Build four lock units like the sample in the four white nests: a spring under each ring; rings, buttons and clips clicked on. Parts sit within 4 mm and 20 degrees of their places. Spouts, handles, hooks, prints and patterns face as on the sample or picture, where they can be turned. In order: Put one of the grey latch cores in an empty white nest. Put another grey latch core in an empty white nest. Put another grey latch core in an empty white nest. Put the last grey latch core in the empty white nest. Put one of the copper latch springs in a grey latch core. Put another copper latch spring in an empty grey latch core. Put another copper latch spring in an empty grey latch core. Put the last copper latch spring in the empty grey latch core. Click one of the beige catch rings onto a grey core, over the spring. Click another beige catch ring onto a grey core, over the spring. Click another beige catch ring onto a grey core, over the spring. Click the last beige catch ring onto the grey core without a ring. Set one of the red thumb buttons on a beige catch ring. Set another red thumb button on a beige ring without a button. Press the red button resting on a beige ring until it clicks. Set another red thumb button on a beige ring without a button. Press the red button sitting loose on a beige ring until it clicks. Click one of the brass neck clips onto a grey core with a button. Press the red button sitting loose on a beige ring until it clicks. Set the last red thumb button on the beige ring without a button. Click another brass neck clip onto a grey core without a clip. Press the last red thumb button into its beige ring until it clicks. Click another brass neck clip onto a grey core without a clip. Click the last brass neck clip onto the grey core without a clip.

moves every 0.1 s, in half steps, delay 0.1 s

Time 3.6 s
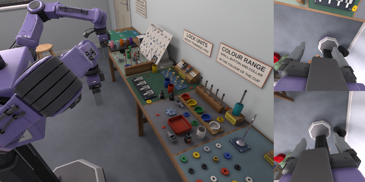C539 R446623395500600500535500406094e454546314 L442616489500600500535500406094e359553502

hold
B500500504
B500500514
B500500529
L497500503 B500500545
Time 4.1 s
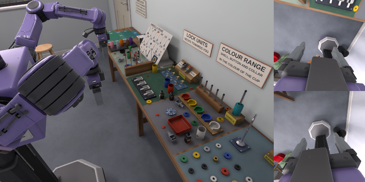C539 R445623398500600500538500408094e456546318 L438616491500600500538500408094e355553502

B500500557
R497500503 B500500567
L496500501 B500500574
R498500501 B500500578
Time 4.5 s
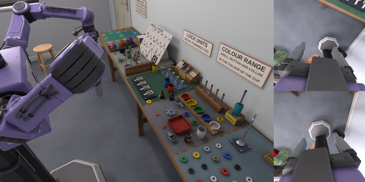C539 R439623414500600500554500416094e465546336 L415616504500600500554500416094e332553499

B500500579
B500500577
B500500572
B500500564
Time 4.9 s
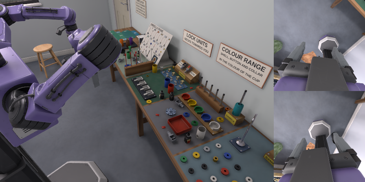C539 R429623430500600499571500430094e471546361 L385616513500600500571500430094e305553490

B500500553
B500500541
L504498499 B500500526
R504500499 B501500511
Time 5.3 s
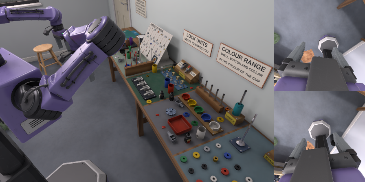C539 R421623439500600499579500439094e472546375 L368616515500600500579500439094e291553483

L506500498 B505500502
B513500499
B523500499
R503502503 L504502505 B533500499
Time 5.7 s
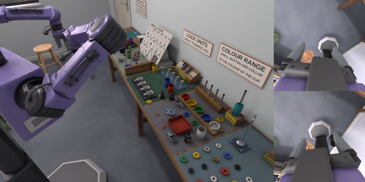C539 R424623442500600500580500439094e475546379 L371616518500600500580500439094e294553486

B543500500
B551500500
B558500500
B563500500
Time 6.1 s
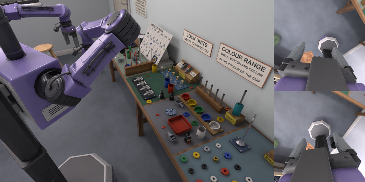C539 R436623458500600500579500439094e487546394 L383616535500600500580500439094e306553502

B568500500
B572500500
L501502502 B574500500
B574500501
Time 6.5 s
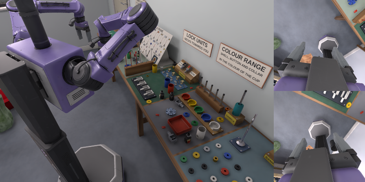C539 R454623481500600500579500439094e504546417 L400616558500600500580500439094e324553525

B573500501
B571500500
B567500500
B561500500
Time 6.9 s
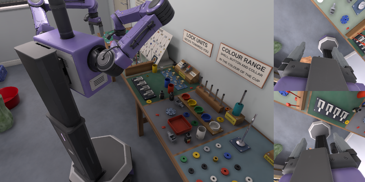C539 R471623504500600499580500439094e522546440 L418616581500600500580500440094e341553548

B555500500
B548500500
B539500500
B530500500
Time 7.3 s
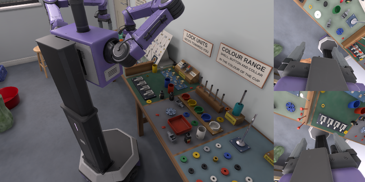C539 R483623519500600499580500439094e531546453 L429616596500600500580500440094e351553561

B520500500
B510500500
B503500495
B500500483
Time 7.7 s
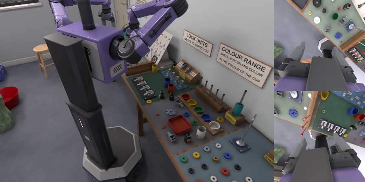C539 R487623524500600499579500439094e537546460 L434616602500600500580500439094e357553568

B500500466
R504500499 L504500501 B500500450
L508500499 B500500438
B500500430
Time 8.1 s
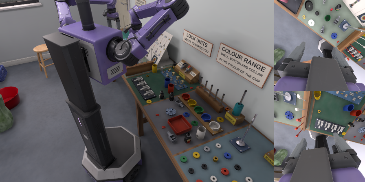C539 R494623516500600499571500430094e536546446 L451616599500600500571500430094e371553576

L503498497 B500500425
B500500424
B500500426
B500500433
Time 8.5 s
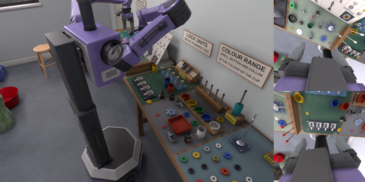C539 R504623499500600500555500416094e530546423 L480616590500600500555500416094e397553584

B500500443
L498500501 B500500456
L496500501 B500500471
B500500487
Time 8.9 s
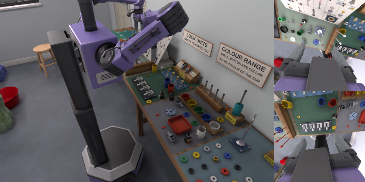C539 R509623488500600500543500410094e524546409 L497616581500600500543500410094e413553587

R499500503 L495500504
hold
hold
R500500500
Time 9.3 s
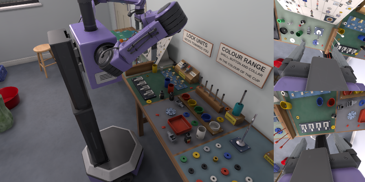C539 R509623488500600500543500410094e524546408 L497616581500600500543500410094e413553587

hold
hold
hold
R508510491500502500500
R519522481500508500500
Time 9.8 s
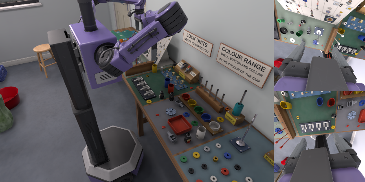C539 R509623488500600500543500410094e524546408 L497616581500600500543500410094e413553587

R539546460500524500500
R559568443500544500460
R576588425500566500460
R586600415500584500460
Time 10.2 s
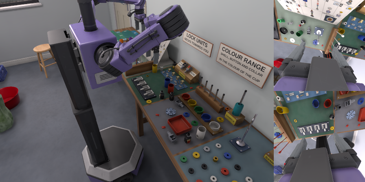C539 R515630482500600500529500404070e526551401 L497616581500600500543500410094e413553587

R588604410500596500482
R588604410500602500500
R587604411500606500500
R587606413499606498500
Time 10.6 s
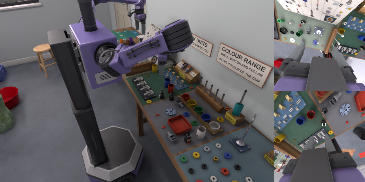C539 R529647468499600500478500402037e528560390 L497616581500600500543500410094e413553587

R587610413499602498500
R586612415499596498500
R578608422499582498500
R566598432499566498500
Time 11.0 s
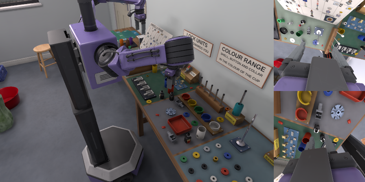C539 R543664455499600500430500428037e529570382 L497616581500600500543500410094e413553587

R548576453499542498500
R531554471
R517530486
R506516494
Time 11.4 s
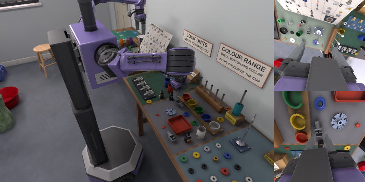C539 R550676447500600500415500447037e529575381 L497616581500600500543500410094e413553587

hold
hold
hold
hold
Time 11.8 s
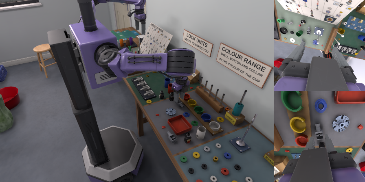C539 R551678447500600500415500447037e529575381 L497616581500600500543500410094e413553587

R500508500500502500500
R499516498500504500500
R499530498
R499536498
R500532500
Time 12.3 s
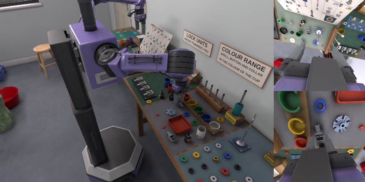C539 R551681446500600500414500449037e530577382 L497616581500600500543500410094e413553587

hold
hold
R500502500
hold
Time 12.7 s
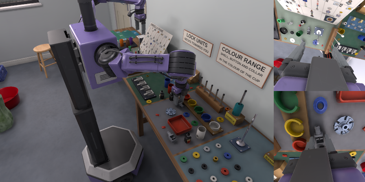C539 R551684447500600500414500449037e531578383 L497616581500600500543500410094e413553587

R500500500500500500463
R500500500
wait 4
R500488500500502500500 L489508504500504500500
R498472501500504500500 L475520508500512500500
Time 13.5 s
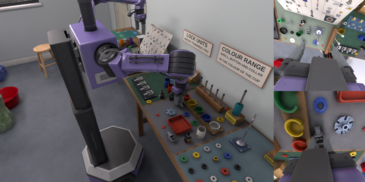C539 R551684447500600500414500449028e531578383 L497616581500600500543500410094e413553587

R497444503500516500500 L452538516500536500500
R490418508500530500500 L435552519500560500460
R477400520500548500500 L423562523500582500460
R462398531500562500500 L423562523500592500466
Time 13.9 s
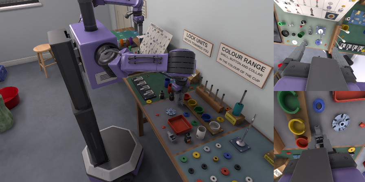C539 R550675447500600500410500457028e528573379 L490622583500600500524500403064e404562591

R440418549500572500500 L427562522500598500500
R424444565501580502500 L433560520500600500500
R411470575501588502500 L437560519500600500500
R405488582501594502500 L439558518501600502500
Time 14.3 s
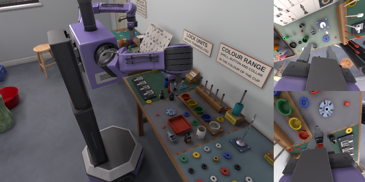C539 R541662455500600500400500495028e529569382 L478632587501600500471500404054e392580593

R401496585501596502500 L441558519501602502500e445610486
R398502586501598502500 L441558519501602502500e448604477
R396506587503598501500 L442560517501604502500e446598469
R394512589503598501500 L442562517500602500500
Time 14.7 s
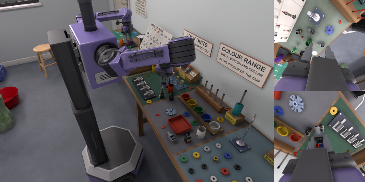C539 R526661468500600499411500546028e534569395 L469641590500600499424500435045e384598590

R394524589503596501500 L444562516502602499500
R398540588501590502500 L447566517500602500500
R414556572501576502500 L449568517502602499500e464598440
R438568554502558499500 L450574514501602502500e470600434
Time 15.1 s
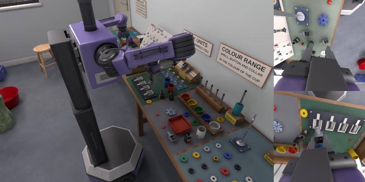C539 R509665482500600499445501584028e537575414 L460651593500600499401500485045e377613582

R464564531502536499500 L454580513500602500500e476602426
R482550514 L455586510501600502500e477582430
R495530504 L463592508500592500500e478566433
L468592506500582500500e478544446
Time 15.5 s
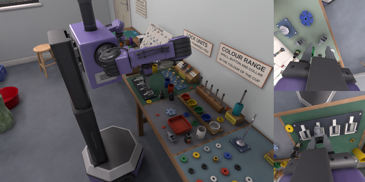C539 R503675487500600500463500593028e537581422 L452664595500600499408500539045e373627571

R500506500 L478578505500556500500e484526463
L487558504502532499500e487510479
L494534502
L498516501
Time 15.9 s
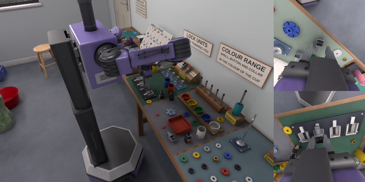C539 R503676488500600500464500593028e538582422 L449676596500600499424500565045e371631566

hold
hold
hold
R500508500 L502508499
R500516500 L503518501e500492506
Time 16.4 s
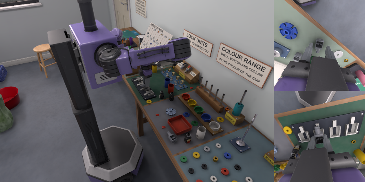C539 R503676487500600500464500593028e538582422 L449677596500600500425500566045e370631566

R500524500 L503532501e499488509
R500526500 L501538502
R500522500 L501532502
R502516499 L500520500
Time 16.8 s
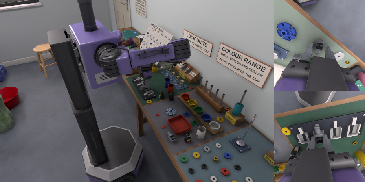C539 R502680488500600500464500593028e538584423 L449682596500600500425500566045e370630567

hold
hold
L502502499
hold
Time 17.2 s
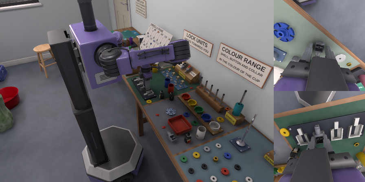C539 R503681487500600500464500593028e538585423 L449684596500600500425500566045e370630567

hold
L500500500
R502502499500502500511 L500500500500502500460
R502500499 L500500500500502500460
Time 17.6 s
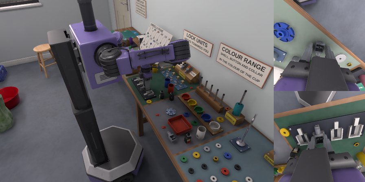C539 R503681487500600500464500593028e538585423 L449684596500600500425500566044e370630567

L500500500500500500469
hold
hold
hold
hold
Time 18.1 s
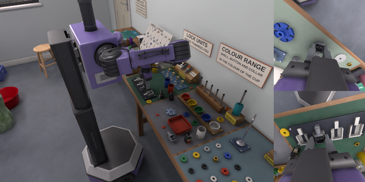C539 R503681487500600500464500593039e538585423 L449684596500600500425500566027e370630567

hold
R500490500 L499484498
R500478500500498500500 L501466497500496500500
R503460495500496500500 L503436495500486500500e496472520
R508448485501492502500 L506412492500474500500e497460530
R526440456499482504500 L510384480500458500500e498442540
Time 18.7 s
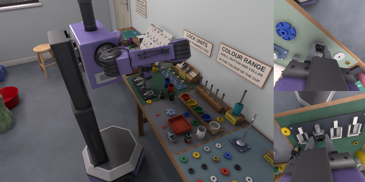C539 R503677487500600500463500593039e538582421 L449678596500600500422500563027e369626569

R545440424497470505497 L518364465500446500500e503422554
R564448393494456508500 L526356443499432503500e512406563
R574462371492446509500 L537360425499424503500e525398570
R581476360491436511500 L545372407499416503500e540396571
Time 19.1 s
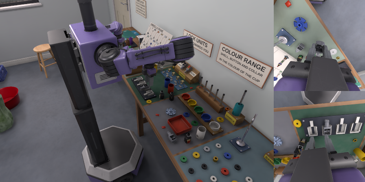C539 R510668476497600498448500586036e536574403 L452657590501600500407500537027e370613578

R583486355489430512500 L552386395498412501500
R577492351487426511500 L556400383498406501500
R567496344484424509500 L562412373498404501500
R550498336482422508500 L565426365498400501500
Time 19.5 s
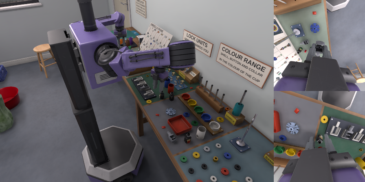C539 R523665453493599491420500561036e529570381 L460639574500600501401500489027e380596589

R532498334481422506500e425504386 L567438363498400501500
R517500347483428506500e423514393 L562456373497408499500
R510502362484438503500e419528400 L557472385497420499500
R506502378486444502500e419536413 L553484397499428498500
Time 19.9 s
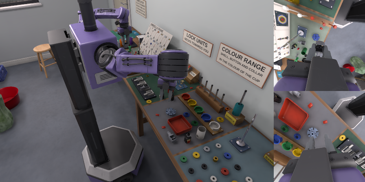C539 R529665428495598481403500524036e516572363 L470630553499600501419500441027e400576594

R505504393485450501500e428510435 L550498408499434498500
R504506402487454500500e445450474 L548510415499440498500
R504508404487458500500e465380522 L545518420497442499500
R505510393489458499500e473340559 L547530419497440499500
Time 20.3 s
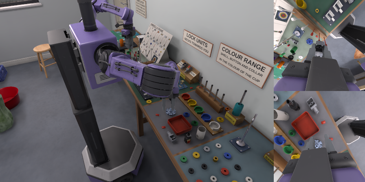C539 R529666411501597475400500496036e507568356 L478629538499600501445500417027e417563592

R508516375489456497500e477336583 L551556412497430499500
R508524365489454497500e488366592 L552586407499420498500
R508536371491458497500e506414584 L547618413499416498500
R508544396493468498500e525460563 L540638428499418498500
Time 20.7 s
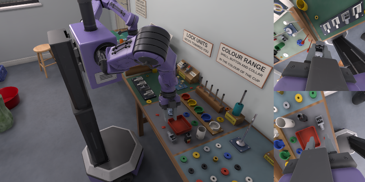C539 R531669392509595470404500472036e504545369 L486638525499600501480501402027e438556583

R504544434496480499500e533494538 L529650448499422496500e620534450
R501536466e530512520 L520650466499432496500e602548458
Re520512508 L511636482499446496500e580554468
L505614490499460498500e561554476
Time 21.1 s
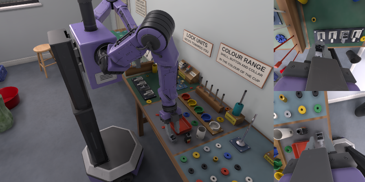C539 R532676380513594468408500461036e509545374 L490661516499600501521501402027e456562576

L503586495499474498500
L501560497499484498500
L502534499
hold
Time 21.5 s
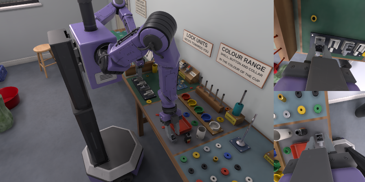C539 R532676380513594468408500461036e509545374 L491675515500600500536500407027e462568574

hold
hold
hold
R501510497 L501508502
R501520497500498500500e516514505 L501516502
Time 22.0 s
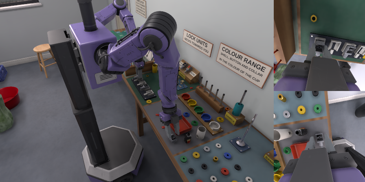C539 R532676380513594468408500461036e509546374 L491676515500600500536500407027e462568573

R501532497e528524510 L501524502
R501538497e532530507 L500526500
R502532499 L500522500
L501516502
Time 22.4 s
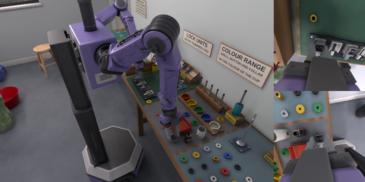C539 R532681380513594468408500460036e514550375 L491680515500600500536500407027e463571573

hold
R501502502 L501504502
hold
hold
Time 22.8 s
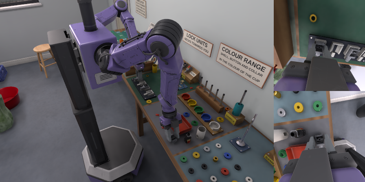C539 R532683380514594468408500460036e514551375 L491681515500600500536500407027e464571573

hold
R500500500500500500464 L503502501500500500511
hold
L500500500
hold
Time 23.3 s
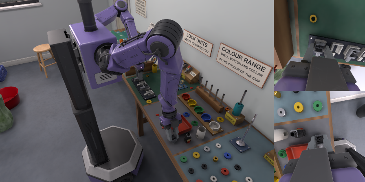C539 R532683380514594468408500460028e514551375 L491681516500600500536500407038e464571573

hold
hold
L500500500
hold
hold
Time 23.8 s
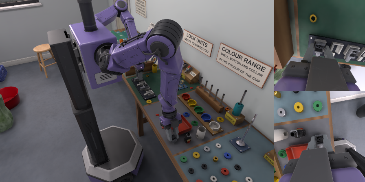C539 R532683380514594468408500460028e514551375 L491681516500600500536500407038e464571573

R500486500 L500490500
R499470504 L500476500
R504442518e479438547 L501452502500506500500
R509420539e474418576 L499430503500514500500
R518410574e472416589 L499396509500532500500e447448524
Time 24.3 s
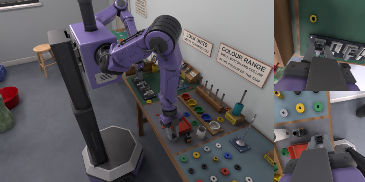C539 R532678381514594469408500460028e512543380 L491677515500600500535500406038e461567574

R525414608 L499370517500548500506e428442532
R530430636 L498350532500566500500e405446544
R532446649 L498342545500580500500e390456551
R535460659503492501500 L495344567501590502500e376476557
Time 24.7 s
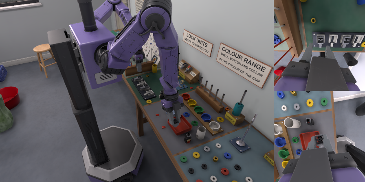C539 R536666395514594468408500460028e509535390 L491660518500600500515500401044e452560578

R537472665503484501500e532508567 L493354589501596502500e371498557
R538480668502462499500 L491374614501602502500e369522557
R533486672502440499500 L491396633501606502500e373542554
R519490675502420499500 L490424649501608502500
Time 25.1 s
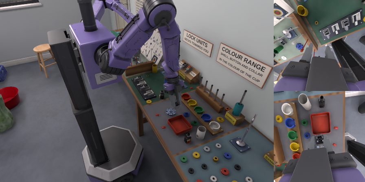C539 R542660423517594470413500450028e514536404 L490634532501600500459500409044e427560589

R501494672502406499500 L488446656501608502500
R471498661502398499500 L484464659501608502500
R438502646502394499500 L479476662503608501500
R404506624502394499500 L475484662502608499500
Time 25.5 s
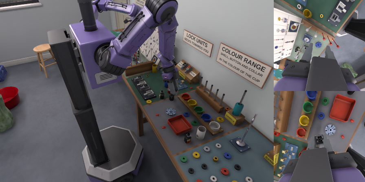C539 R542659450529594482448500415028e515536417 L488625556500600499415500448044e411570594

R380514602502394499500 L472490659502606499500
R363526585501398502500 L472502646502598499500
R364542572501404502500 L475522630503590501500
R384562557501420502500 L480562607503588501500
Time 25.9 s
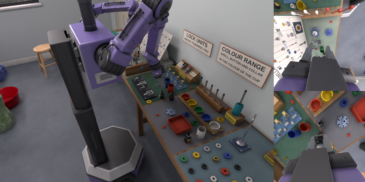C539 R523661467535594500502499400028e512536429 L484623580501600499400501502044e401578595

R413576543503438501500 L485604589503592501500
R445572526503460501500 L489640569503596501500
R471558516 L491662551502596499500
R487534506 L492672534502592499500
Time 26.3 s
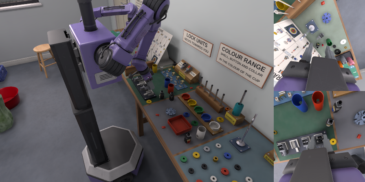C539 R510672473533594511534500406028e515544442 L482639594500600499413500549044e398584595

L492670521502584499500
L494654513502568499500e519524506
L496630508502552499500e523520507
L497604503502536499500e523518505
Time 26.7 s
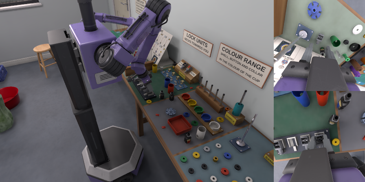C539 R509675474532594513536500407028e516546444 L481664598499600500442500582044e401588596

L499580503499524498500e521512506
L498554501499514498500e513510502
hold
hold
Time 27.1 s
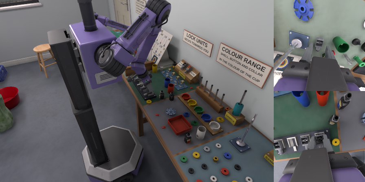C539 R509675474532594513536500407028e516546444 L481677598500600499454500589044e403589596

hold
hold
R502508499 L499508498
R504516499 L499518498
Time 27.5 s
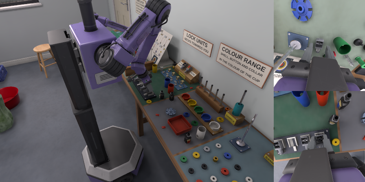C539 R509675474532594513536500407028e516546444 L481678598500600500455500589044e403589596

R504526499 L499532498
R502526499 L500538500
R500524500 L500532500
R500516500500500500500 L500520500
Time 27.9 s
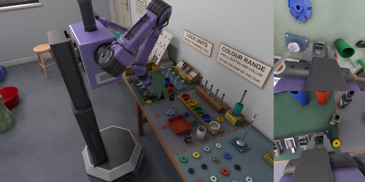C539 R509679474532594513536500407028e517550446 L481683598500600500455500589044e406590596

R502510499
R502504499
hold
hold
R502502499500500500511 L502500499503500501460
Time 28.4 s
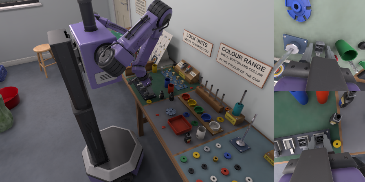C539 R509680474532594512536500407028e518551446 L481684598500600500455500589044e406590596

L502500499501500502460
R500500500 L502500499500500500464
L500500500500500500500
hold
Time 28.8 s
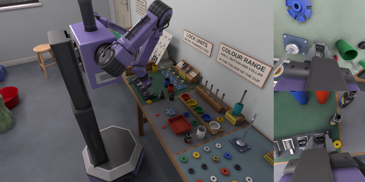C539 R509680474532594512536500407039e518551446 L481684598500600500455500589027e406590596

hold
hold
R500490500 L500484500500498500500
R500480500 L500464500500494500500
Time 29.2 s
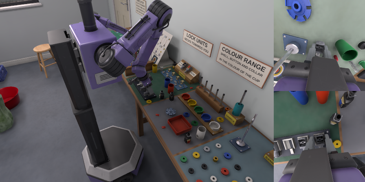C539 R509680474532594512536500407039e518551446 L481684598500600500454500589027e406590596

R505464503 L499434498500484500500
R515454506499500503500 L499410496500476500500
R541446516497500505500 L500380494500462500500
R566446529495500510471 L503360491500448500500
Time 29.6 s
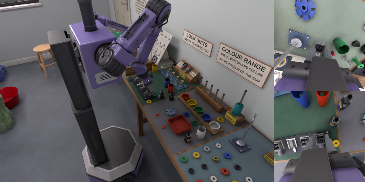C539 R511674474531594512536500407039e515544442 L481671598500600500445500583027e401588596

R592452544495500516500 L504344486500436500500
R608460553494500519500 L504338480501428502500
R616468559494500521500 L507336470499422503500
R620476560493500523500 L510340459499416503500
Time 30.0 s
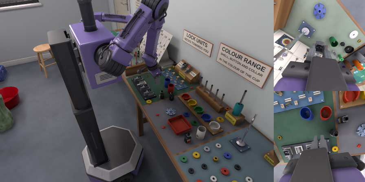C539 R527667482523597508536499407009e514540436 L481646595501600501418500558027e397585595

R619484556492500526500 L512350441499412503500e517464501
R618496552492500526500 L516366421499412503500e528460501
R612514547491498524500 L520398401501412502500
R605532546492498521500 L523436383500414500500
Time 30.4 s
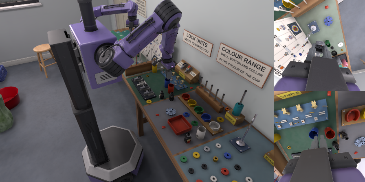C539 R546665491509600503535500406009e526553430 L484624584500600500401500514027e401579595

R584552538493498517500 L525478365500410500500
R561566526495500512500 L527512352498406501500
R535564516 L529534343498402501500
R517552507 L530542341498400501500e597438481
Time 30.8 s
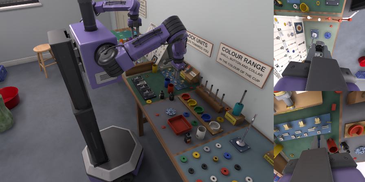C539 R557674496500600500535500406009e532568434 L488623563500600501407500464027e410570594

R506530504 L529546339497400499500e607440473
L527546338497400499500e617436460
L524548336497402499500e625434444
R500502500 L523550339497404499500e628434429
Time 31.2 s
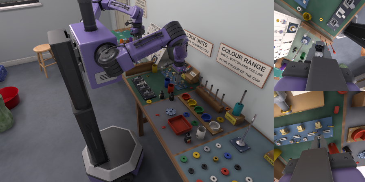C539 R558678496500600500536500407009e532571436 L493630538500600501439501421027e428560589

L518560343497406499500e629444418
L514576350497410499500e630458407
L510600369497414499500e626478404
L508620388497418499500e622500403
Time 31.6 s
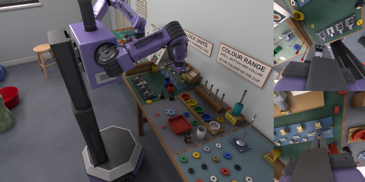C539 R558678496500600500536500407009e532571436 L496640514500600501484501401027e449552575

L504640415497424499500e612522411
L502648436497430499500e602540418
L502640460497442499500e583548433
L500624475499456498500e565550449
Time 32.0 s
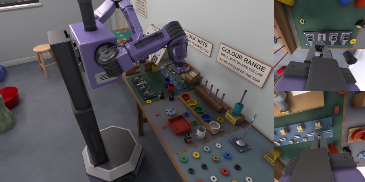C539 R558678496500600500536500407009e532571436 L496662503499600501523501403027e466556561

L498596488499472498500
L498570494499484498500
L499540496
hold
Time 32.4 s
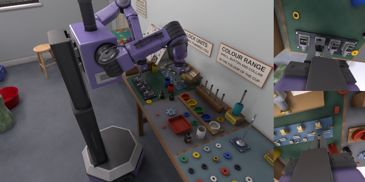C539 R558678496500600500536500407009e532571436 L496675501500600500536500407027e472562556

hold
hold
hold
R500506500 L498508501
R498514501 L498516501
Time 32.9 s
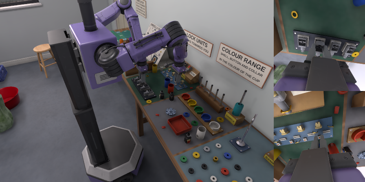C539 R558678496500600500536500407009e532571436 L496676501500600500536500407027e473563556

R498522501 L498524501
R498526501500498500500 L501526502
R500522500 L501520502
L502516499500498500500
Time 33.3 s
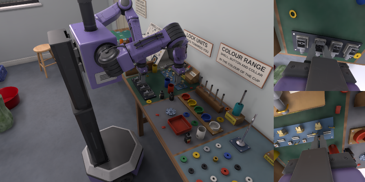C539 R557682496500600500536500407009e533573437 L496680501500600500536500407027e474565555

R500506500500500500500
L500504500
hold
hold
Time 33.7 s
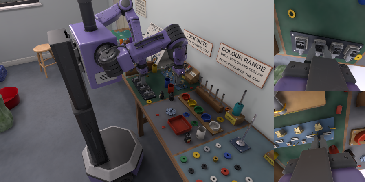C539 R557683496500600500536500407009e533574437 L496681501500600500536500407027e474565555

R500500500500500500503 L500502500500500500511
R500500500500500500503
R500500500500500500495
hold
R500500500500500500495
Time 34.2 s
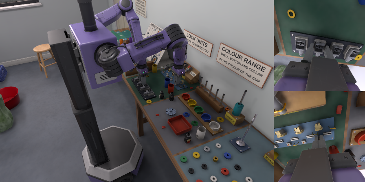C539 R557683496500600500536500407005e533574437 L496681501500600500536500407038e474565554

hold
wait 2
R500490500 L500488500
R500478500 L501478502
R497458499e494468494 L506464506e485484518
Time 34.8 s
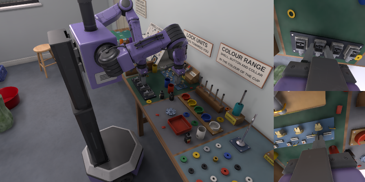C539 R557682496500600500536500407002e533573436 L496681501500600500536500407038e474564555

R492442494e491454486 L519458513
R475424483e488434475 L545460529
R456416468e484420457 L573466550500500500471
R431424449e479412444 L597478565
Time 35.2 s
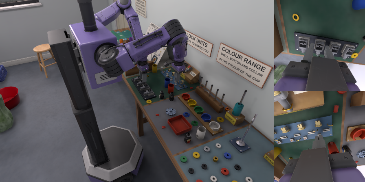C539 R556673495500600500536500407002e531564433 L500674504500600500536500407038e471563559

R409440433e474414439 L612488571
R392462426e471422442 L622496570
R379478426e467432452 L627500566
R369490435e467442471 L632502558
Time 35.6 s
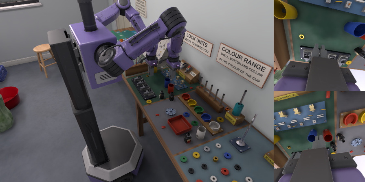C539 R542664485501600501536500407002e526551424 L518672515500600500536500407009e471569563

R365500447499500503500e467450490 L634506549
R366516457e469462514 L624514539
R375534465e474476538 L607524532
R401556473e483498558 L577530523
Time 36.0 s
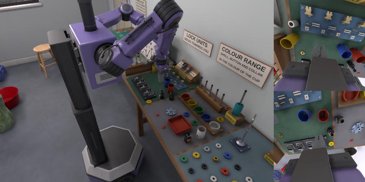C539 R521664477501600500536500407002e521544424 L538674523499600500536500407009e476579559

R431568482e493516570 L549530514
R461566490e500526563 L523522505
R481554494e503524547
R493532498e502516527
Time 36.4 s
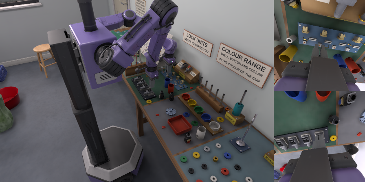C539 R511673474500600500536500407002e520545433 L546677525499600500536500407009e478584556

Re502508512
hold
hold
hold
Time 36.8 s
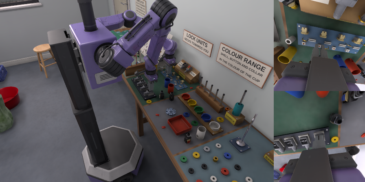C539 R510677474500600500536500407002e521547436 L546678525500600500536500407009e478584555

R500504500 L502506499
R500506500 L504514499
R500510500 L504522499
R500510500 L502526499
R500508500 L500520500
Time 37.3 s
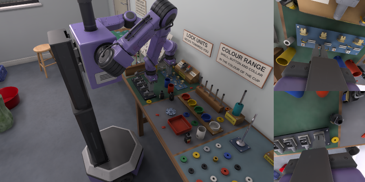C539 R510678474500600500536500407002e521548437 L547681525500600500536500407009e479586554

L500514500
L500506500
hold
hold
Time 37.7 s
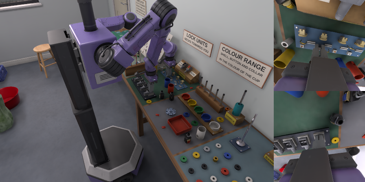C539 R510679474500600500536500407002e521549437 L547683525500600500536500407009e479587554

hold
R500502500500500500510 L500500500500500500503
R500502500500500500508 L500500500500500500503
L500500500500500500495
hold
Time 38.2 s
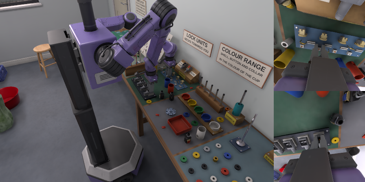C539 R510679474500600500536500407010e521549437 L547683525500600500536500407004e479587554

hold
hold
L500500500500500500495
hold
hold
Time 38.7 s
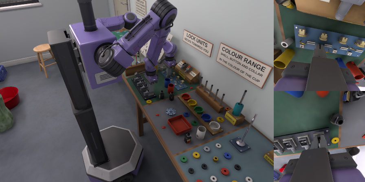C539 R510679474500600500536500407010e521549437 L547683525500600500536500407002e479587554

hold
R500492500 L500488500
R500480500 L497476499
R505462503 L489460499
R516450505 L470452499
R545444515 L434452498e469440546
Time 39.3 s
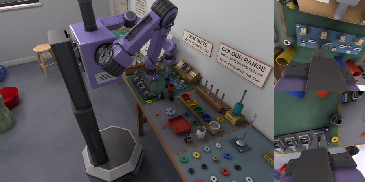C539 R511674474500600500536500407010e521546433 L545678525500600500536500407002e478583556

R576446526 L398458497e454428559
R604456535 L370470490e446428562
R621468542 L358478479e448430548
R625480554 L357484456e459436528
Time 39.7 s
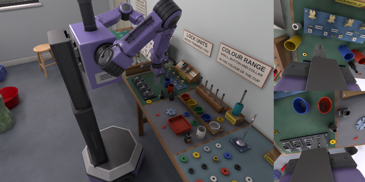C539 R524666479500600500536500407010e524547425 L528672524501600500536500407002e471571565

R619488568 L365486435e474442504
R605494590 L377490414e492448482
R589502606 L391496403e508460461
R574514617 L410512412
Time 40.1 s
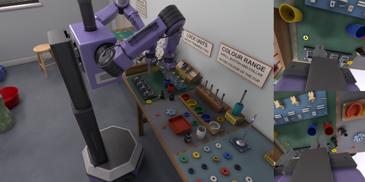C539 R542665492499600500536500407010e528555430 L508670512501600500536500407002e468563564

R561530615 L432526427
R547552598 L460536454
R533566575 L479538475
R521566546 L492528490
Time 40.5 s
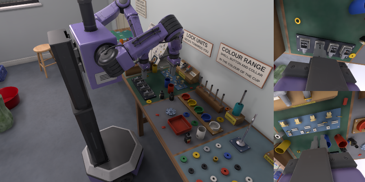C539 R551671508499600499536500407010e529569442 L499675503500600500536500407002e472562557

R510552524e496542533 L497516497
R503532510e497520516
hold
hold
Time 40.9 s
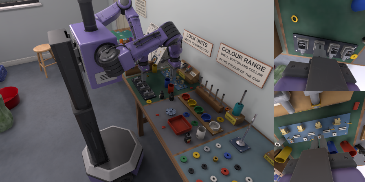C539 R552678511499600500536500407010e528574446 L499677502500600500536500407002e473563556

hold
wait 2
R498508501 L501502502
R498516501 L501504502
R498524501 L501508502
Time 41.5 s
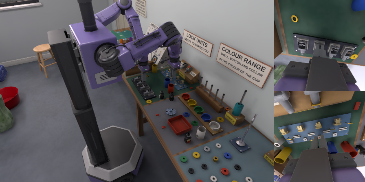C539 R552679511500600500536500407010e528575447 L499677502500600500536500407002e473563556

R500528500 L500510500
R500522500 Le502510506
hold
R500506500
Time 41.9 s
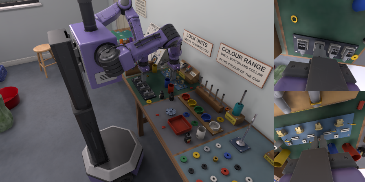C539 R552683511500600500536500407010e529578447 L499678502500600500536500407002e473564556

hold
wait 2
L500500500
L500496500
R500500500
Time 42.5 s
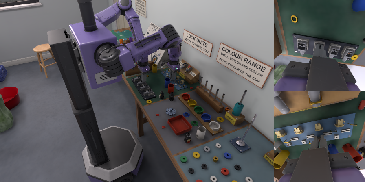C539 R552683511500600500536500407010e529578448 L499678502500600500536500407002e473564557

hold
L499502498
L500506500
L500508500
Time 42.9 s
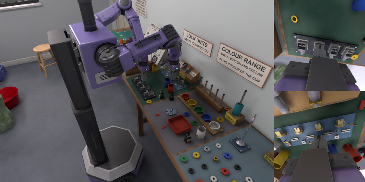C539 R552683511500600500536500407010e529578447 L499678502500600500536500407002e473564557

hold
hold
L500500500
L500496500
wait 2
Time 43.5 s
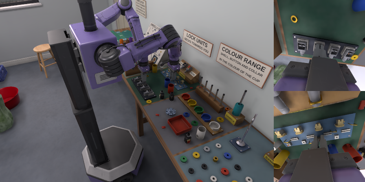C539 R552683511500600500536500407010e529578447 L499678502500600500536500407002e473564557

L498502501
L498506501
hold
L500504500
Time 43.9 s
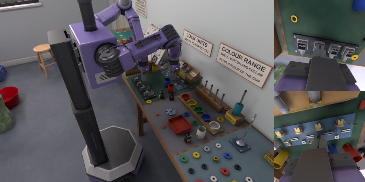C539 R552683511500600500536500407010e529578447 L499678502500600500536500407002e473564556

hold
hold
R500500500500500500497 L500502500500502500510
L500500500500502500508
hold
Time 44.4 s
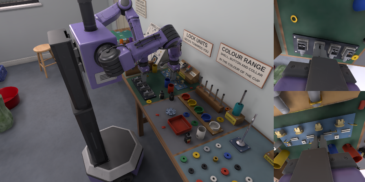C539 R552683511500600500536500407010e529578447 L499678502500600500536500407012e473564556

hold
hold
hold
R500500500500500500495
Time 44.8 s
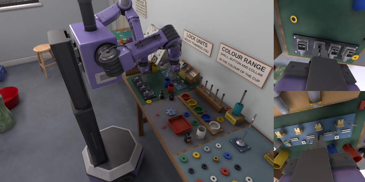C539 R552683511500600500536500407004e529578448 L499678502500600500536500407010e473564556

hold
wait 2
R498490501 L500490500
R498478501 L500480500
R497458499 L501464504
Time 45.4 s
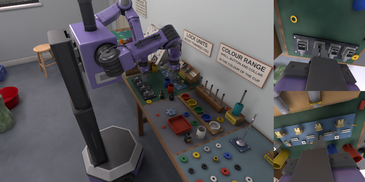C539 R552683511500600500536500407002e529577447 L499678502500600500536500407010e473564557

R494440496 L502456514
R484420484 L509454541e463478542
R467408471 L517458570e452486560
R443416449e487402447 L530468598e446498572
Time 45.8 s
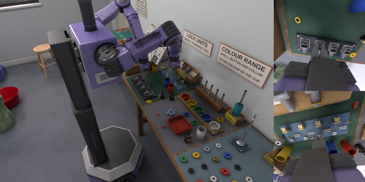C539 R551673510500600500536500407002e528568443 L500671506500600500536500407010e468560562

R421434431 L542478615e446508572
R402462418 L563484614e459518560
R390486416 L583488606e476526542
R380506428 L604490586e501532516
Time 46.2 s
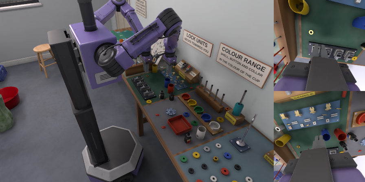C539 R539663500500600501536500407002e525553434 L507667523500600500536500407010e461562572

R370522444 L617494567e522538497
R365534460 L622506553e540548481
R367542472 L619522541e550558471
R386550478 L598544531
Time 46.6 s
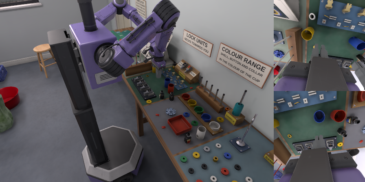C539 R519666491500600500536500407002e521548436 L525667534499600500536500407010e465569570

R411556485 L574558520
R444554491 L544560511
R471546495 L522550503
R491528497 L508532499
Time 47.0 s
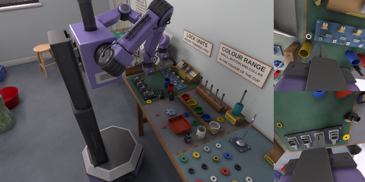C539 R506674488500600500536500407002e518549443 L536674538499600500536500407010e470577567

R497514499
R500504500
hold
L500500500
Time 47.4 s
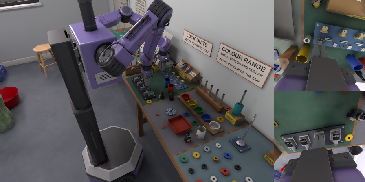C539 R504677488500600500536500407002e518551446 L537678538500600500536500407010e472579566

hold
R500502500 L500504500
R500504500 L500510500500498500500
R500506500500498500500 L499518498
R501508502 L499524498
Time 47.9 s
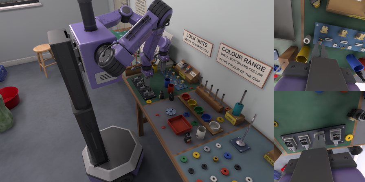C539 R504678488500600500536500407002e518551446 L537679538500600500536500407010e472580566

R500508500 L500524500
R500506500 L500518500
hold
L500504500
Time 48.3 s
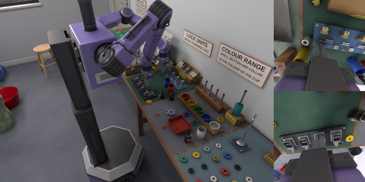C539 R504679488500600500537500407002e518552447 L537682537500600500537500407010e473581565

hold
hold
R500502500500500500510 L500500500500500500497
R500502500500500500508
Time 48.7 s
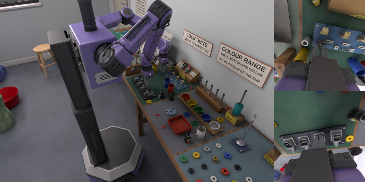C539 R504679488500600500537500407012e518552447 L537683537500600500536500407005e473582565

R500500500
hold
L500500500500500500495
hold
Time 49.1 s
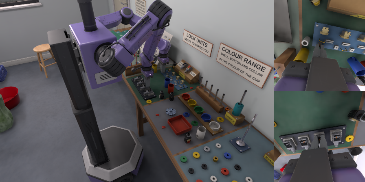C539 R504679488500600500537500407010e518552447 L537683537500600500536500407002e473582565

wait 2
R500490500 L500490500
R502480499 L498478501e492490509
R509464501 L493460498e487478513
R525454505 L482450491
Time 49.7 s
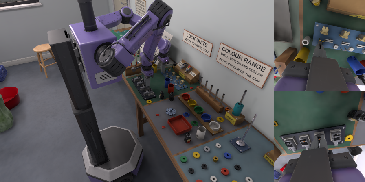C539 R505676488500600500537500407010e518550445 L537680537500600500536500407002e472580566

R558450510501500496500 L455450477
R592454516502502493518e516490453 L425458463
R621462522504502492500e520500460 L395470450e464440524
R636472525503500491500 L376480444e463442521
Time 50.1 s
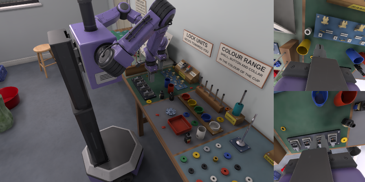C539 R516669491503600501537500407028e520548438 L528673533501600500536500407002e467571569

R645478526505500490500 L366486438e464442514
R647484526505500488500 L363490435e470446506
R647488526505502488500 L363496435e478452497
R647492526504502486500 L368502438e487462492
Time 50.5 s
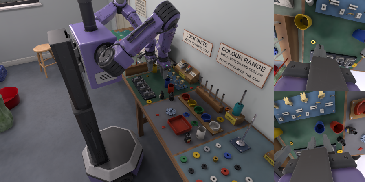C539 R539666495508600503537500407028e525552434 L507671523501600500536500407002e462562570

R647502526504500486500 L386512447e498472486
R643514527505500488500 L410522458
R627534522503500491500 L443532474
R603550519504500492500 L470534487
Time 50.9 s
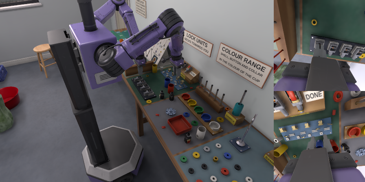C539 R562667499513599505536500407028e529561435 L491674516500600500536500407002e463559568

R569554511502500493500 L490526495
R539548508
R514530504
R503516501
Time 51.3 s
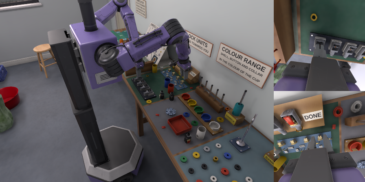C539 R571675500516599506536500407028e531570438 L490677515500600500536500407002e464561567

hold
hold
hold
hold
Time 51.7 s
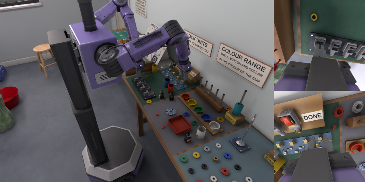C539 R571675500516598506536500407028e531570438 L490677515500600500536500407002e464561567

R499506503 L498502501
R499514503 L497504499
R501522502 L497508499
R500526500 L500510500
R500520500 L500508500
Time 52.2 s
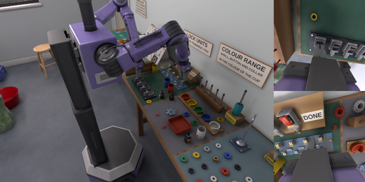C539 R571677501516598506536500407028e531571438 L490677515500600500537500407002e465561566

R500514500
hold
hold
hold
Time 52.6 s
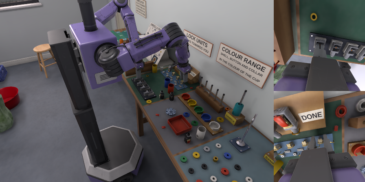C539 R571680501516598506536500407028e532573439 L490678515500600500537500407002e465561566

R500500500500500500472 L500500500500500500510
L500500500500500500508
hold
hold
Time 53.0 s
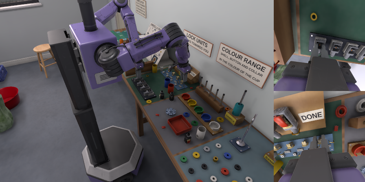C539 R571680501516598506536500407016e532573439 L490678515500600500537500407010e465561566

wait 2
R500490500 L500490500
R500482500 L500478500
R500468500 L511466503
R495458497e493468492 L527460506e483486512
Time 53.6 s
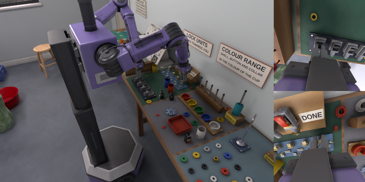C539 R571678501516598506536500407015e532572438 L490677515500600500536500407010e464560566

R485442494e489450485 L561464512501500497500e490496509
R468428487e484432476 L594470518501500496518e500506506
R439424474e478414465 L621478524501500491500e513518496
R409430460e469404457 L637486527503500491500e524526490
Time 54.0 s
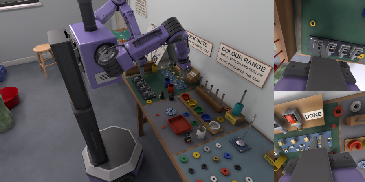C539 R568669500517598506536500407015e530562435 L500671517501600500536500407028e463560567

R385444449e463404457 L643492527505500488500e532534483
R370456444e455410460 L646496528505500488500e537540477
R363468442e452418467 L648498529505500488500e539544472
R361478440e448424475 L648502529505500488500e540550468
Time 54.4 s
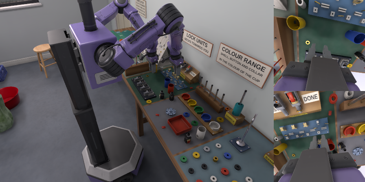C539 R551660492517598507536500407015e523547429 L522670521507600502536500407028e469566564

R360486438499500503500e446432484 L648504529504500486500e543556463
R360496438e445438493 L644510529505500488500e545564458
R362510440e445448512 L635516525505500488500e543568452
R368526442e444460535 L617522523505500490500e538572450
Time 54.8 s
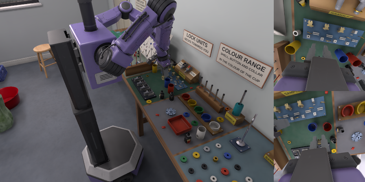C539 R529658483517598506536500407015e514537427 L545670526512599504536500407028e476576558

R390548452e451480562 L587526516
R416566462 L556526511
R448566477 L530520507
R472554486
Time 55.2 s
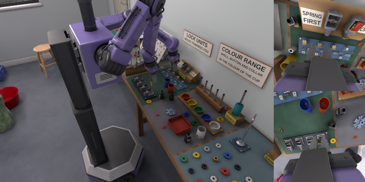C539 R513665475517598506536499407015e507535438 L559674528515599506536500407028e480584552

R488532495501500502500
R495516497
hold
hold
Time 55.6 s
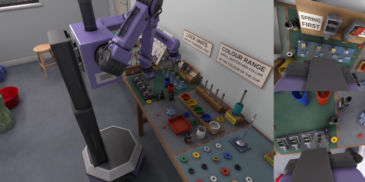C539 R510671474516598506536500407015e507537442 L560675529516599506536500407028e480585552

hold
R502508499 L500506500
R502518499 L500512500
R502526499 L499520498
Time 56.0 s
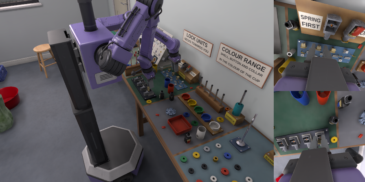C539 R510672474516598506536500407015e508538443 L560676529516598506536500407028e480585552

R500528500e507522523 L500524500
R500528500e509522520 L500520500
R500528500e513522519 L500514500
R500524500e515522514
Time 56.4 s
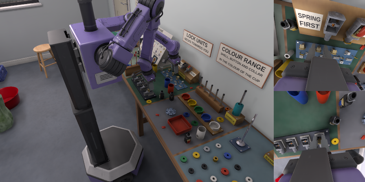C539 R511676474516598506536500407015e509542446 L560679529516598506536500407028e480587551

R500522500e514520510
hold
hold
hold
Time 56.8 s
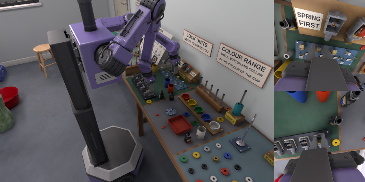C539 R510678474516598506536500407015e511544447 L560679529516598506536500407028e481588551

hold
hold
R500504500 L500500500500500500472
R500502500500500500511
R500500500
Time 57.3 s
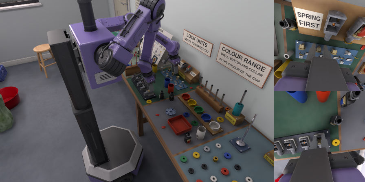C539 R510678474516598506536500407017e510544447 L560679529516598506536500407015e480588551

R500498500
hold
R501498502
R501498502500500500496
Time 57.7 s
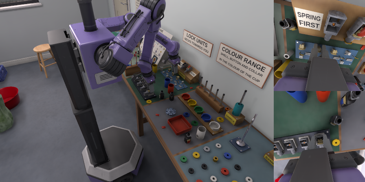C539 R510678474516598506536500407027e511544447 L560679529516598506536500407015e480587551

hold
hold
R500490500500500500504 L500494500
R502476499 L500484500
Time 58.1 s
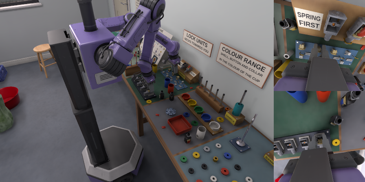C539 R510678474516599506536500407025e510543447 L560679529516598506536500407015e480587551

R513458500 L500470500
R528446503 L496462499
R563442511 L480456496
R597444521 L458456493
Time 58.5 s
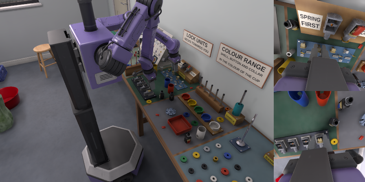C539 R514670475516598506536500407027e507537443 L559674528516598506536500407015e480583552

R625454529500500500500 L423460489e467430547
R638466535 L394466486e455422555
R636480548 L372472483e450420552
R629490567 L360478483e447422545
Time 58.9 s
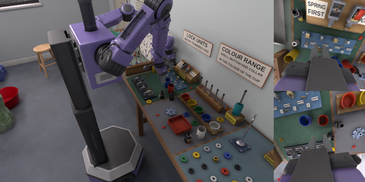C539 R535664480516599506536500407027e517541430 L545668526517598507536500407015e474571560

R617502588 L354484478e447426536
R606514604 L356488471e453432524
R595526616 L362490457e464438505
R586532621501500497500 L371492439e477444488
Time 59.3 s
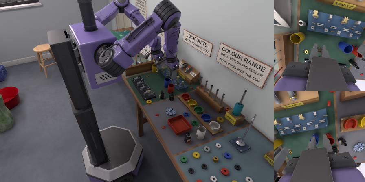C539 R552666495515599506536500407027e525553434 L523666522517598506536500407015e466560564

R577540614 L381494419e495452466
R566544600 L392498407e509460449
R548544575 L409508410e521474441
R531538549501498497500 L426520423e528490443
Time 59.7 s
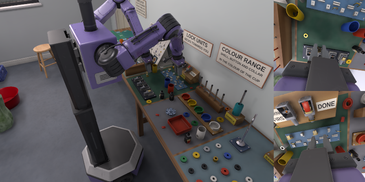C539 R564672511515599506536500407027e527569446 L506665509517598507536500407015e466553558

R512524525 L451530447
R504514513 L471532469
L487524487
hold
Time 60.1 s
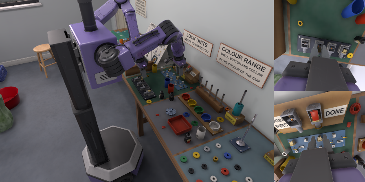C539 R565675514516599506536500407027e527573449 L499670502516598507536500407015e470553552

hold
hold
hold
R498506501 L500508500
R499512503 L500518500
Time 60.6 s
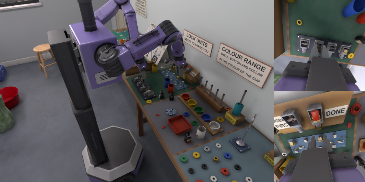C539 R565675515516598506536500407027e527573449 L499670502516598506536500407015e470554551

R499522503 L500526500
R501524502 L500528500
R500520500 L500528500
R500512500 L500528500
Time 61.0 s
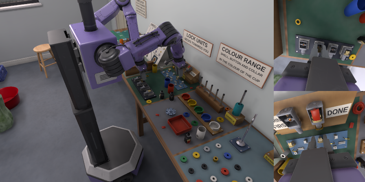C539 R565678515516598506536500407027e527575449 L499674502516598506536500407015e472556550

L498526501
R500502500 L498522501
hold
hold
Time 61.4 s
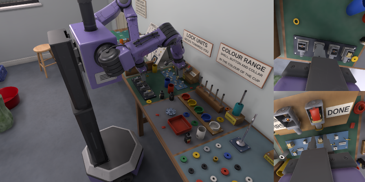C539 R565679515516598506536500407027e527576450 L499677502516598506536500407000e474558549

hold
hold
L503500501
hold
hold
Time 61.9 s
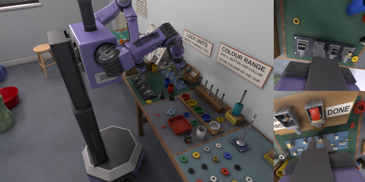C539 R565680515516598506536500407027e527576450 L499677502516598506536500407000e474558549

hold
L500502500
L500500500
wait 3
L500500500
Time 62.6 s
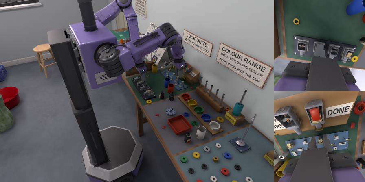C539 R565680515516598506536500407027e527576450 L499677502516599506536500407000e473558549

hold
hold
hold
L500500500500500500527
hold
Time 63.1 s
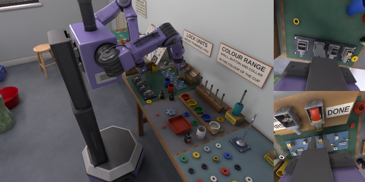C539 R565680515516598506536500407027e527576450 L499677502516598506536500407000e473558549

hold
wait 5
R499502498
R499502498500500500473
hold
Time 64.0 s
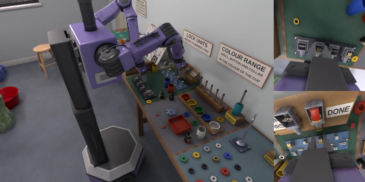C539 R565680515516598506536500407016e527576450 L499677502516598506536500407027e473558549

hold
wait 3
R500494500 L500490500
R500484500 L503480501
R500472500 L509466510
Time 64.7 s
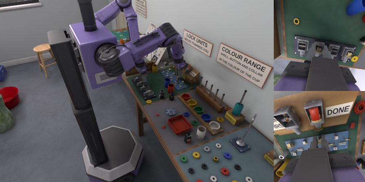C539 R565679515516598506536500407015e527576449 L499676502516599506536500407027e473557549

R500458500 L519460521
R497442499 L544462545499500503500e471492547
R492424496 L569470570497500505500e471508564
R477408487 L589482591496500508500e474530574
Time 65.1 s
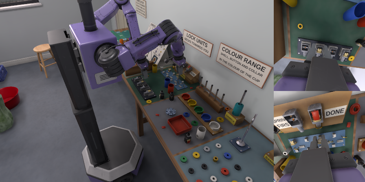C539 R565671514517598507536500407015e527570447 L505670508515599506536500407027e469555555

R460398473 L597494603497500509500e479542570
R433408455 L599500602495500512500e488552559
R411426439 L599502596497500511500e496558546
R394456427 L601502585497500509500
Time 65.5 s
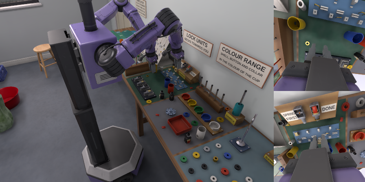C539 R557656509517598507536500407015e524555440 L520669524509600503536500407027e466562565

R386482422e464420453 L608504572497500509500
R383506418e463434464 L618508565497500509500
R382520421e460442480 L624512563497500509500
R376532429499500503500e457454497 L620518558496500508500
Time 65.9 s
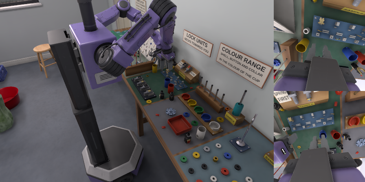C539 R539655497517598507536500407015e518543433 L538670535503600501537500407027e471573565

R372536443e454462519 L607524551497500505500
R367540461e447470543 L579528537
R366542476e443480563 L552528523500500500500
R378550487e441492578 L527520510
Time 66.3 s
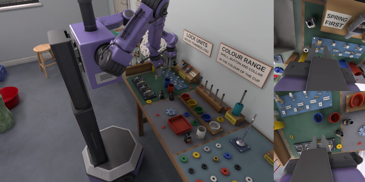C539 R519661489517598506536500407015e509537438 L553674542500600500537500407027e477586558

R397554494
R431552495
R461542498e483520545
R484528497
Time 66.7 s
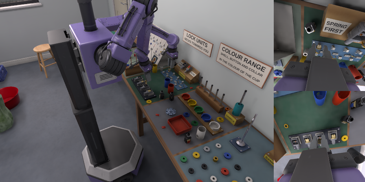C539 R505669489517598506536500407015e502538450 L554676543500600500537500407027e478588556

hold
hold
hold
hold
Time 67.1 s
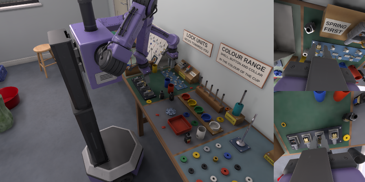C539 R505671488516598506536500407015e502540451 L554676543501600500537500407027e478588557

R501508502 L500506500
R501518502e513516508 L500514500
R501526502e518522511 L500522500
R501528502e521526512 L500524500
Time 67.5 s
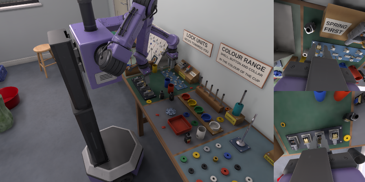C539 R505673488516598506536500407015e504541452 L554677543501600500537500407027e478589556

R502528499e518524511 L500520500
R500528500e518524511 L500512500
R500524500e519524506 L500506500
R500520500e518522505
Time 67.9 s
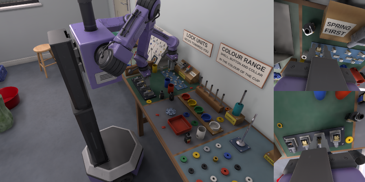C539 R505677488516598506536500407015e507546454 L554680543501600500537500407027e478590556

R500514500
hold
hold
hold
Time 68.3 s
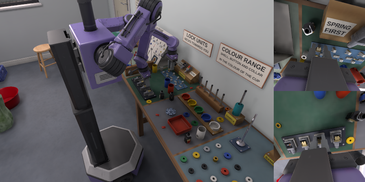C539 R505678488517598506536500407015e508547454 L554680543501600500537500407027e478590555

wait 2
R500504500 L500500500500500500473
R500500500500500500511
hold
R501498502
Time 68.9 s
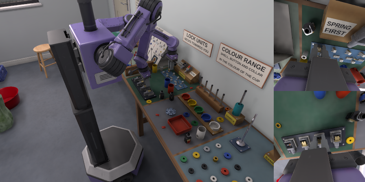C539 R505678488516598506536500407026e508547454 L554680543501600500537500407015e478590556

hold
hold
hold
hold
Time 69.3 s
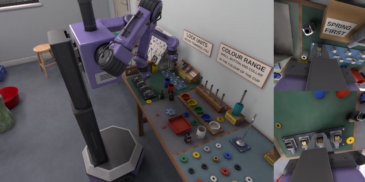C539 R505678489517598506536500407026e508547454 L554680543501600500537500407015e478590556

R500490500 L500494500
R502478499 L500486500
R510460499 L500472500
R525450498 L497462499
R558446498501504497500 L485456494
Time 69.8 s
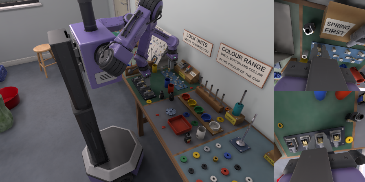C539 R506674489517598506536500407026e509543449 L554678543501600500537500407015e478588556

R594452499503506495497 L466456486
R625462497502510493500 L436460472e468436544
R642474498502512493500e537506446 L409464460e458428552
R651484497501514491500 L388472453499500503500
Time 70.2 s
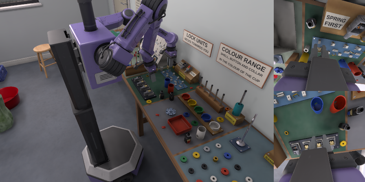C539 R520666488519598507533500406023e514542439 L548671540501600501537500407015e474578562

R652490497503514491500 L376476448
R652496497503514489500 L371484445e452432534
R654500496503514489500 L368488444e454438528
R654506496503514489500 L370490444e458446520
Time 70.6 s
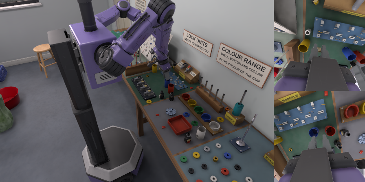C539 R544665488524597507526500403023e521546433 L530667532501600500536500407015e466567568

R654514496503514489500 L370494444e464448512
R650524495503512489500 L370498444e470452504
R646536495503512489500 L373502445e476456497
R625552497501510489500 L385510451e487468492
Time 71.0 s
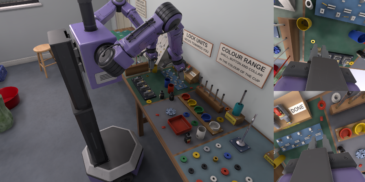C539 R568667487529595506519500402023e527556432 L509666523501600500536500407015e461559569

R601564499501508491500 L403518460e496480489
R565564500 L434526473
R536554501 L462526485
R516534503 L483520493
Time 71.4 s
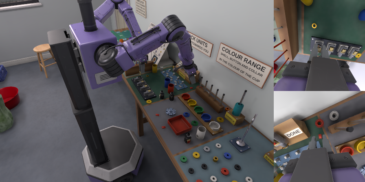C539 R584677487533594505515500401023e532567434 L495669517500600500537500407015e461556568

hold
hold
hold
hold
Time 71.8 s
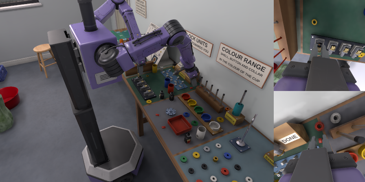C539 R585680487534594505515500401023e532569435 L493671517500600500537500407015e461557567

R497508499 L502508499
R497518499 L502518499
R497532499 L500526500
R498540501 L500528500
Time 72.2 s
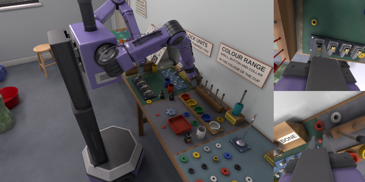C539 R585682487534594505515500401023e532571436 L494673517500600500537500407015e463558567

R498534501 L500528500
R500522500 L500528500
R500510500 L500526500e513520500
L499522498
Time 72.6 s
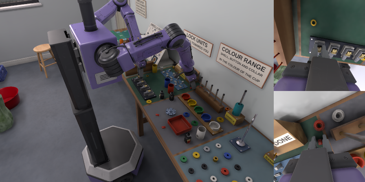C539 R585686487534594505515500401023e533574437 L493677517500600500537500407015e465561566

L500514500
hold
hold
hold
hold
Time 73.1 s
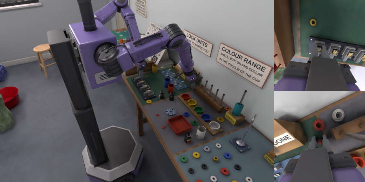C539 R584687487534594505515500401023e533574437 L493678516500600500536500407015e466562566

R503500501500498500477 L501504502
L501502502500500500511
L501500502
R500500500500500500500 L502498499
L500496500
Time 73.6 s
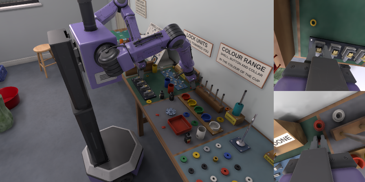C539 R585687487534594505516500401012e533574437 L494678517500600500536500407026e465562566

hold
hold
hold
hold
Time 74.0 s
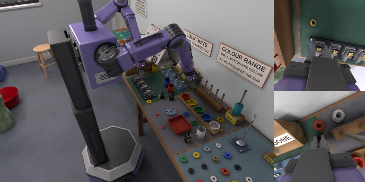C539 R585687487534594505515500401012e533574437 L494678517500600500536500407026e465561566

R498486501 L500490500
R496468501 L500476500
R483438506500498500500 L500456500499504498500
R464416512e479426492 L501434502501512496500e463464516
R434406524500494500500 L498402507502532493500e438452529
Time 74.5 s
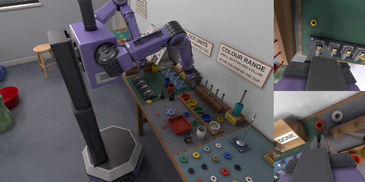C539 R583679488534594506516500401012e531567435 L494672517501600500535500406026e462558567

R406410533500492500500 L495376518503550491505e410448546
R381428541500492500500 L492356534502572487500e378454565
R367444543498492501500 L485352551501584485500e350474583
R359462546498490501500 L480360574498594482500e323510596
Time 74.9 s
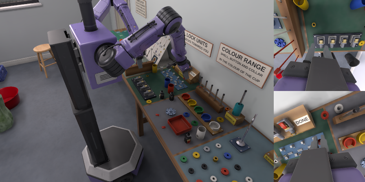C539 R567666494534594507520501402012e524553438 L493652521507600500503500400031e445550576

R356474547498490501500 L473378593498600482500e308552601
R354484548499488503500 L467404612494604481500
R354490550501488502500 L460428622493604484500
R354496550501488502500 L455452620491596486500
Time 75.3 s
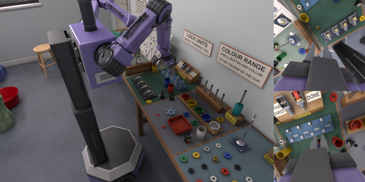C539 R544663501533594509526500403012e514546445 L488634537516598490450500413031e414562591

R356500547500490500500e436482557 L451468607492586488500
R356504547500490500500e448492553 L446486574492570490500
R356508547500490500500e471510545 L442504542492558494500
R357516547501490502500e496532539 L440542515492556494500
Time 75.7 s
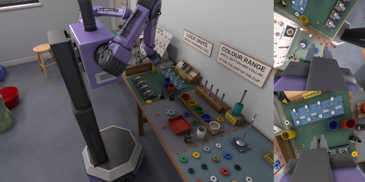C539 R521663509533594511531500405012e506544453 L480630551516596479419501442031e394581594

R361526545501490502500e511554541 L444580502491560497500
R379542542501492502500e517570545 L454620494489564497500
R398554535e518582549 L463646495489562497500
R432556524e521578537 L473660496491546499500
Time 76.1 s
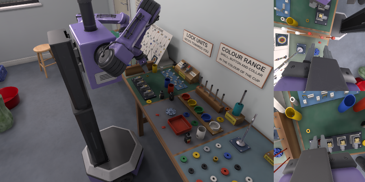C539 R502667515532594512535500406012e507550458 L473642551510595470405500468031e387590592

R463548514e523566524 L482662497
R485532505e518544511 L489644497499512498500
R496516501 L494622500
R499506498500498500500 L498596501
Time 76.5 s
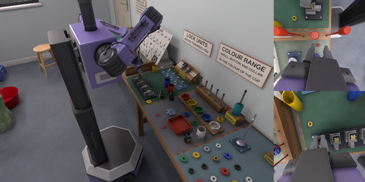C539 R495675517532594512536500407012e511562463 L470669550505594466401500483031e392589594

L498572501
L500546500
hold
hold
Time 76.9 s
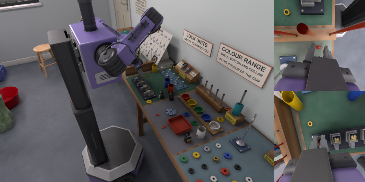C539 R495675517532594512537500407012e511562463 L470679550506594466401500484031e398587595

hold
hold
R500506500 L500508500500498500500
R500510500500502500500e510516499 L500518500
R500512500e514522498 L500532500
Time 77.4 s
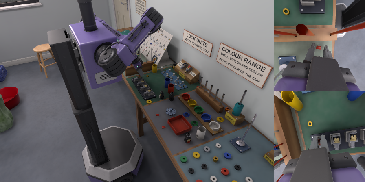C539 R495675517532594512537500407012e511562463 L470680550506594466401500483031e398586595

R500510500e518524496 L500538500
R502512499e516524497 L501532502
R500514500e514524498 L500520500
Re510518499 L500510500
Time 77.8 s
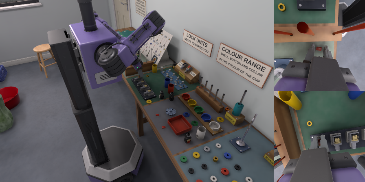C539 R495677517532594512536500407012e514566462 L470685550506594466402500483031e403586596

hold
hold
hold
hold
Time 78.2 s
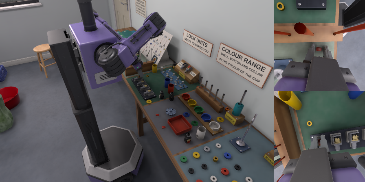C539 R495677517532594512536500407012e514567462 L470686550506594466402501483031e403586596

R502514499
R502518499e505520503
Re508520499
hold
R502518499500500500500
hold
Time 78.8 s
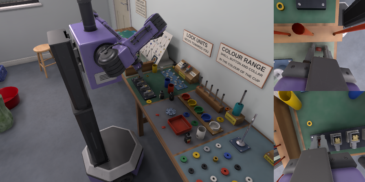C539 R495677517532594512536500407012e515568462 L470686550506594466402501483031e403586596

hold
hold
R502510499 L503500501501498502469
R502502499500500500510
R502502499500500500509
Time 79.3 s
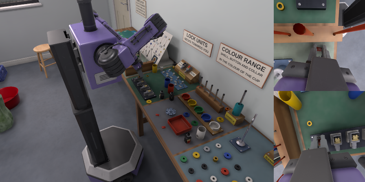C539 R495677517532594512536500407023e515569462 L470686550506594466402500482020e403586596

L501500502500500500500
hold
hold
R500498500
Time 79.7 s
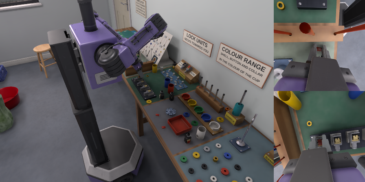C539 R495677517532594512536500407021e515568462 L470686551506594466402500482020e403586596

hold
hold
R500500500
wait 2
R500490500
R500480500
R497480499
R492488496
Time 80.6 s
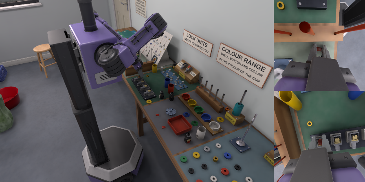C539 R496675517532594513536500407021e515567461 L470686551506594466402500482020e403586596

hold
R495498497
hold
R500500500500500500479
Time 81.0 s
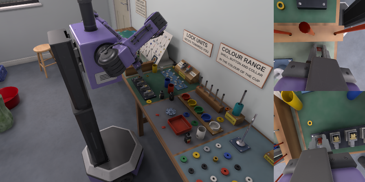C539 R495674517532594513536500407021e515566461 L470686551506594466402500482020e403586596

hold
hold
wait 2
R500506500
R500510500
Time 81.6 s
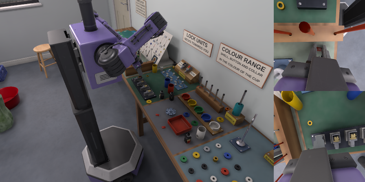C539 R495674517532594513536500407000e515566461 L470686551506594466402500482020e403586596

R500512500
hold
hold
hold
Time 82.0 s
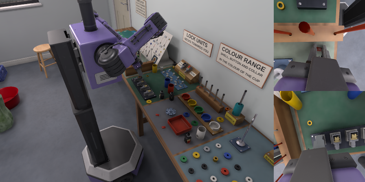C539 R495676517532594513536500407000e515567461 L470686551506594466402500482020e403586596

hold
R502504499
hold
R504504501
hold
R504506501
R503514501
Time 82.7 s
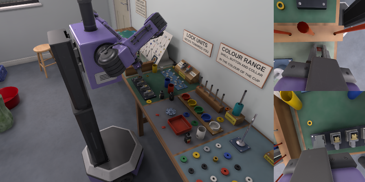C539 R495676517532594513536500407000e515567461 L470686551506594466402500482020e403586596

R503522501
R502524499
hold
L503502501
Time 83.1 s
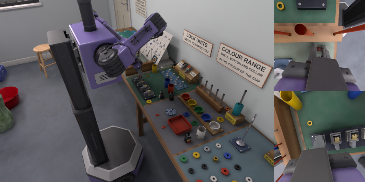C539 R495676517533594513536501407000e515568461 L470685550506594467402500482020e403586596

hold
hold
hold
R503524501
R503528501
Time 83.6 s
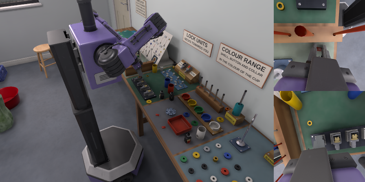C539 R495676517533594513536501407000e515568461 L470686550506594467402500482020e403586596

hold
hold
R503528501
hold
hold
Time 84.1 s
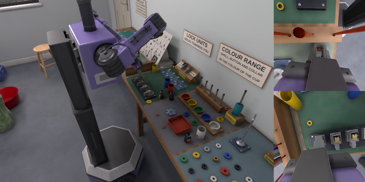C539 R495676517533594513536500407000e515568462 L470686550506594467402500482020e403586596

R503518501 L503486503
R504506499 L503468503
R512490492499500503500 L503438503
R525476479499502503500 L500414500500498500500
R552464454499508504500 L502388499
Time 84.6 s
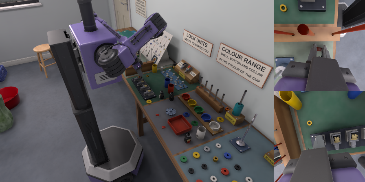C539 R495676517532594512536500407000e516567460 L470680551506594467402500482020e397587595

R573460428498514507524 L501370496500496500500
R592466407497518511500 L501360496500496500500
R601476398495522512500 L501356497499494503500
R604484394496526514500 L499356498499494503500
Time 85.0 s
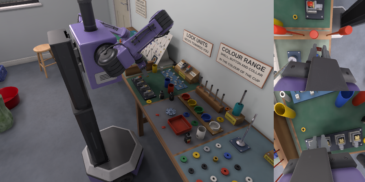C539 R507670506529595509529501404024e525561444 L470660550508594467402501479020e386594591

R604486392497528516500 L499358498499494503500
R601488391497528516500 L501368497
R598488388497528518500 L502386493500496500500
R587490387497528516500 L506418485
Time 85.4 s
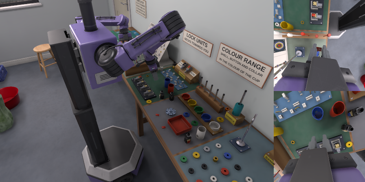C539 R523667489522598504515501401024e531559423 L470638550509594467403501476020e385593591

R573492390497528516500 L513450475500496500500
R541494394498526513500 L528480451499496503500
R512496395498524513500 L543502427500494500500
R482498386500522513500 L556516402500494500500e601390513
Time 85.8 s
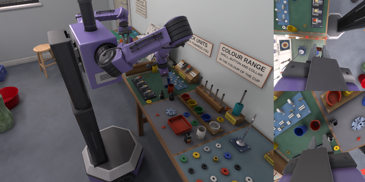C539 R534666471513599501500501400024e531558404 L473629546509594467403500474020e391584593

R465502373501524515500 L566526386499494498500
R453508364501524515500 L570534378499494498500
R450514359501524515500 L569544376497492499500
R448526361500520513500 L567556382497492499500
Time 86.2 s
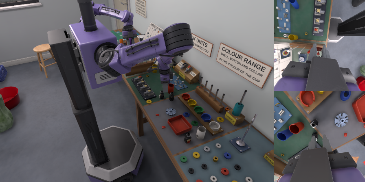C539 R529666451506600500487501401024e525559383 L483633529509594469404500471020e413566593

R450538367501516510500 L564570387497492499500e663456457
R455556387 L559584397
R462568409 L552598407497494497500
R476566440 L542614423497494497500
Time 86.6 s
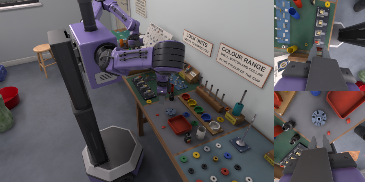C539 R522673431501600501478501402024e515565365 L493644511510594469406499467020e439560585

R487554466 L533624441e618536449
R495532485 L522622459499496498500e598548458
R498516494 L515612474
L506590485
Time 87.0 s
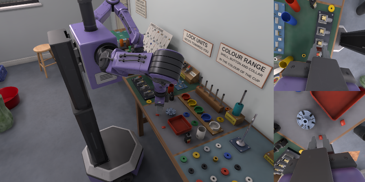C539 R520681425500600500478500402024e515568364 L498663502512594468406500465020e456566578

L502566493499498498500
L499540498
L500520500
hold
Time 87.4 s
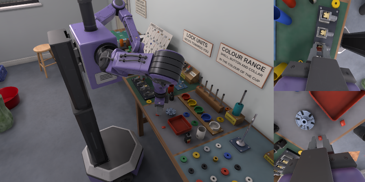C539 R520681425500600500478500402024e515568364 L499673501513594468407500464020e460570576

hold
hold
R500510500500500500495 L500504500
R500520500 L500508500
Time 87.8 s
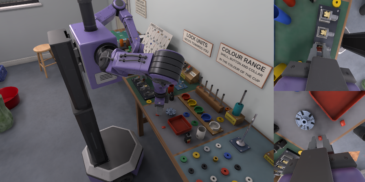C539 R520681425500600500478500402022e515568364 L499674501513594468407500464020e460570576

R502532499 L500510500
R502538499 L500512500
R500532500 L499510498
R500522500 L499510498
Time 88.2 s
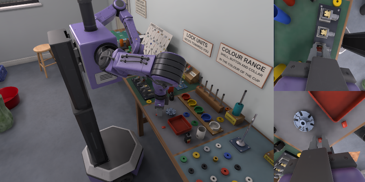C539 R520686425500600500478500402019e518572365 L499675501513594468407501464020e461571575

hold
hold
L501504502501500502500
hold
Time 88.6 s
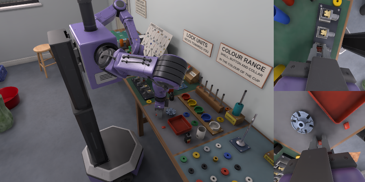C539 R520688425501600500478500402019e519573365 L499676500513594468407501464020e461571575

hold
hold
hold
R500500500500500500481 L501502502
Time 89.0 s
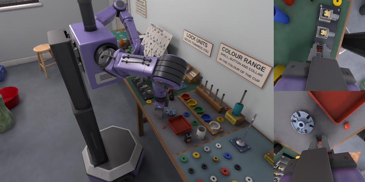C539 R520688425500600500478500402019e519573365 L499676500512594468407500464020e461571575

L501502502500500500510
L501500502500500500509
hold
hold
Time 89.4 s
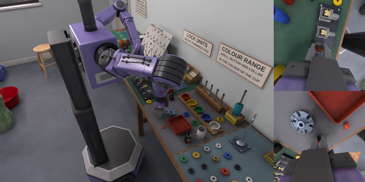C539 R520688425500600500478500402012e518573365 L499676501512594468407500464029e461571575

hold
L500500500
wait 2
L500492500
L499486498
L500486494
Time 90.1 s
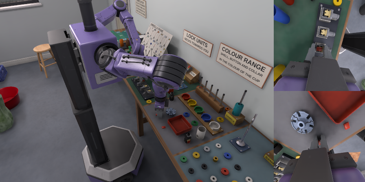C539 R520688425500600500478500402012e518573365 L499675501512594468407500464029e461571575

L501492489
L501496489
hold
hold
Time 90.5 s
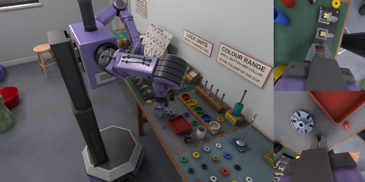C539 R520688425500600500478500402012e518573365 L499674499512594468407500464029e461570574

L500500500500500500471
hold
hold
hold
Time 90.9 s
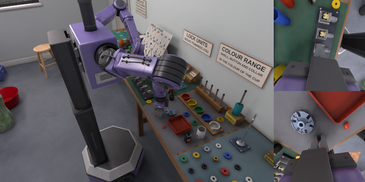C539 R520688425500600500478500402012e518573365 L499674499512594468407500464000e462570574

hold
L500506500e499510504
L500512500
L500524500
L500532500
L498530501
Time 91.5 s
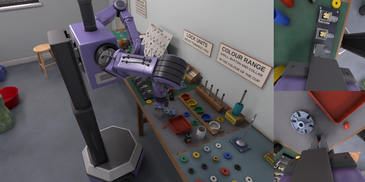C539 R520688425501600500478500402012e518573365 L499675499512594468407500464000e462572575

hold
L498528501
hold
hold
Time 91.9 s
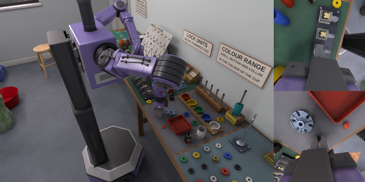C539 R520688424501600500478500402012e518573365 L499676499513594468407501464000e462572574

hold
R503486503 L498518501
R504470505 L501508502
R508442512499496503500 L506494504501498502500
R513420521498492501500e479446499 L515482514501494502500
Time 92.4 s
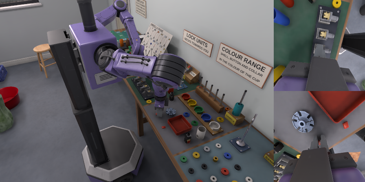C539 R520684425500600501478501402012e517571365 L499676499512594468407500464000e462571574

R526406542498486501500 L540474533505476503500
R538404565500482500500 L564472555510456505529e494472496
R552420588500478500500 L583478574515436508500
R561440604500474500500 L594488583516422511500
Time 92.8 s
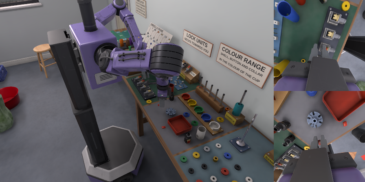C539 R525669433501600500487500401012e517562368 L507672506515596475415500447029e461567574

R567462615501472502500 L596496587518412515500
R569478621501472502500 L595500585516408518500e533486458
R562490612503474501500 L590502582513408521500
R552498601502476499500 L587504581511408522500
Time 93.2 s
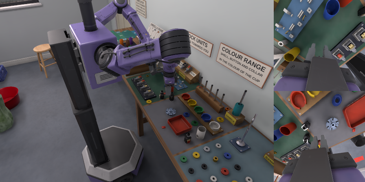C539 R536664451500600499502499400012e526559386 L522672520514599491450499413029e466564568

R530504585504480499500 L588508583509410522500
R508506571502482499500 L589512580507412521500e541542464
R470508569502482499500 L585520573504424518500
R438510573502478499500 L576524564501440515500
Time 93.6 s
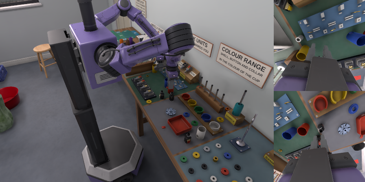C539 R539665464500600500513500401012e530560397 L536673532504600500497500400029e472570562

R408512580500476500500 L553528548501462508500
R393516583500474500500 L533526531
R387520585500474500500 L515520514
R388526583503476501500
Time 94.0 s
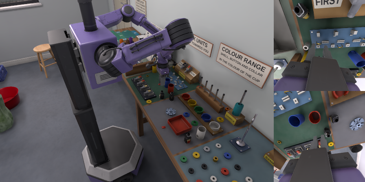C539 R523667477500600499526499403012e532560412 L543677539500600500513500401029e476577559

R398534575503480501500
R414540564503484501500
R441542545 L500500500
R464538526
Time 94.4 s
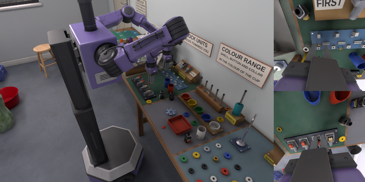C539 R509673488500600500535500406012e532564428 L544678539500600500513500401029e476578559

hold
hold
R500504500
R500502500
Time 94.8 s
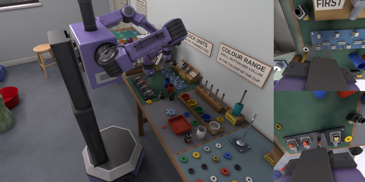C539 R507676489500600500536500407012e532566430 L544678539500600500513500401029e476577559

hold
hold
R499504498 L500508500
R499508498 L500516500
R499512498 L500528500
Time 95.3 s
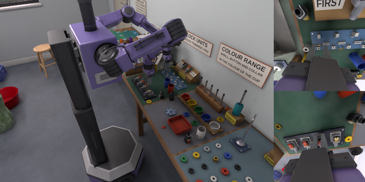C539 R507677489500600500536500407012e532566431 L544679539500600500513500401029e476578558

R500512500 L500532500
R500512500 L500526500
R500510500
L500508500
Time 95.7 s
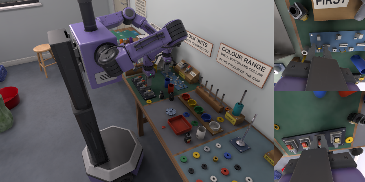C539 R507678489500600500536500407012e533568431 L544683539500600500513500401029e477581558

hold
hold
hold
hold
R500504500 L500498500498500501471
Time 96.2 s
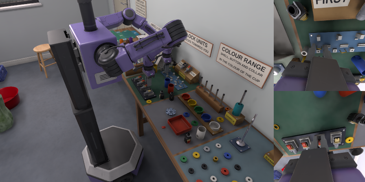C539 R507678489500600500536500407012e533568431 L544683539500600500513500401029e477581558

R500502500500500500510
R502502499500500500509
hold
L500500500
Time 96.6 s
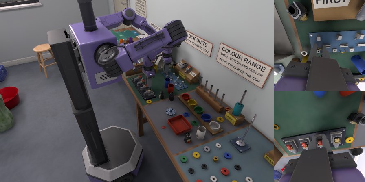C539 R507679489500600500536500407021e533568431 L544683539500600500513500401019e477581558

R500498500
hold
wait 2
R500490500
R497480499
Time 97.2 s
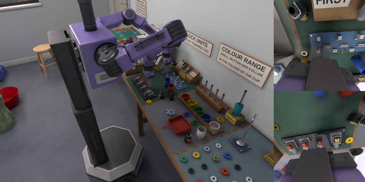C539 R507678489500600500536500407021e533568431 L544683539500600499513499401019e477581558

R486480496
R476488491
R476496491
hold
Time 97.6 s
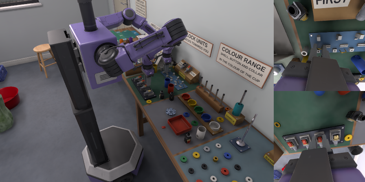C539 R504676488500600500536500407021e532566431 L544683539500600499513500401019e477581558

hold
R500500500500500500479
R500500500
hold
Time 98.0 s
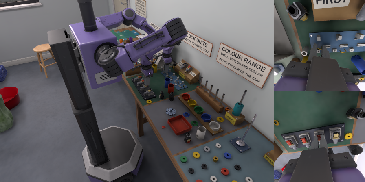C539 R504676488500600500536500407000e532566431 L544683539500600499513500401019e477581558

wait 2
R500506500
R500510500
R500512500
hold
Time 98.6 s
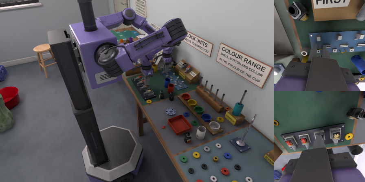C539 R504677488500600500536500407000e532566431 L544683539500600499513500401019e477581558

R500506500
hold
R499506498
hold
R497506499
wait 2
R497508499
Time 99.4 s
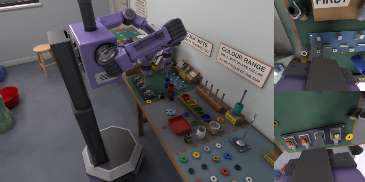C539 R504677488500600501536500407000e532566431 L544683539500600500513500401019e477581558

R497518499
R497528499
R497530499
R499530496
hold
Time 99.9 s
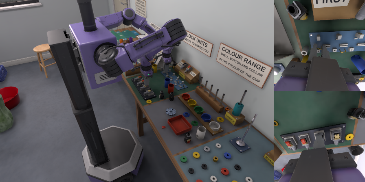C539 R504677488501600501536501407000e532567432 L543683539500600500513500401019e477581558

R497528499
hold
hold
R497518499 L503490501
R497504497 L501476502
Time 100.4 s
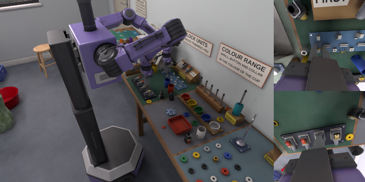C539 R504677488501600501536500407000e532567432 L543683538500600500513500401019e477581558

R499482492499508503500 L493456498500498500500
R505458484498520501500 L478440490500496500500
R518436458500546500500e497454434 L446430476500494500500e469424521
R530428431500570500524e495448401 L414432461501490502500e459410522
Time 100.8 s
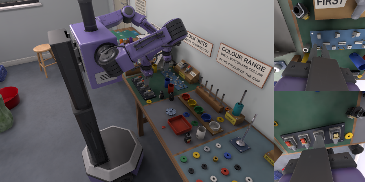C539 R504674487500600500530500405000e532563428 L542677538500600500515500401019e474573559

R542442409500590500500 L387444451501488502500e454406519
R547460398501600502500 L374460444501486502500e453408509
R548476396500604500500 L368474442501486502500
R549488398500606500500 L363482442499484503500
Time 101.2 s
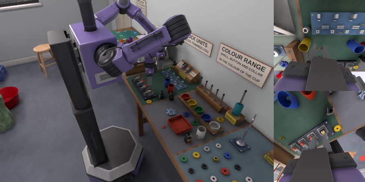C539 R511665473500600500484500401024e531558407 L525668531501600500521500402019e467558562

R546496401498606501500 L361488440499484503500e465424476
R545500405498608501500 L359494441499484503500e470430468
R543504406498608501500 L361506440501484502500e481438454
R542506409500608500500 L366518443501484502500
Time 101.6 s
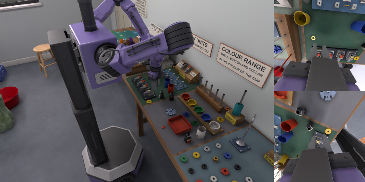C539 R518664457500600500432500427024e527559388 L504666521500600500529500404019e462546557

R542506409500608500500 L383536450501488502500
R542506409500610500500 L405550461498490501500
R542506409498610501500 L439554476498494501500
R544506408498610501500 L467548488e531514448
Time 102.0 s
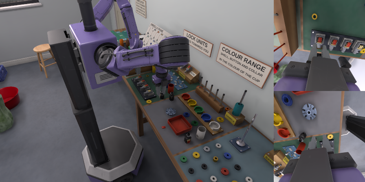C539 R525665443500600501402500478024e519565370 L486671513500600500535500406019e465542543

R544506408498608501500 L485530494
R542508409498608501500e424554415 L495516497
R536508410498604501500e438494453
R532510412498600501500e462412506
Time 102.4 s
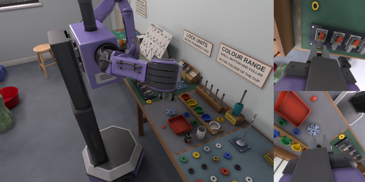C539 R531666429500600501407499536024e508574355 L483676512500600500536500407019e467543540

R515512417498592501500e478368541 L501500502
R493518427497584499500e485368557
R462528430497586499500e487394557
R438542428498592501500e493420551
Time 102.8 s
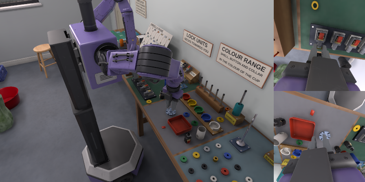C539 R533668416500600500436500577024e504554362 L483676512500600500536500407019e467544540

R427554425500592500500e505444549
R428560429501584502500e518468542
R445554447500560500500e528488535
R464544468e531504525
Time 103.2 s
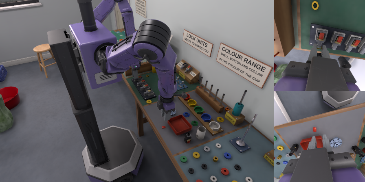C539 R523676404500600500479500598024e506547369 L483676512500600500536500407019e467543540

R480528485500514500500e524508515
hold
hold
hold
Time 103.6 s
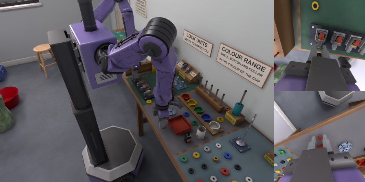C539 R519681401500600500489500599024e509548371 L483676512500600500536500407019e467543540

R500500500
hold
R500504500 L500504500
R500514500e511512501 L500512500
R500526500e521522501 L498518501
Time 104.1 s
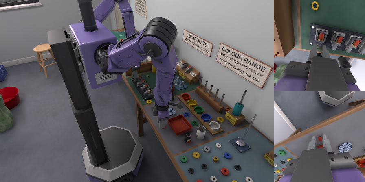C539 R519682401500600500488500599024e509549371 L483677512500600500536500407019e468544539

R502538499e528536497 L500522500
R502538499 L500520500
R500528500 L500520500
L500516500
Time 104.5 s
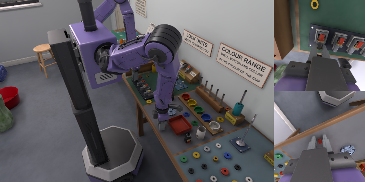C539 R520687401500600500488500599024e513555370 L483680512500600500536500407019e470546536

R498506501
hold
hold
hold
R501500502500500500476 L500504500
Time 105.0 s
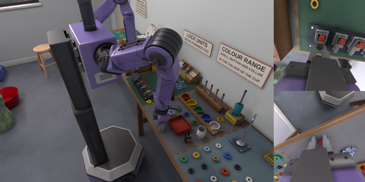C539 R519688401500600500488500599024e514555369 L483680512500600500536500407019e470546535

L500502500500500500510
R501502502 L500502500500500500509
hold
L500498500
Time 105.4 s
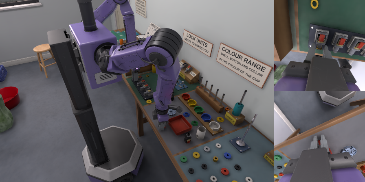C539 R519688401500600500488500599012e513555369 L483681512500600500536500407028e470546535

hold
L500498500
hold
hold
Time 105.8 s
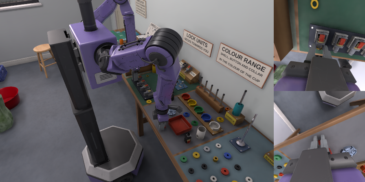C539 R519688401500600500488500599012e513555369 L483681512500600500536500407028e470546535

R502486499500498500500 L500490500
R504468501500494500500 L500480500
R512436505501478502500 L506468500
R525412511500462500500e475392597 L516462503
R547406521500446500500e460402578 L537464505500498500500
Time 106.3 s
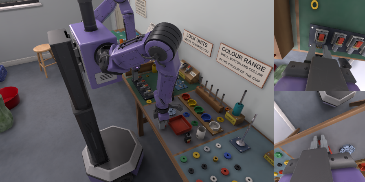C539 R520684401500600500485500599012e513550373 L483678512500600500536500407028e469544537

R564414529499436498500 L557470507
R578428533500428500500e458474486 L577478504500496500500
R595440540501418502500e478504465 L599486506501494502500
R608452547501406502500e503524465 L618492506500492500500
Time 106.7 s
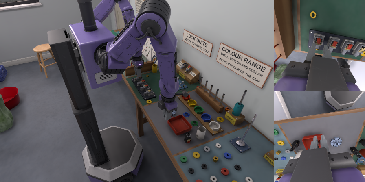C539 R530668406500600499450501587012e505538380 L492673513500600500538500407028e467546547

R618464552501398502500e527542474 L632498512500490500500
R620474553500396500500e542548486 L637502512500490500500
R615484551502398499500e550550498 L639504514500490500500
R604490548502404499500e551546509 L638504510500490500500
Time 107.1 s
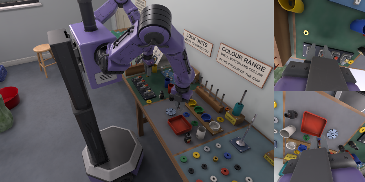C539 R546663413499600499416500555012e508542377 L510672515500600500542500409028e470553551

R579496550502414499500 L638508510499490498500
R550498555501420497500 L633512509499492498500
R507500572501416497500 L621518509499492498500
R471500585499408498500 L604522508e535582472
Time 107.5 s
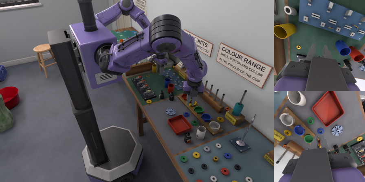C539 R561662422499600500400499503012e517550380 L535673516499600500547500412028e478568548

R442500593500400500500 L573524506
R424502594500396500500 L546524504
R415502593501394502500 L521518501
R410502591500394500500e512488551
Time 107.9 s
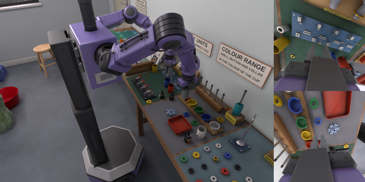C539 R552662437500600499413500450012e520549387 L546677517499600499549500413028e482577545

R407502589502394499500e513488559
R405504590503394501500e515490565
R400506594501394502500
R397512597501396502500
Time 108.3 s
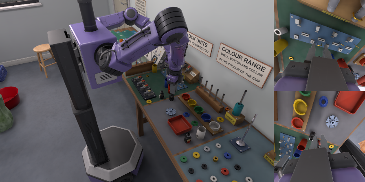C539 R538663451500600500456500410012e522547397 L547678517500600500549500413028e482578544

R392520602500396500500
R392532602501400502500
R402548593501412502500
R420558577501430502500e514534615
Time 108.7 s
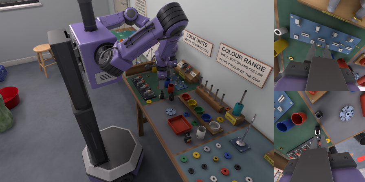C539 R521666467500600499511499401012e526548415 L547678517500600500549500413028e482578544

R447558551503456501500e510532589
R471548526
R489530510503492501500
hold
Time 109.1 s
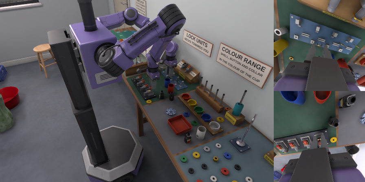C539 R513675475500600499535500406012e527553427 L547678517500600500549500413028e482578544

hold
R500502500
hold
hold
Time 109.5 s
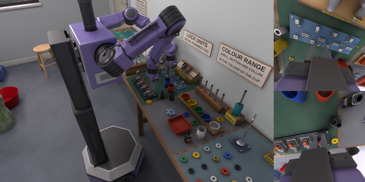C539 R512676475499600500536500407012e528554427 L547678517500600500549500413028e482578544

R499502498 L500506500
R499506498499500498500 L500514500
R499510498 L500524500
R500512500 L500530500
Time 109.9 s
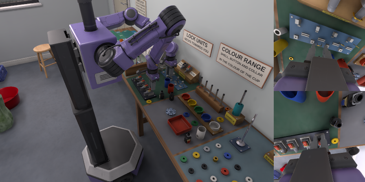C539 R512676475500600500536500407012e528554428 L547679517500600500549500413028e482579544

R500512500 L500528500
R500510500 L502520499
L500510500
R500504500
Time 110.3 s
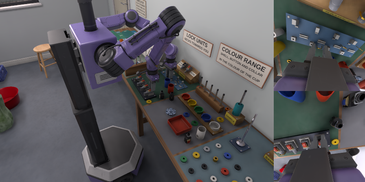C539 R512678475500600500536500407012e528555429 L547683517500600500549500413028e483581543

hold
hold
R500504500500500500510 L502500499500500500472
R500502500500500500509
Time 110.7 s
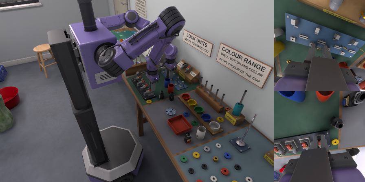C539 R512678475500600500536500407014e528555429 L547683517500600500549500413019e483581543

hold
L500500500
hold
R500498500
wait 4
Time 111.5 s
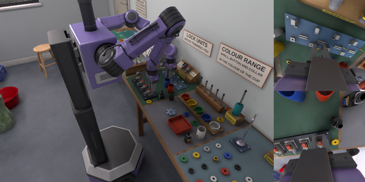C539 R512678475500600500536500407021e528555429 L547683517500600500549500413019e483581543

R500490500
R497480499
R485480494
R475488489
R476496491
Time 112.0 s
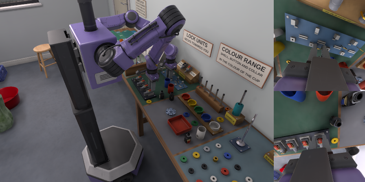C539 R511676474500600500536500407021e527553427 L547683517500600500549500413019e483581543

hold
hold
R498500501500500500479
hold
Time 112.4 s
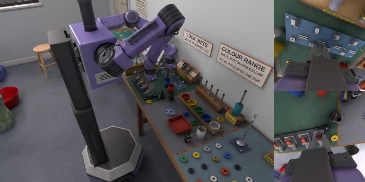C539 R509676474500600500536500407013e527552428 L547683517500600500549500413019e483581543

hold
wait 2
R500506500
R500512500
R500524500
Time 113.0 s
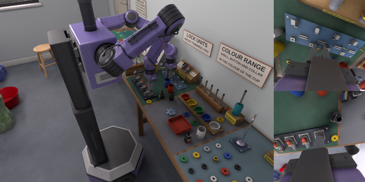C539 R509676474500600500536500407000e527553428 L547683517500600500549500413019e483581543

R500532500
R499532498
hold
hold
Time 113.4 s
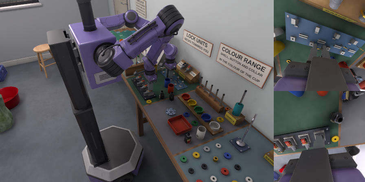C539 R509677474501600500536500407000e527554429 L547683517500600500549500413019e483581543

hold
hold
hold
R499518498 L503488501
R499504498 L503474501
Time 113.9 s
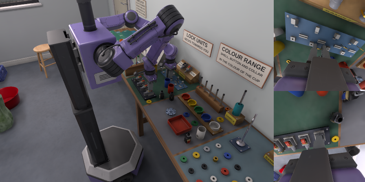C539 R509677474501600500536499407000e527554429 L547683517500600500549500413019e483581543

R506482498 L503448501
R519460500501502502500 L496424499e486446515
R549440503500506500500 L485394494500502500500e477424520
R580430507500508500529 L469374489500504500500e468406523
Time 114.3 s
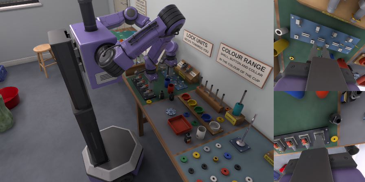C539 R512673474500600500535500406000e527551425 L547673517500600500548500413019e481574545

R613440510500512500500 L446372482500506500500e456394525
R634456511500512500500 L420386474501506502500e447392524
R646474515500514500500 L394418465501508502500e442398521
R648484523500516500500 L373450459501508502500e442410515
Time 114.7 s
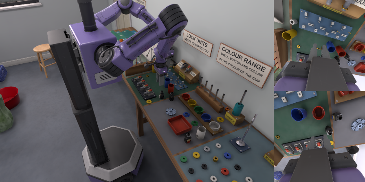C539 R531665476500600500529500404029e528551415 L536654514501600500546500411019e473556549

R646490534500516500500 L361484455501508502500e447426507
R641498546500516500500 L355508455499508503500e457440497
R637514552499514498500 L355530455499508503500e468454487
R629536553499514498500 L357544456499508503500e480462477
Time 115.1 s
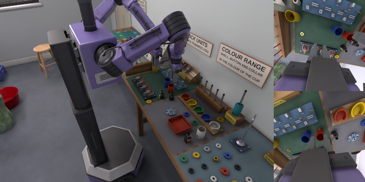C539 R554664482499600500521500402029e531558419 L514653506501600500541500409019e465545549

R603562544499512498500 L364562458499508503500e496476461
R576578532 L376576461e511488444
R544576519501506497500 L399592468501506502500e530506429
R522562510 L427598476e540522424
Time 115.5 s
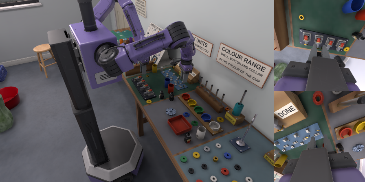C539 R568674488499600499515499401029e535571428 L495664500500600500538500408019e466542542

R508538504 L455584485e540530434
L477564493e531528452
L491538499e519516473
Le508508487
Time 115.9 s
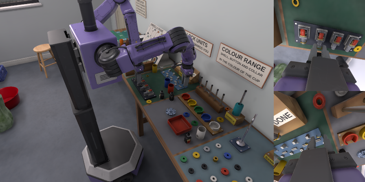C539 R569679488500600500514500401029e535574429 L489676498500600501537501407019e471546533

hold
hold
hold
R501510502 L498506501
R499518503 L497514499500502500500
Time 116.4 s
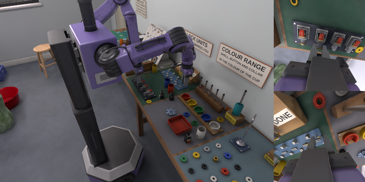C539 R569679488500600500514500401029e535575429 L489677498500600500537500407019e471547532

R499528503 L497520499
R498532501 L500520500
R500526500 L500518500
R500518500 L500518500e511514501
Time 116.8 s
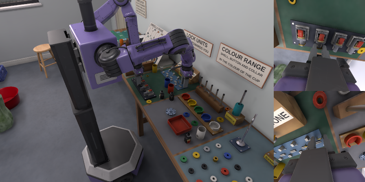C539 R569684489500600500514500401029e535578430 L489680498500600500536500407019e473549530

hold
hold
hold
hold
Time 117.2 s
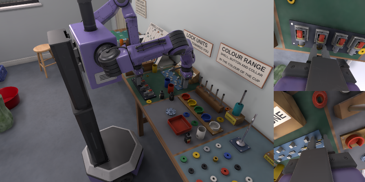C539 R569684489500600500514500401029e535579431 L489680498500600500536500407019e474550530

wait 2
R500500500500500500471 L500504500
L500500500498500501510
L500500500498500501509
hold
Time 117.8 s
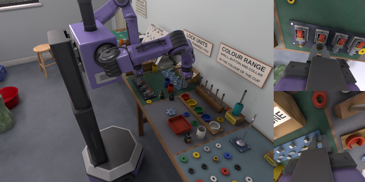C539 R569684489500600500514500401019e535578430 L489681498500600500536500407029e474550531

hold
hold
hold
R500488500 L500490500
R500476500 L501480502
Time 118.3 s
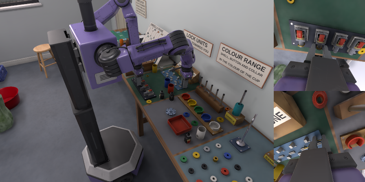C539 R569684489500600500514500401019e535578430 L489680498500600500536500407028e473550531

R496450499500498500500 L498464507
R489430497 L492450515
R470410493500496500500 L481436538
R448402488500494500500e481414462 L472428562500500500503e435448578
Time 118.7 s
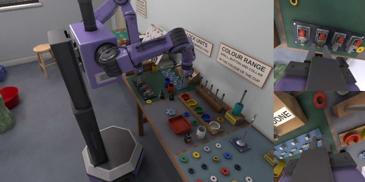C539 R568677488500600500515500401019e535571427 L488675500500600500536500407028e469545536

R415414479501490502500e477410457 L464432577e424450588
R388438471499488503500 L463442579e423460586
R369468465499488503500 L469458565e435472565
R359490462498488501500 L477472545e452482545
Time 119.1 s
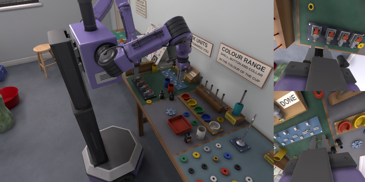C539 R558665486501600501519500402019e532561422 L484665509500600499536499407031e460538547

R355504461501488502500 L487486525e475492525
R354510459501486502500 Le489496512
R354512459501486502500 L497498505
R354514459499486503500
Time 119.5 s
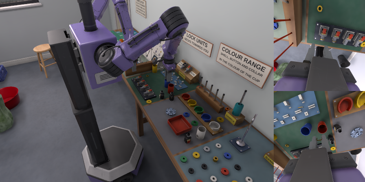C539 R533664479501600500527500404019e527550418 L481662515500600499536499407031e454536553

R355522461499488503500
R362532463499490503500
R380548468501490502500
R401558473e491512575
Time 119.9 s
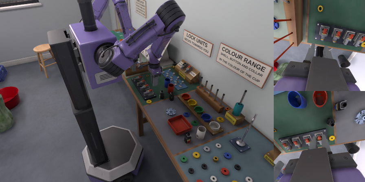C539 R510668473500600500533500406019e524547423 L481662515500600500536500407031e454536553

R435558481501494502500
R463548489
R484532497
R495516497500500500500
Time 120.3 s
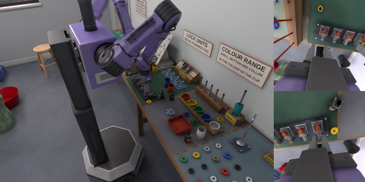C539 R500676470500600500536500407019e524550433 L481662516500600500536500407031e454536553

hold
hold
R500500500
hold
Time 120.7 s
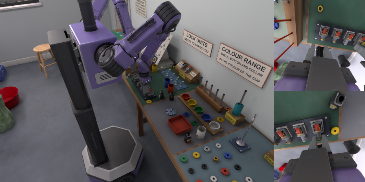C539 R499678470500600500536500407019e524551433 L481662516500600500536500407031e454536553

R500504500
R502510499
R502516499
R502518499
R500520500
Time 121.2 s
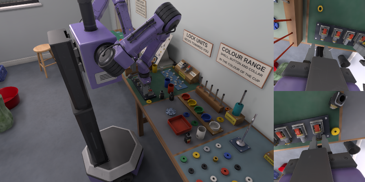C539 R500679470500600500536500407019e524552434 L481662515500600500536500407031e454536553

R500518500
R500516500
hold
hold
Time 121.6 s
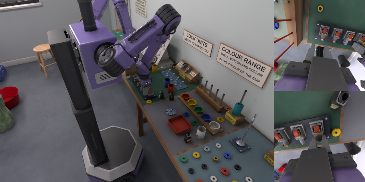C539 R499681470500600500536500407019e525554436 L480661515500600500536500407031e454536553

hold
R503504501
R503502501500500500510
R503500501500500500509
R500500500
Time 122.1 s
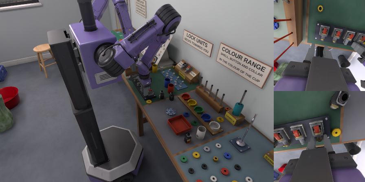C539 R500682470500600500536500407028e525554436 L481662516500600500536500407031e454536553

hold
hold
hold
hold
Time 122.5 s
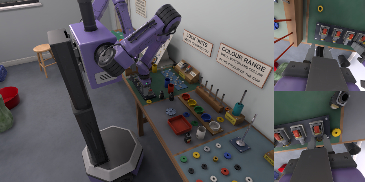C539 R500681470500600500536500407028e525554436 L481661515500600500536500407031e454536553

R500490500
R503476501
R511460507
R525448513500502500500
R558444529500504500500
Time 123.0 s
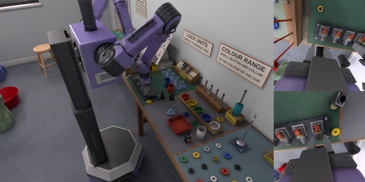C539 R500678470500600500536500407028e524550432 L481662516500600500536500407031e454536553

R590446544500506500500
R615454557500508500500
R630464563500510500500
R635472565500510500500
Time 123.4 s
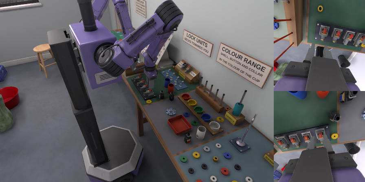C539 R514669477500600500533500406028e526550424 L481662515500600500536500407031e454536553

R636478567500510500500e519536506
R636484569500510500500e518540522
R636492569500510500500
R636506567499510498500
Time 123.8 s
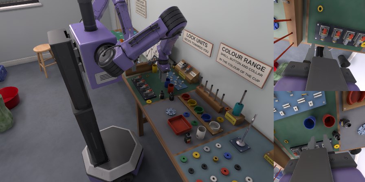C539 R536666488499600500527500404028e529556426 L481662515500600500536500407031e454536553

R631522565499510498500
R613544556499508498500
R590562544
R558564529501504497500
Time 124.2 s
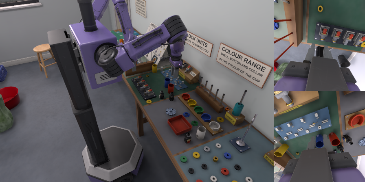C539 R556669498499600499522499403028e532569434 L481662516500600500536500407031e453536553

R530556515
R513536506
hold
hold
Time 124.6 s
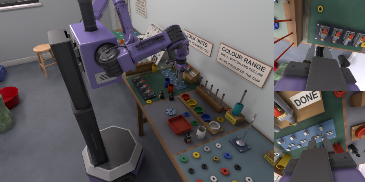C539 R561678501500600500521500402028e533576437 L481662516500600500536500407031e454536553

hold
hold
R498508501
R498518501
R498528501
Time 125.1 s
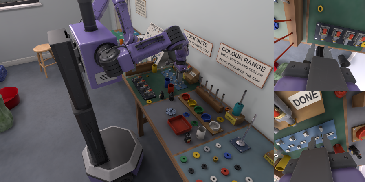C539 R561679501500600500521500402028e533576438 L481662516500600500536500407031e454536553

R498532501
R500526500
R500516500
R500508500
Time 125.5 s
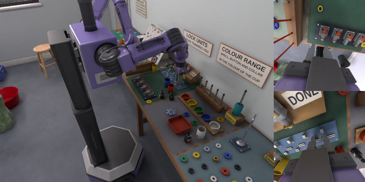C539 R561683501500600500521500402028e533579439 L481662516500600500536500407031e454536553

hold
hold
R500500500500498500472
hold
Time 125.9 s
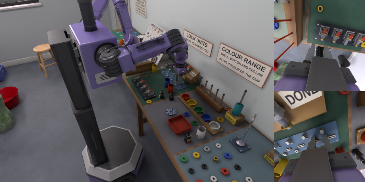C539 R561684501500600500521500402025e533580439 L481662516500600500536500407031e454536553

hold
hold
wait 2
R500488500e498488501 L502490506
R500476500e497480499 L504476513
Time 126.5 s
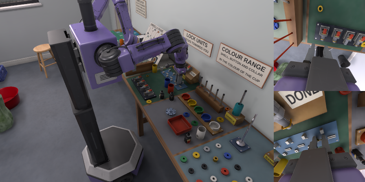C539 R561684501500600500522500402019e533580439 L481662516500600500536500407031e453536553

R496452499e496462495 L507450527
R486434496 L509426539
R466414492500498500500 L510404551
R441406486501496502500 L510394558e388490564
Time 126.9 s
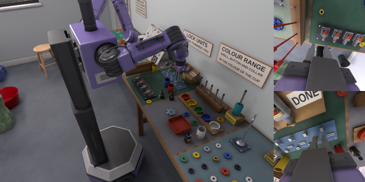C539 R561678501501600500522500402019e533575438 L482655519500600500536500407031e447535558

R411416479501494502500 L510396556e395496553
R388436471499492503500 L510408549e412500539
R369460467498492501500 L508430537e437502525
R362480463498490501500 L506450525e460502513
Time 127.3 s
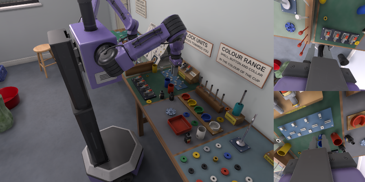C539 R547664498500600501525500403019e529559430 L484638529500600499536499407031e427533569

R357494462498490501500 L502472514e478500505
R357502462499490503500 Le492500501
R357508462501492502500 L501496502
R358514464501492502500e471466520
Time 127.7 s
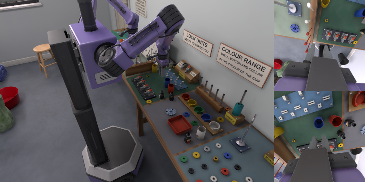C539 R525662492501600500530500405019e525551429 L484633531500600500536500407031e424533569

R360524466501492502500e470474537
R367536468499492503500e469484554
R387554470499494503500e475502565
R412566476499494503500
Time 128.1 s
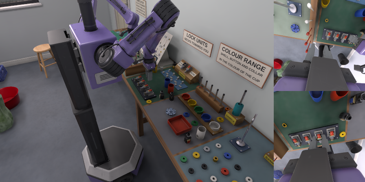C539 R505665487501600500534500406019e522547434 L484633531500600500536500407031e424533569

R446562484
R472550492
R489530497
hold
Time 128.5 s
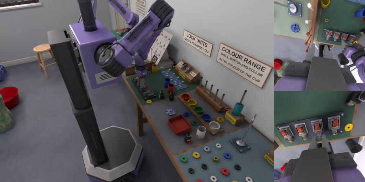C539 R494676484500600499536500407019e519551445 L484633531500600500536500407031e424534569

hold
hold
hold
R502508499
R502516499
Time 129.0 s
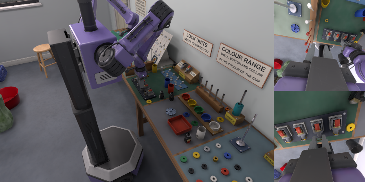C539 R494677484500600500536500407019e519552445 L484633531500600500536500407031e424534569

R502520499
R502520499502500499500
R500518500
R500518500
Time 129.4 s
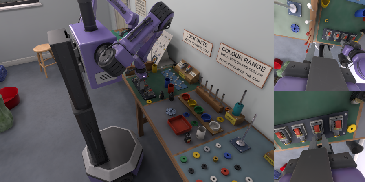C539 R494680484500600500536500407019e519554447 L484633531500600500536500407031e424534569

hold
hold
hold
hold
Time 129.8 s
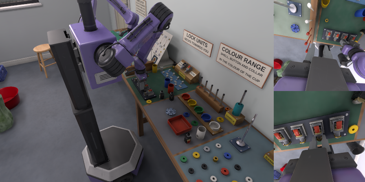C539 R494681484500600501536500407019e519554448 L484633531500600500536500407031e424534569

R500504500
R500502500498500501510
R500502500498500501509
hold
hold
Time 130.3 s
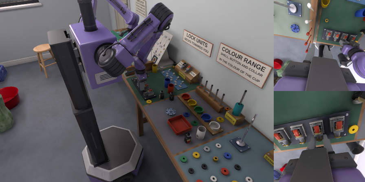C539 R494681484500600500536500407028e519555448 L484633531500600500536500407031e424534569

hold
hold
R502490499
R502478499
R504462501
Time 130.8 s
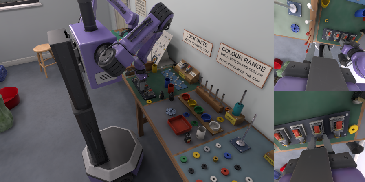C539 R494681484500600500536500407028e519554447 L484633531500600500536500407031e424534569

R509448501502498499500
R523428505500492500500
R541410510500486500540
R557396515500478500540e505456412
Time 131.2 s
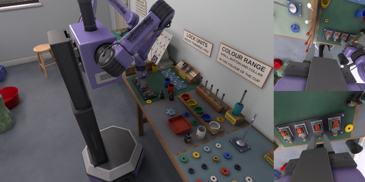C539 R496672485500600500538500407028e520548439 L484633531500600500536500407031e424534569

R568394516500476500540
R568400516500476500527
R562412516500482500500 L500500500
R548434512500488500500
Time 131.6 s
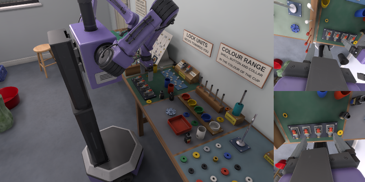C539 R506655487500600501549500413094e521543425 L484633531500600500536500407031e424534569

R534454508
R518476505
R509488503
hold
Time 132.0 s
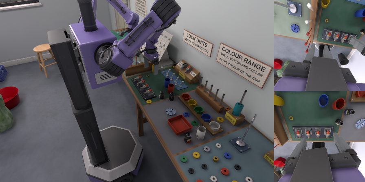C539 R512648488500600501552501415094e521542421 L484633531500600500536500407031e424533569

hold
hold
hold
hold
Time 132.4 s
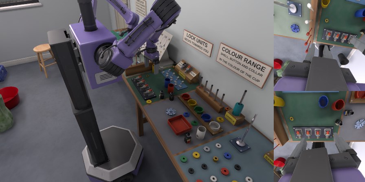C539 R512648489500600501552501415094e521542421 L484633531500600500536500407031e424533569

hold
hold
hold
hold
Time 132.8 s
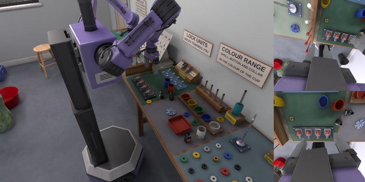C539 R512648489500600501552500415094e521542421 L484633531500600500536500407031e424533569

done
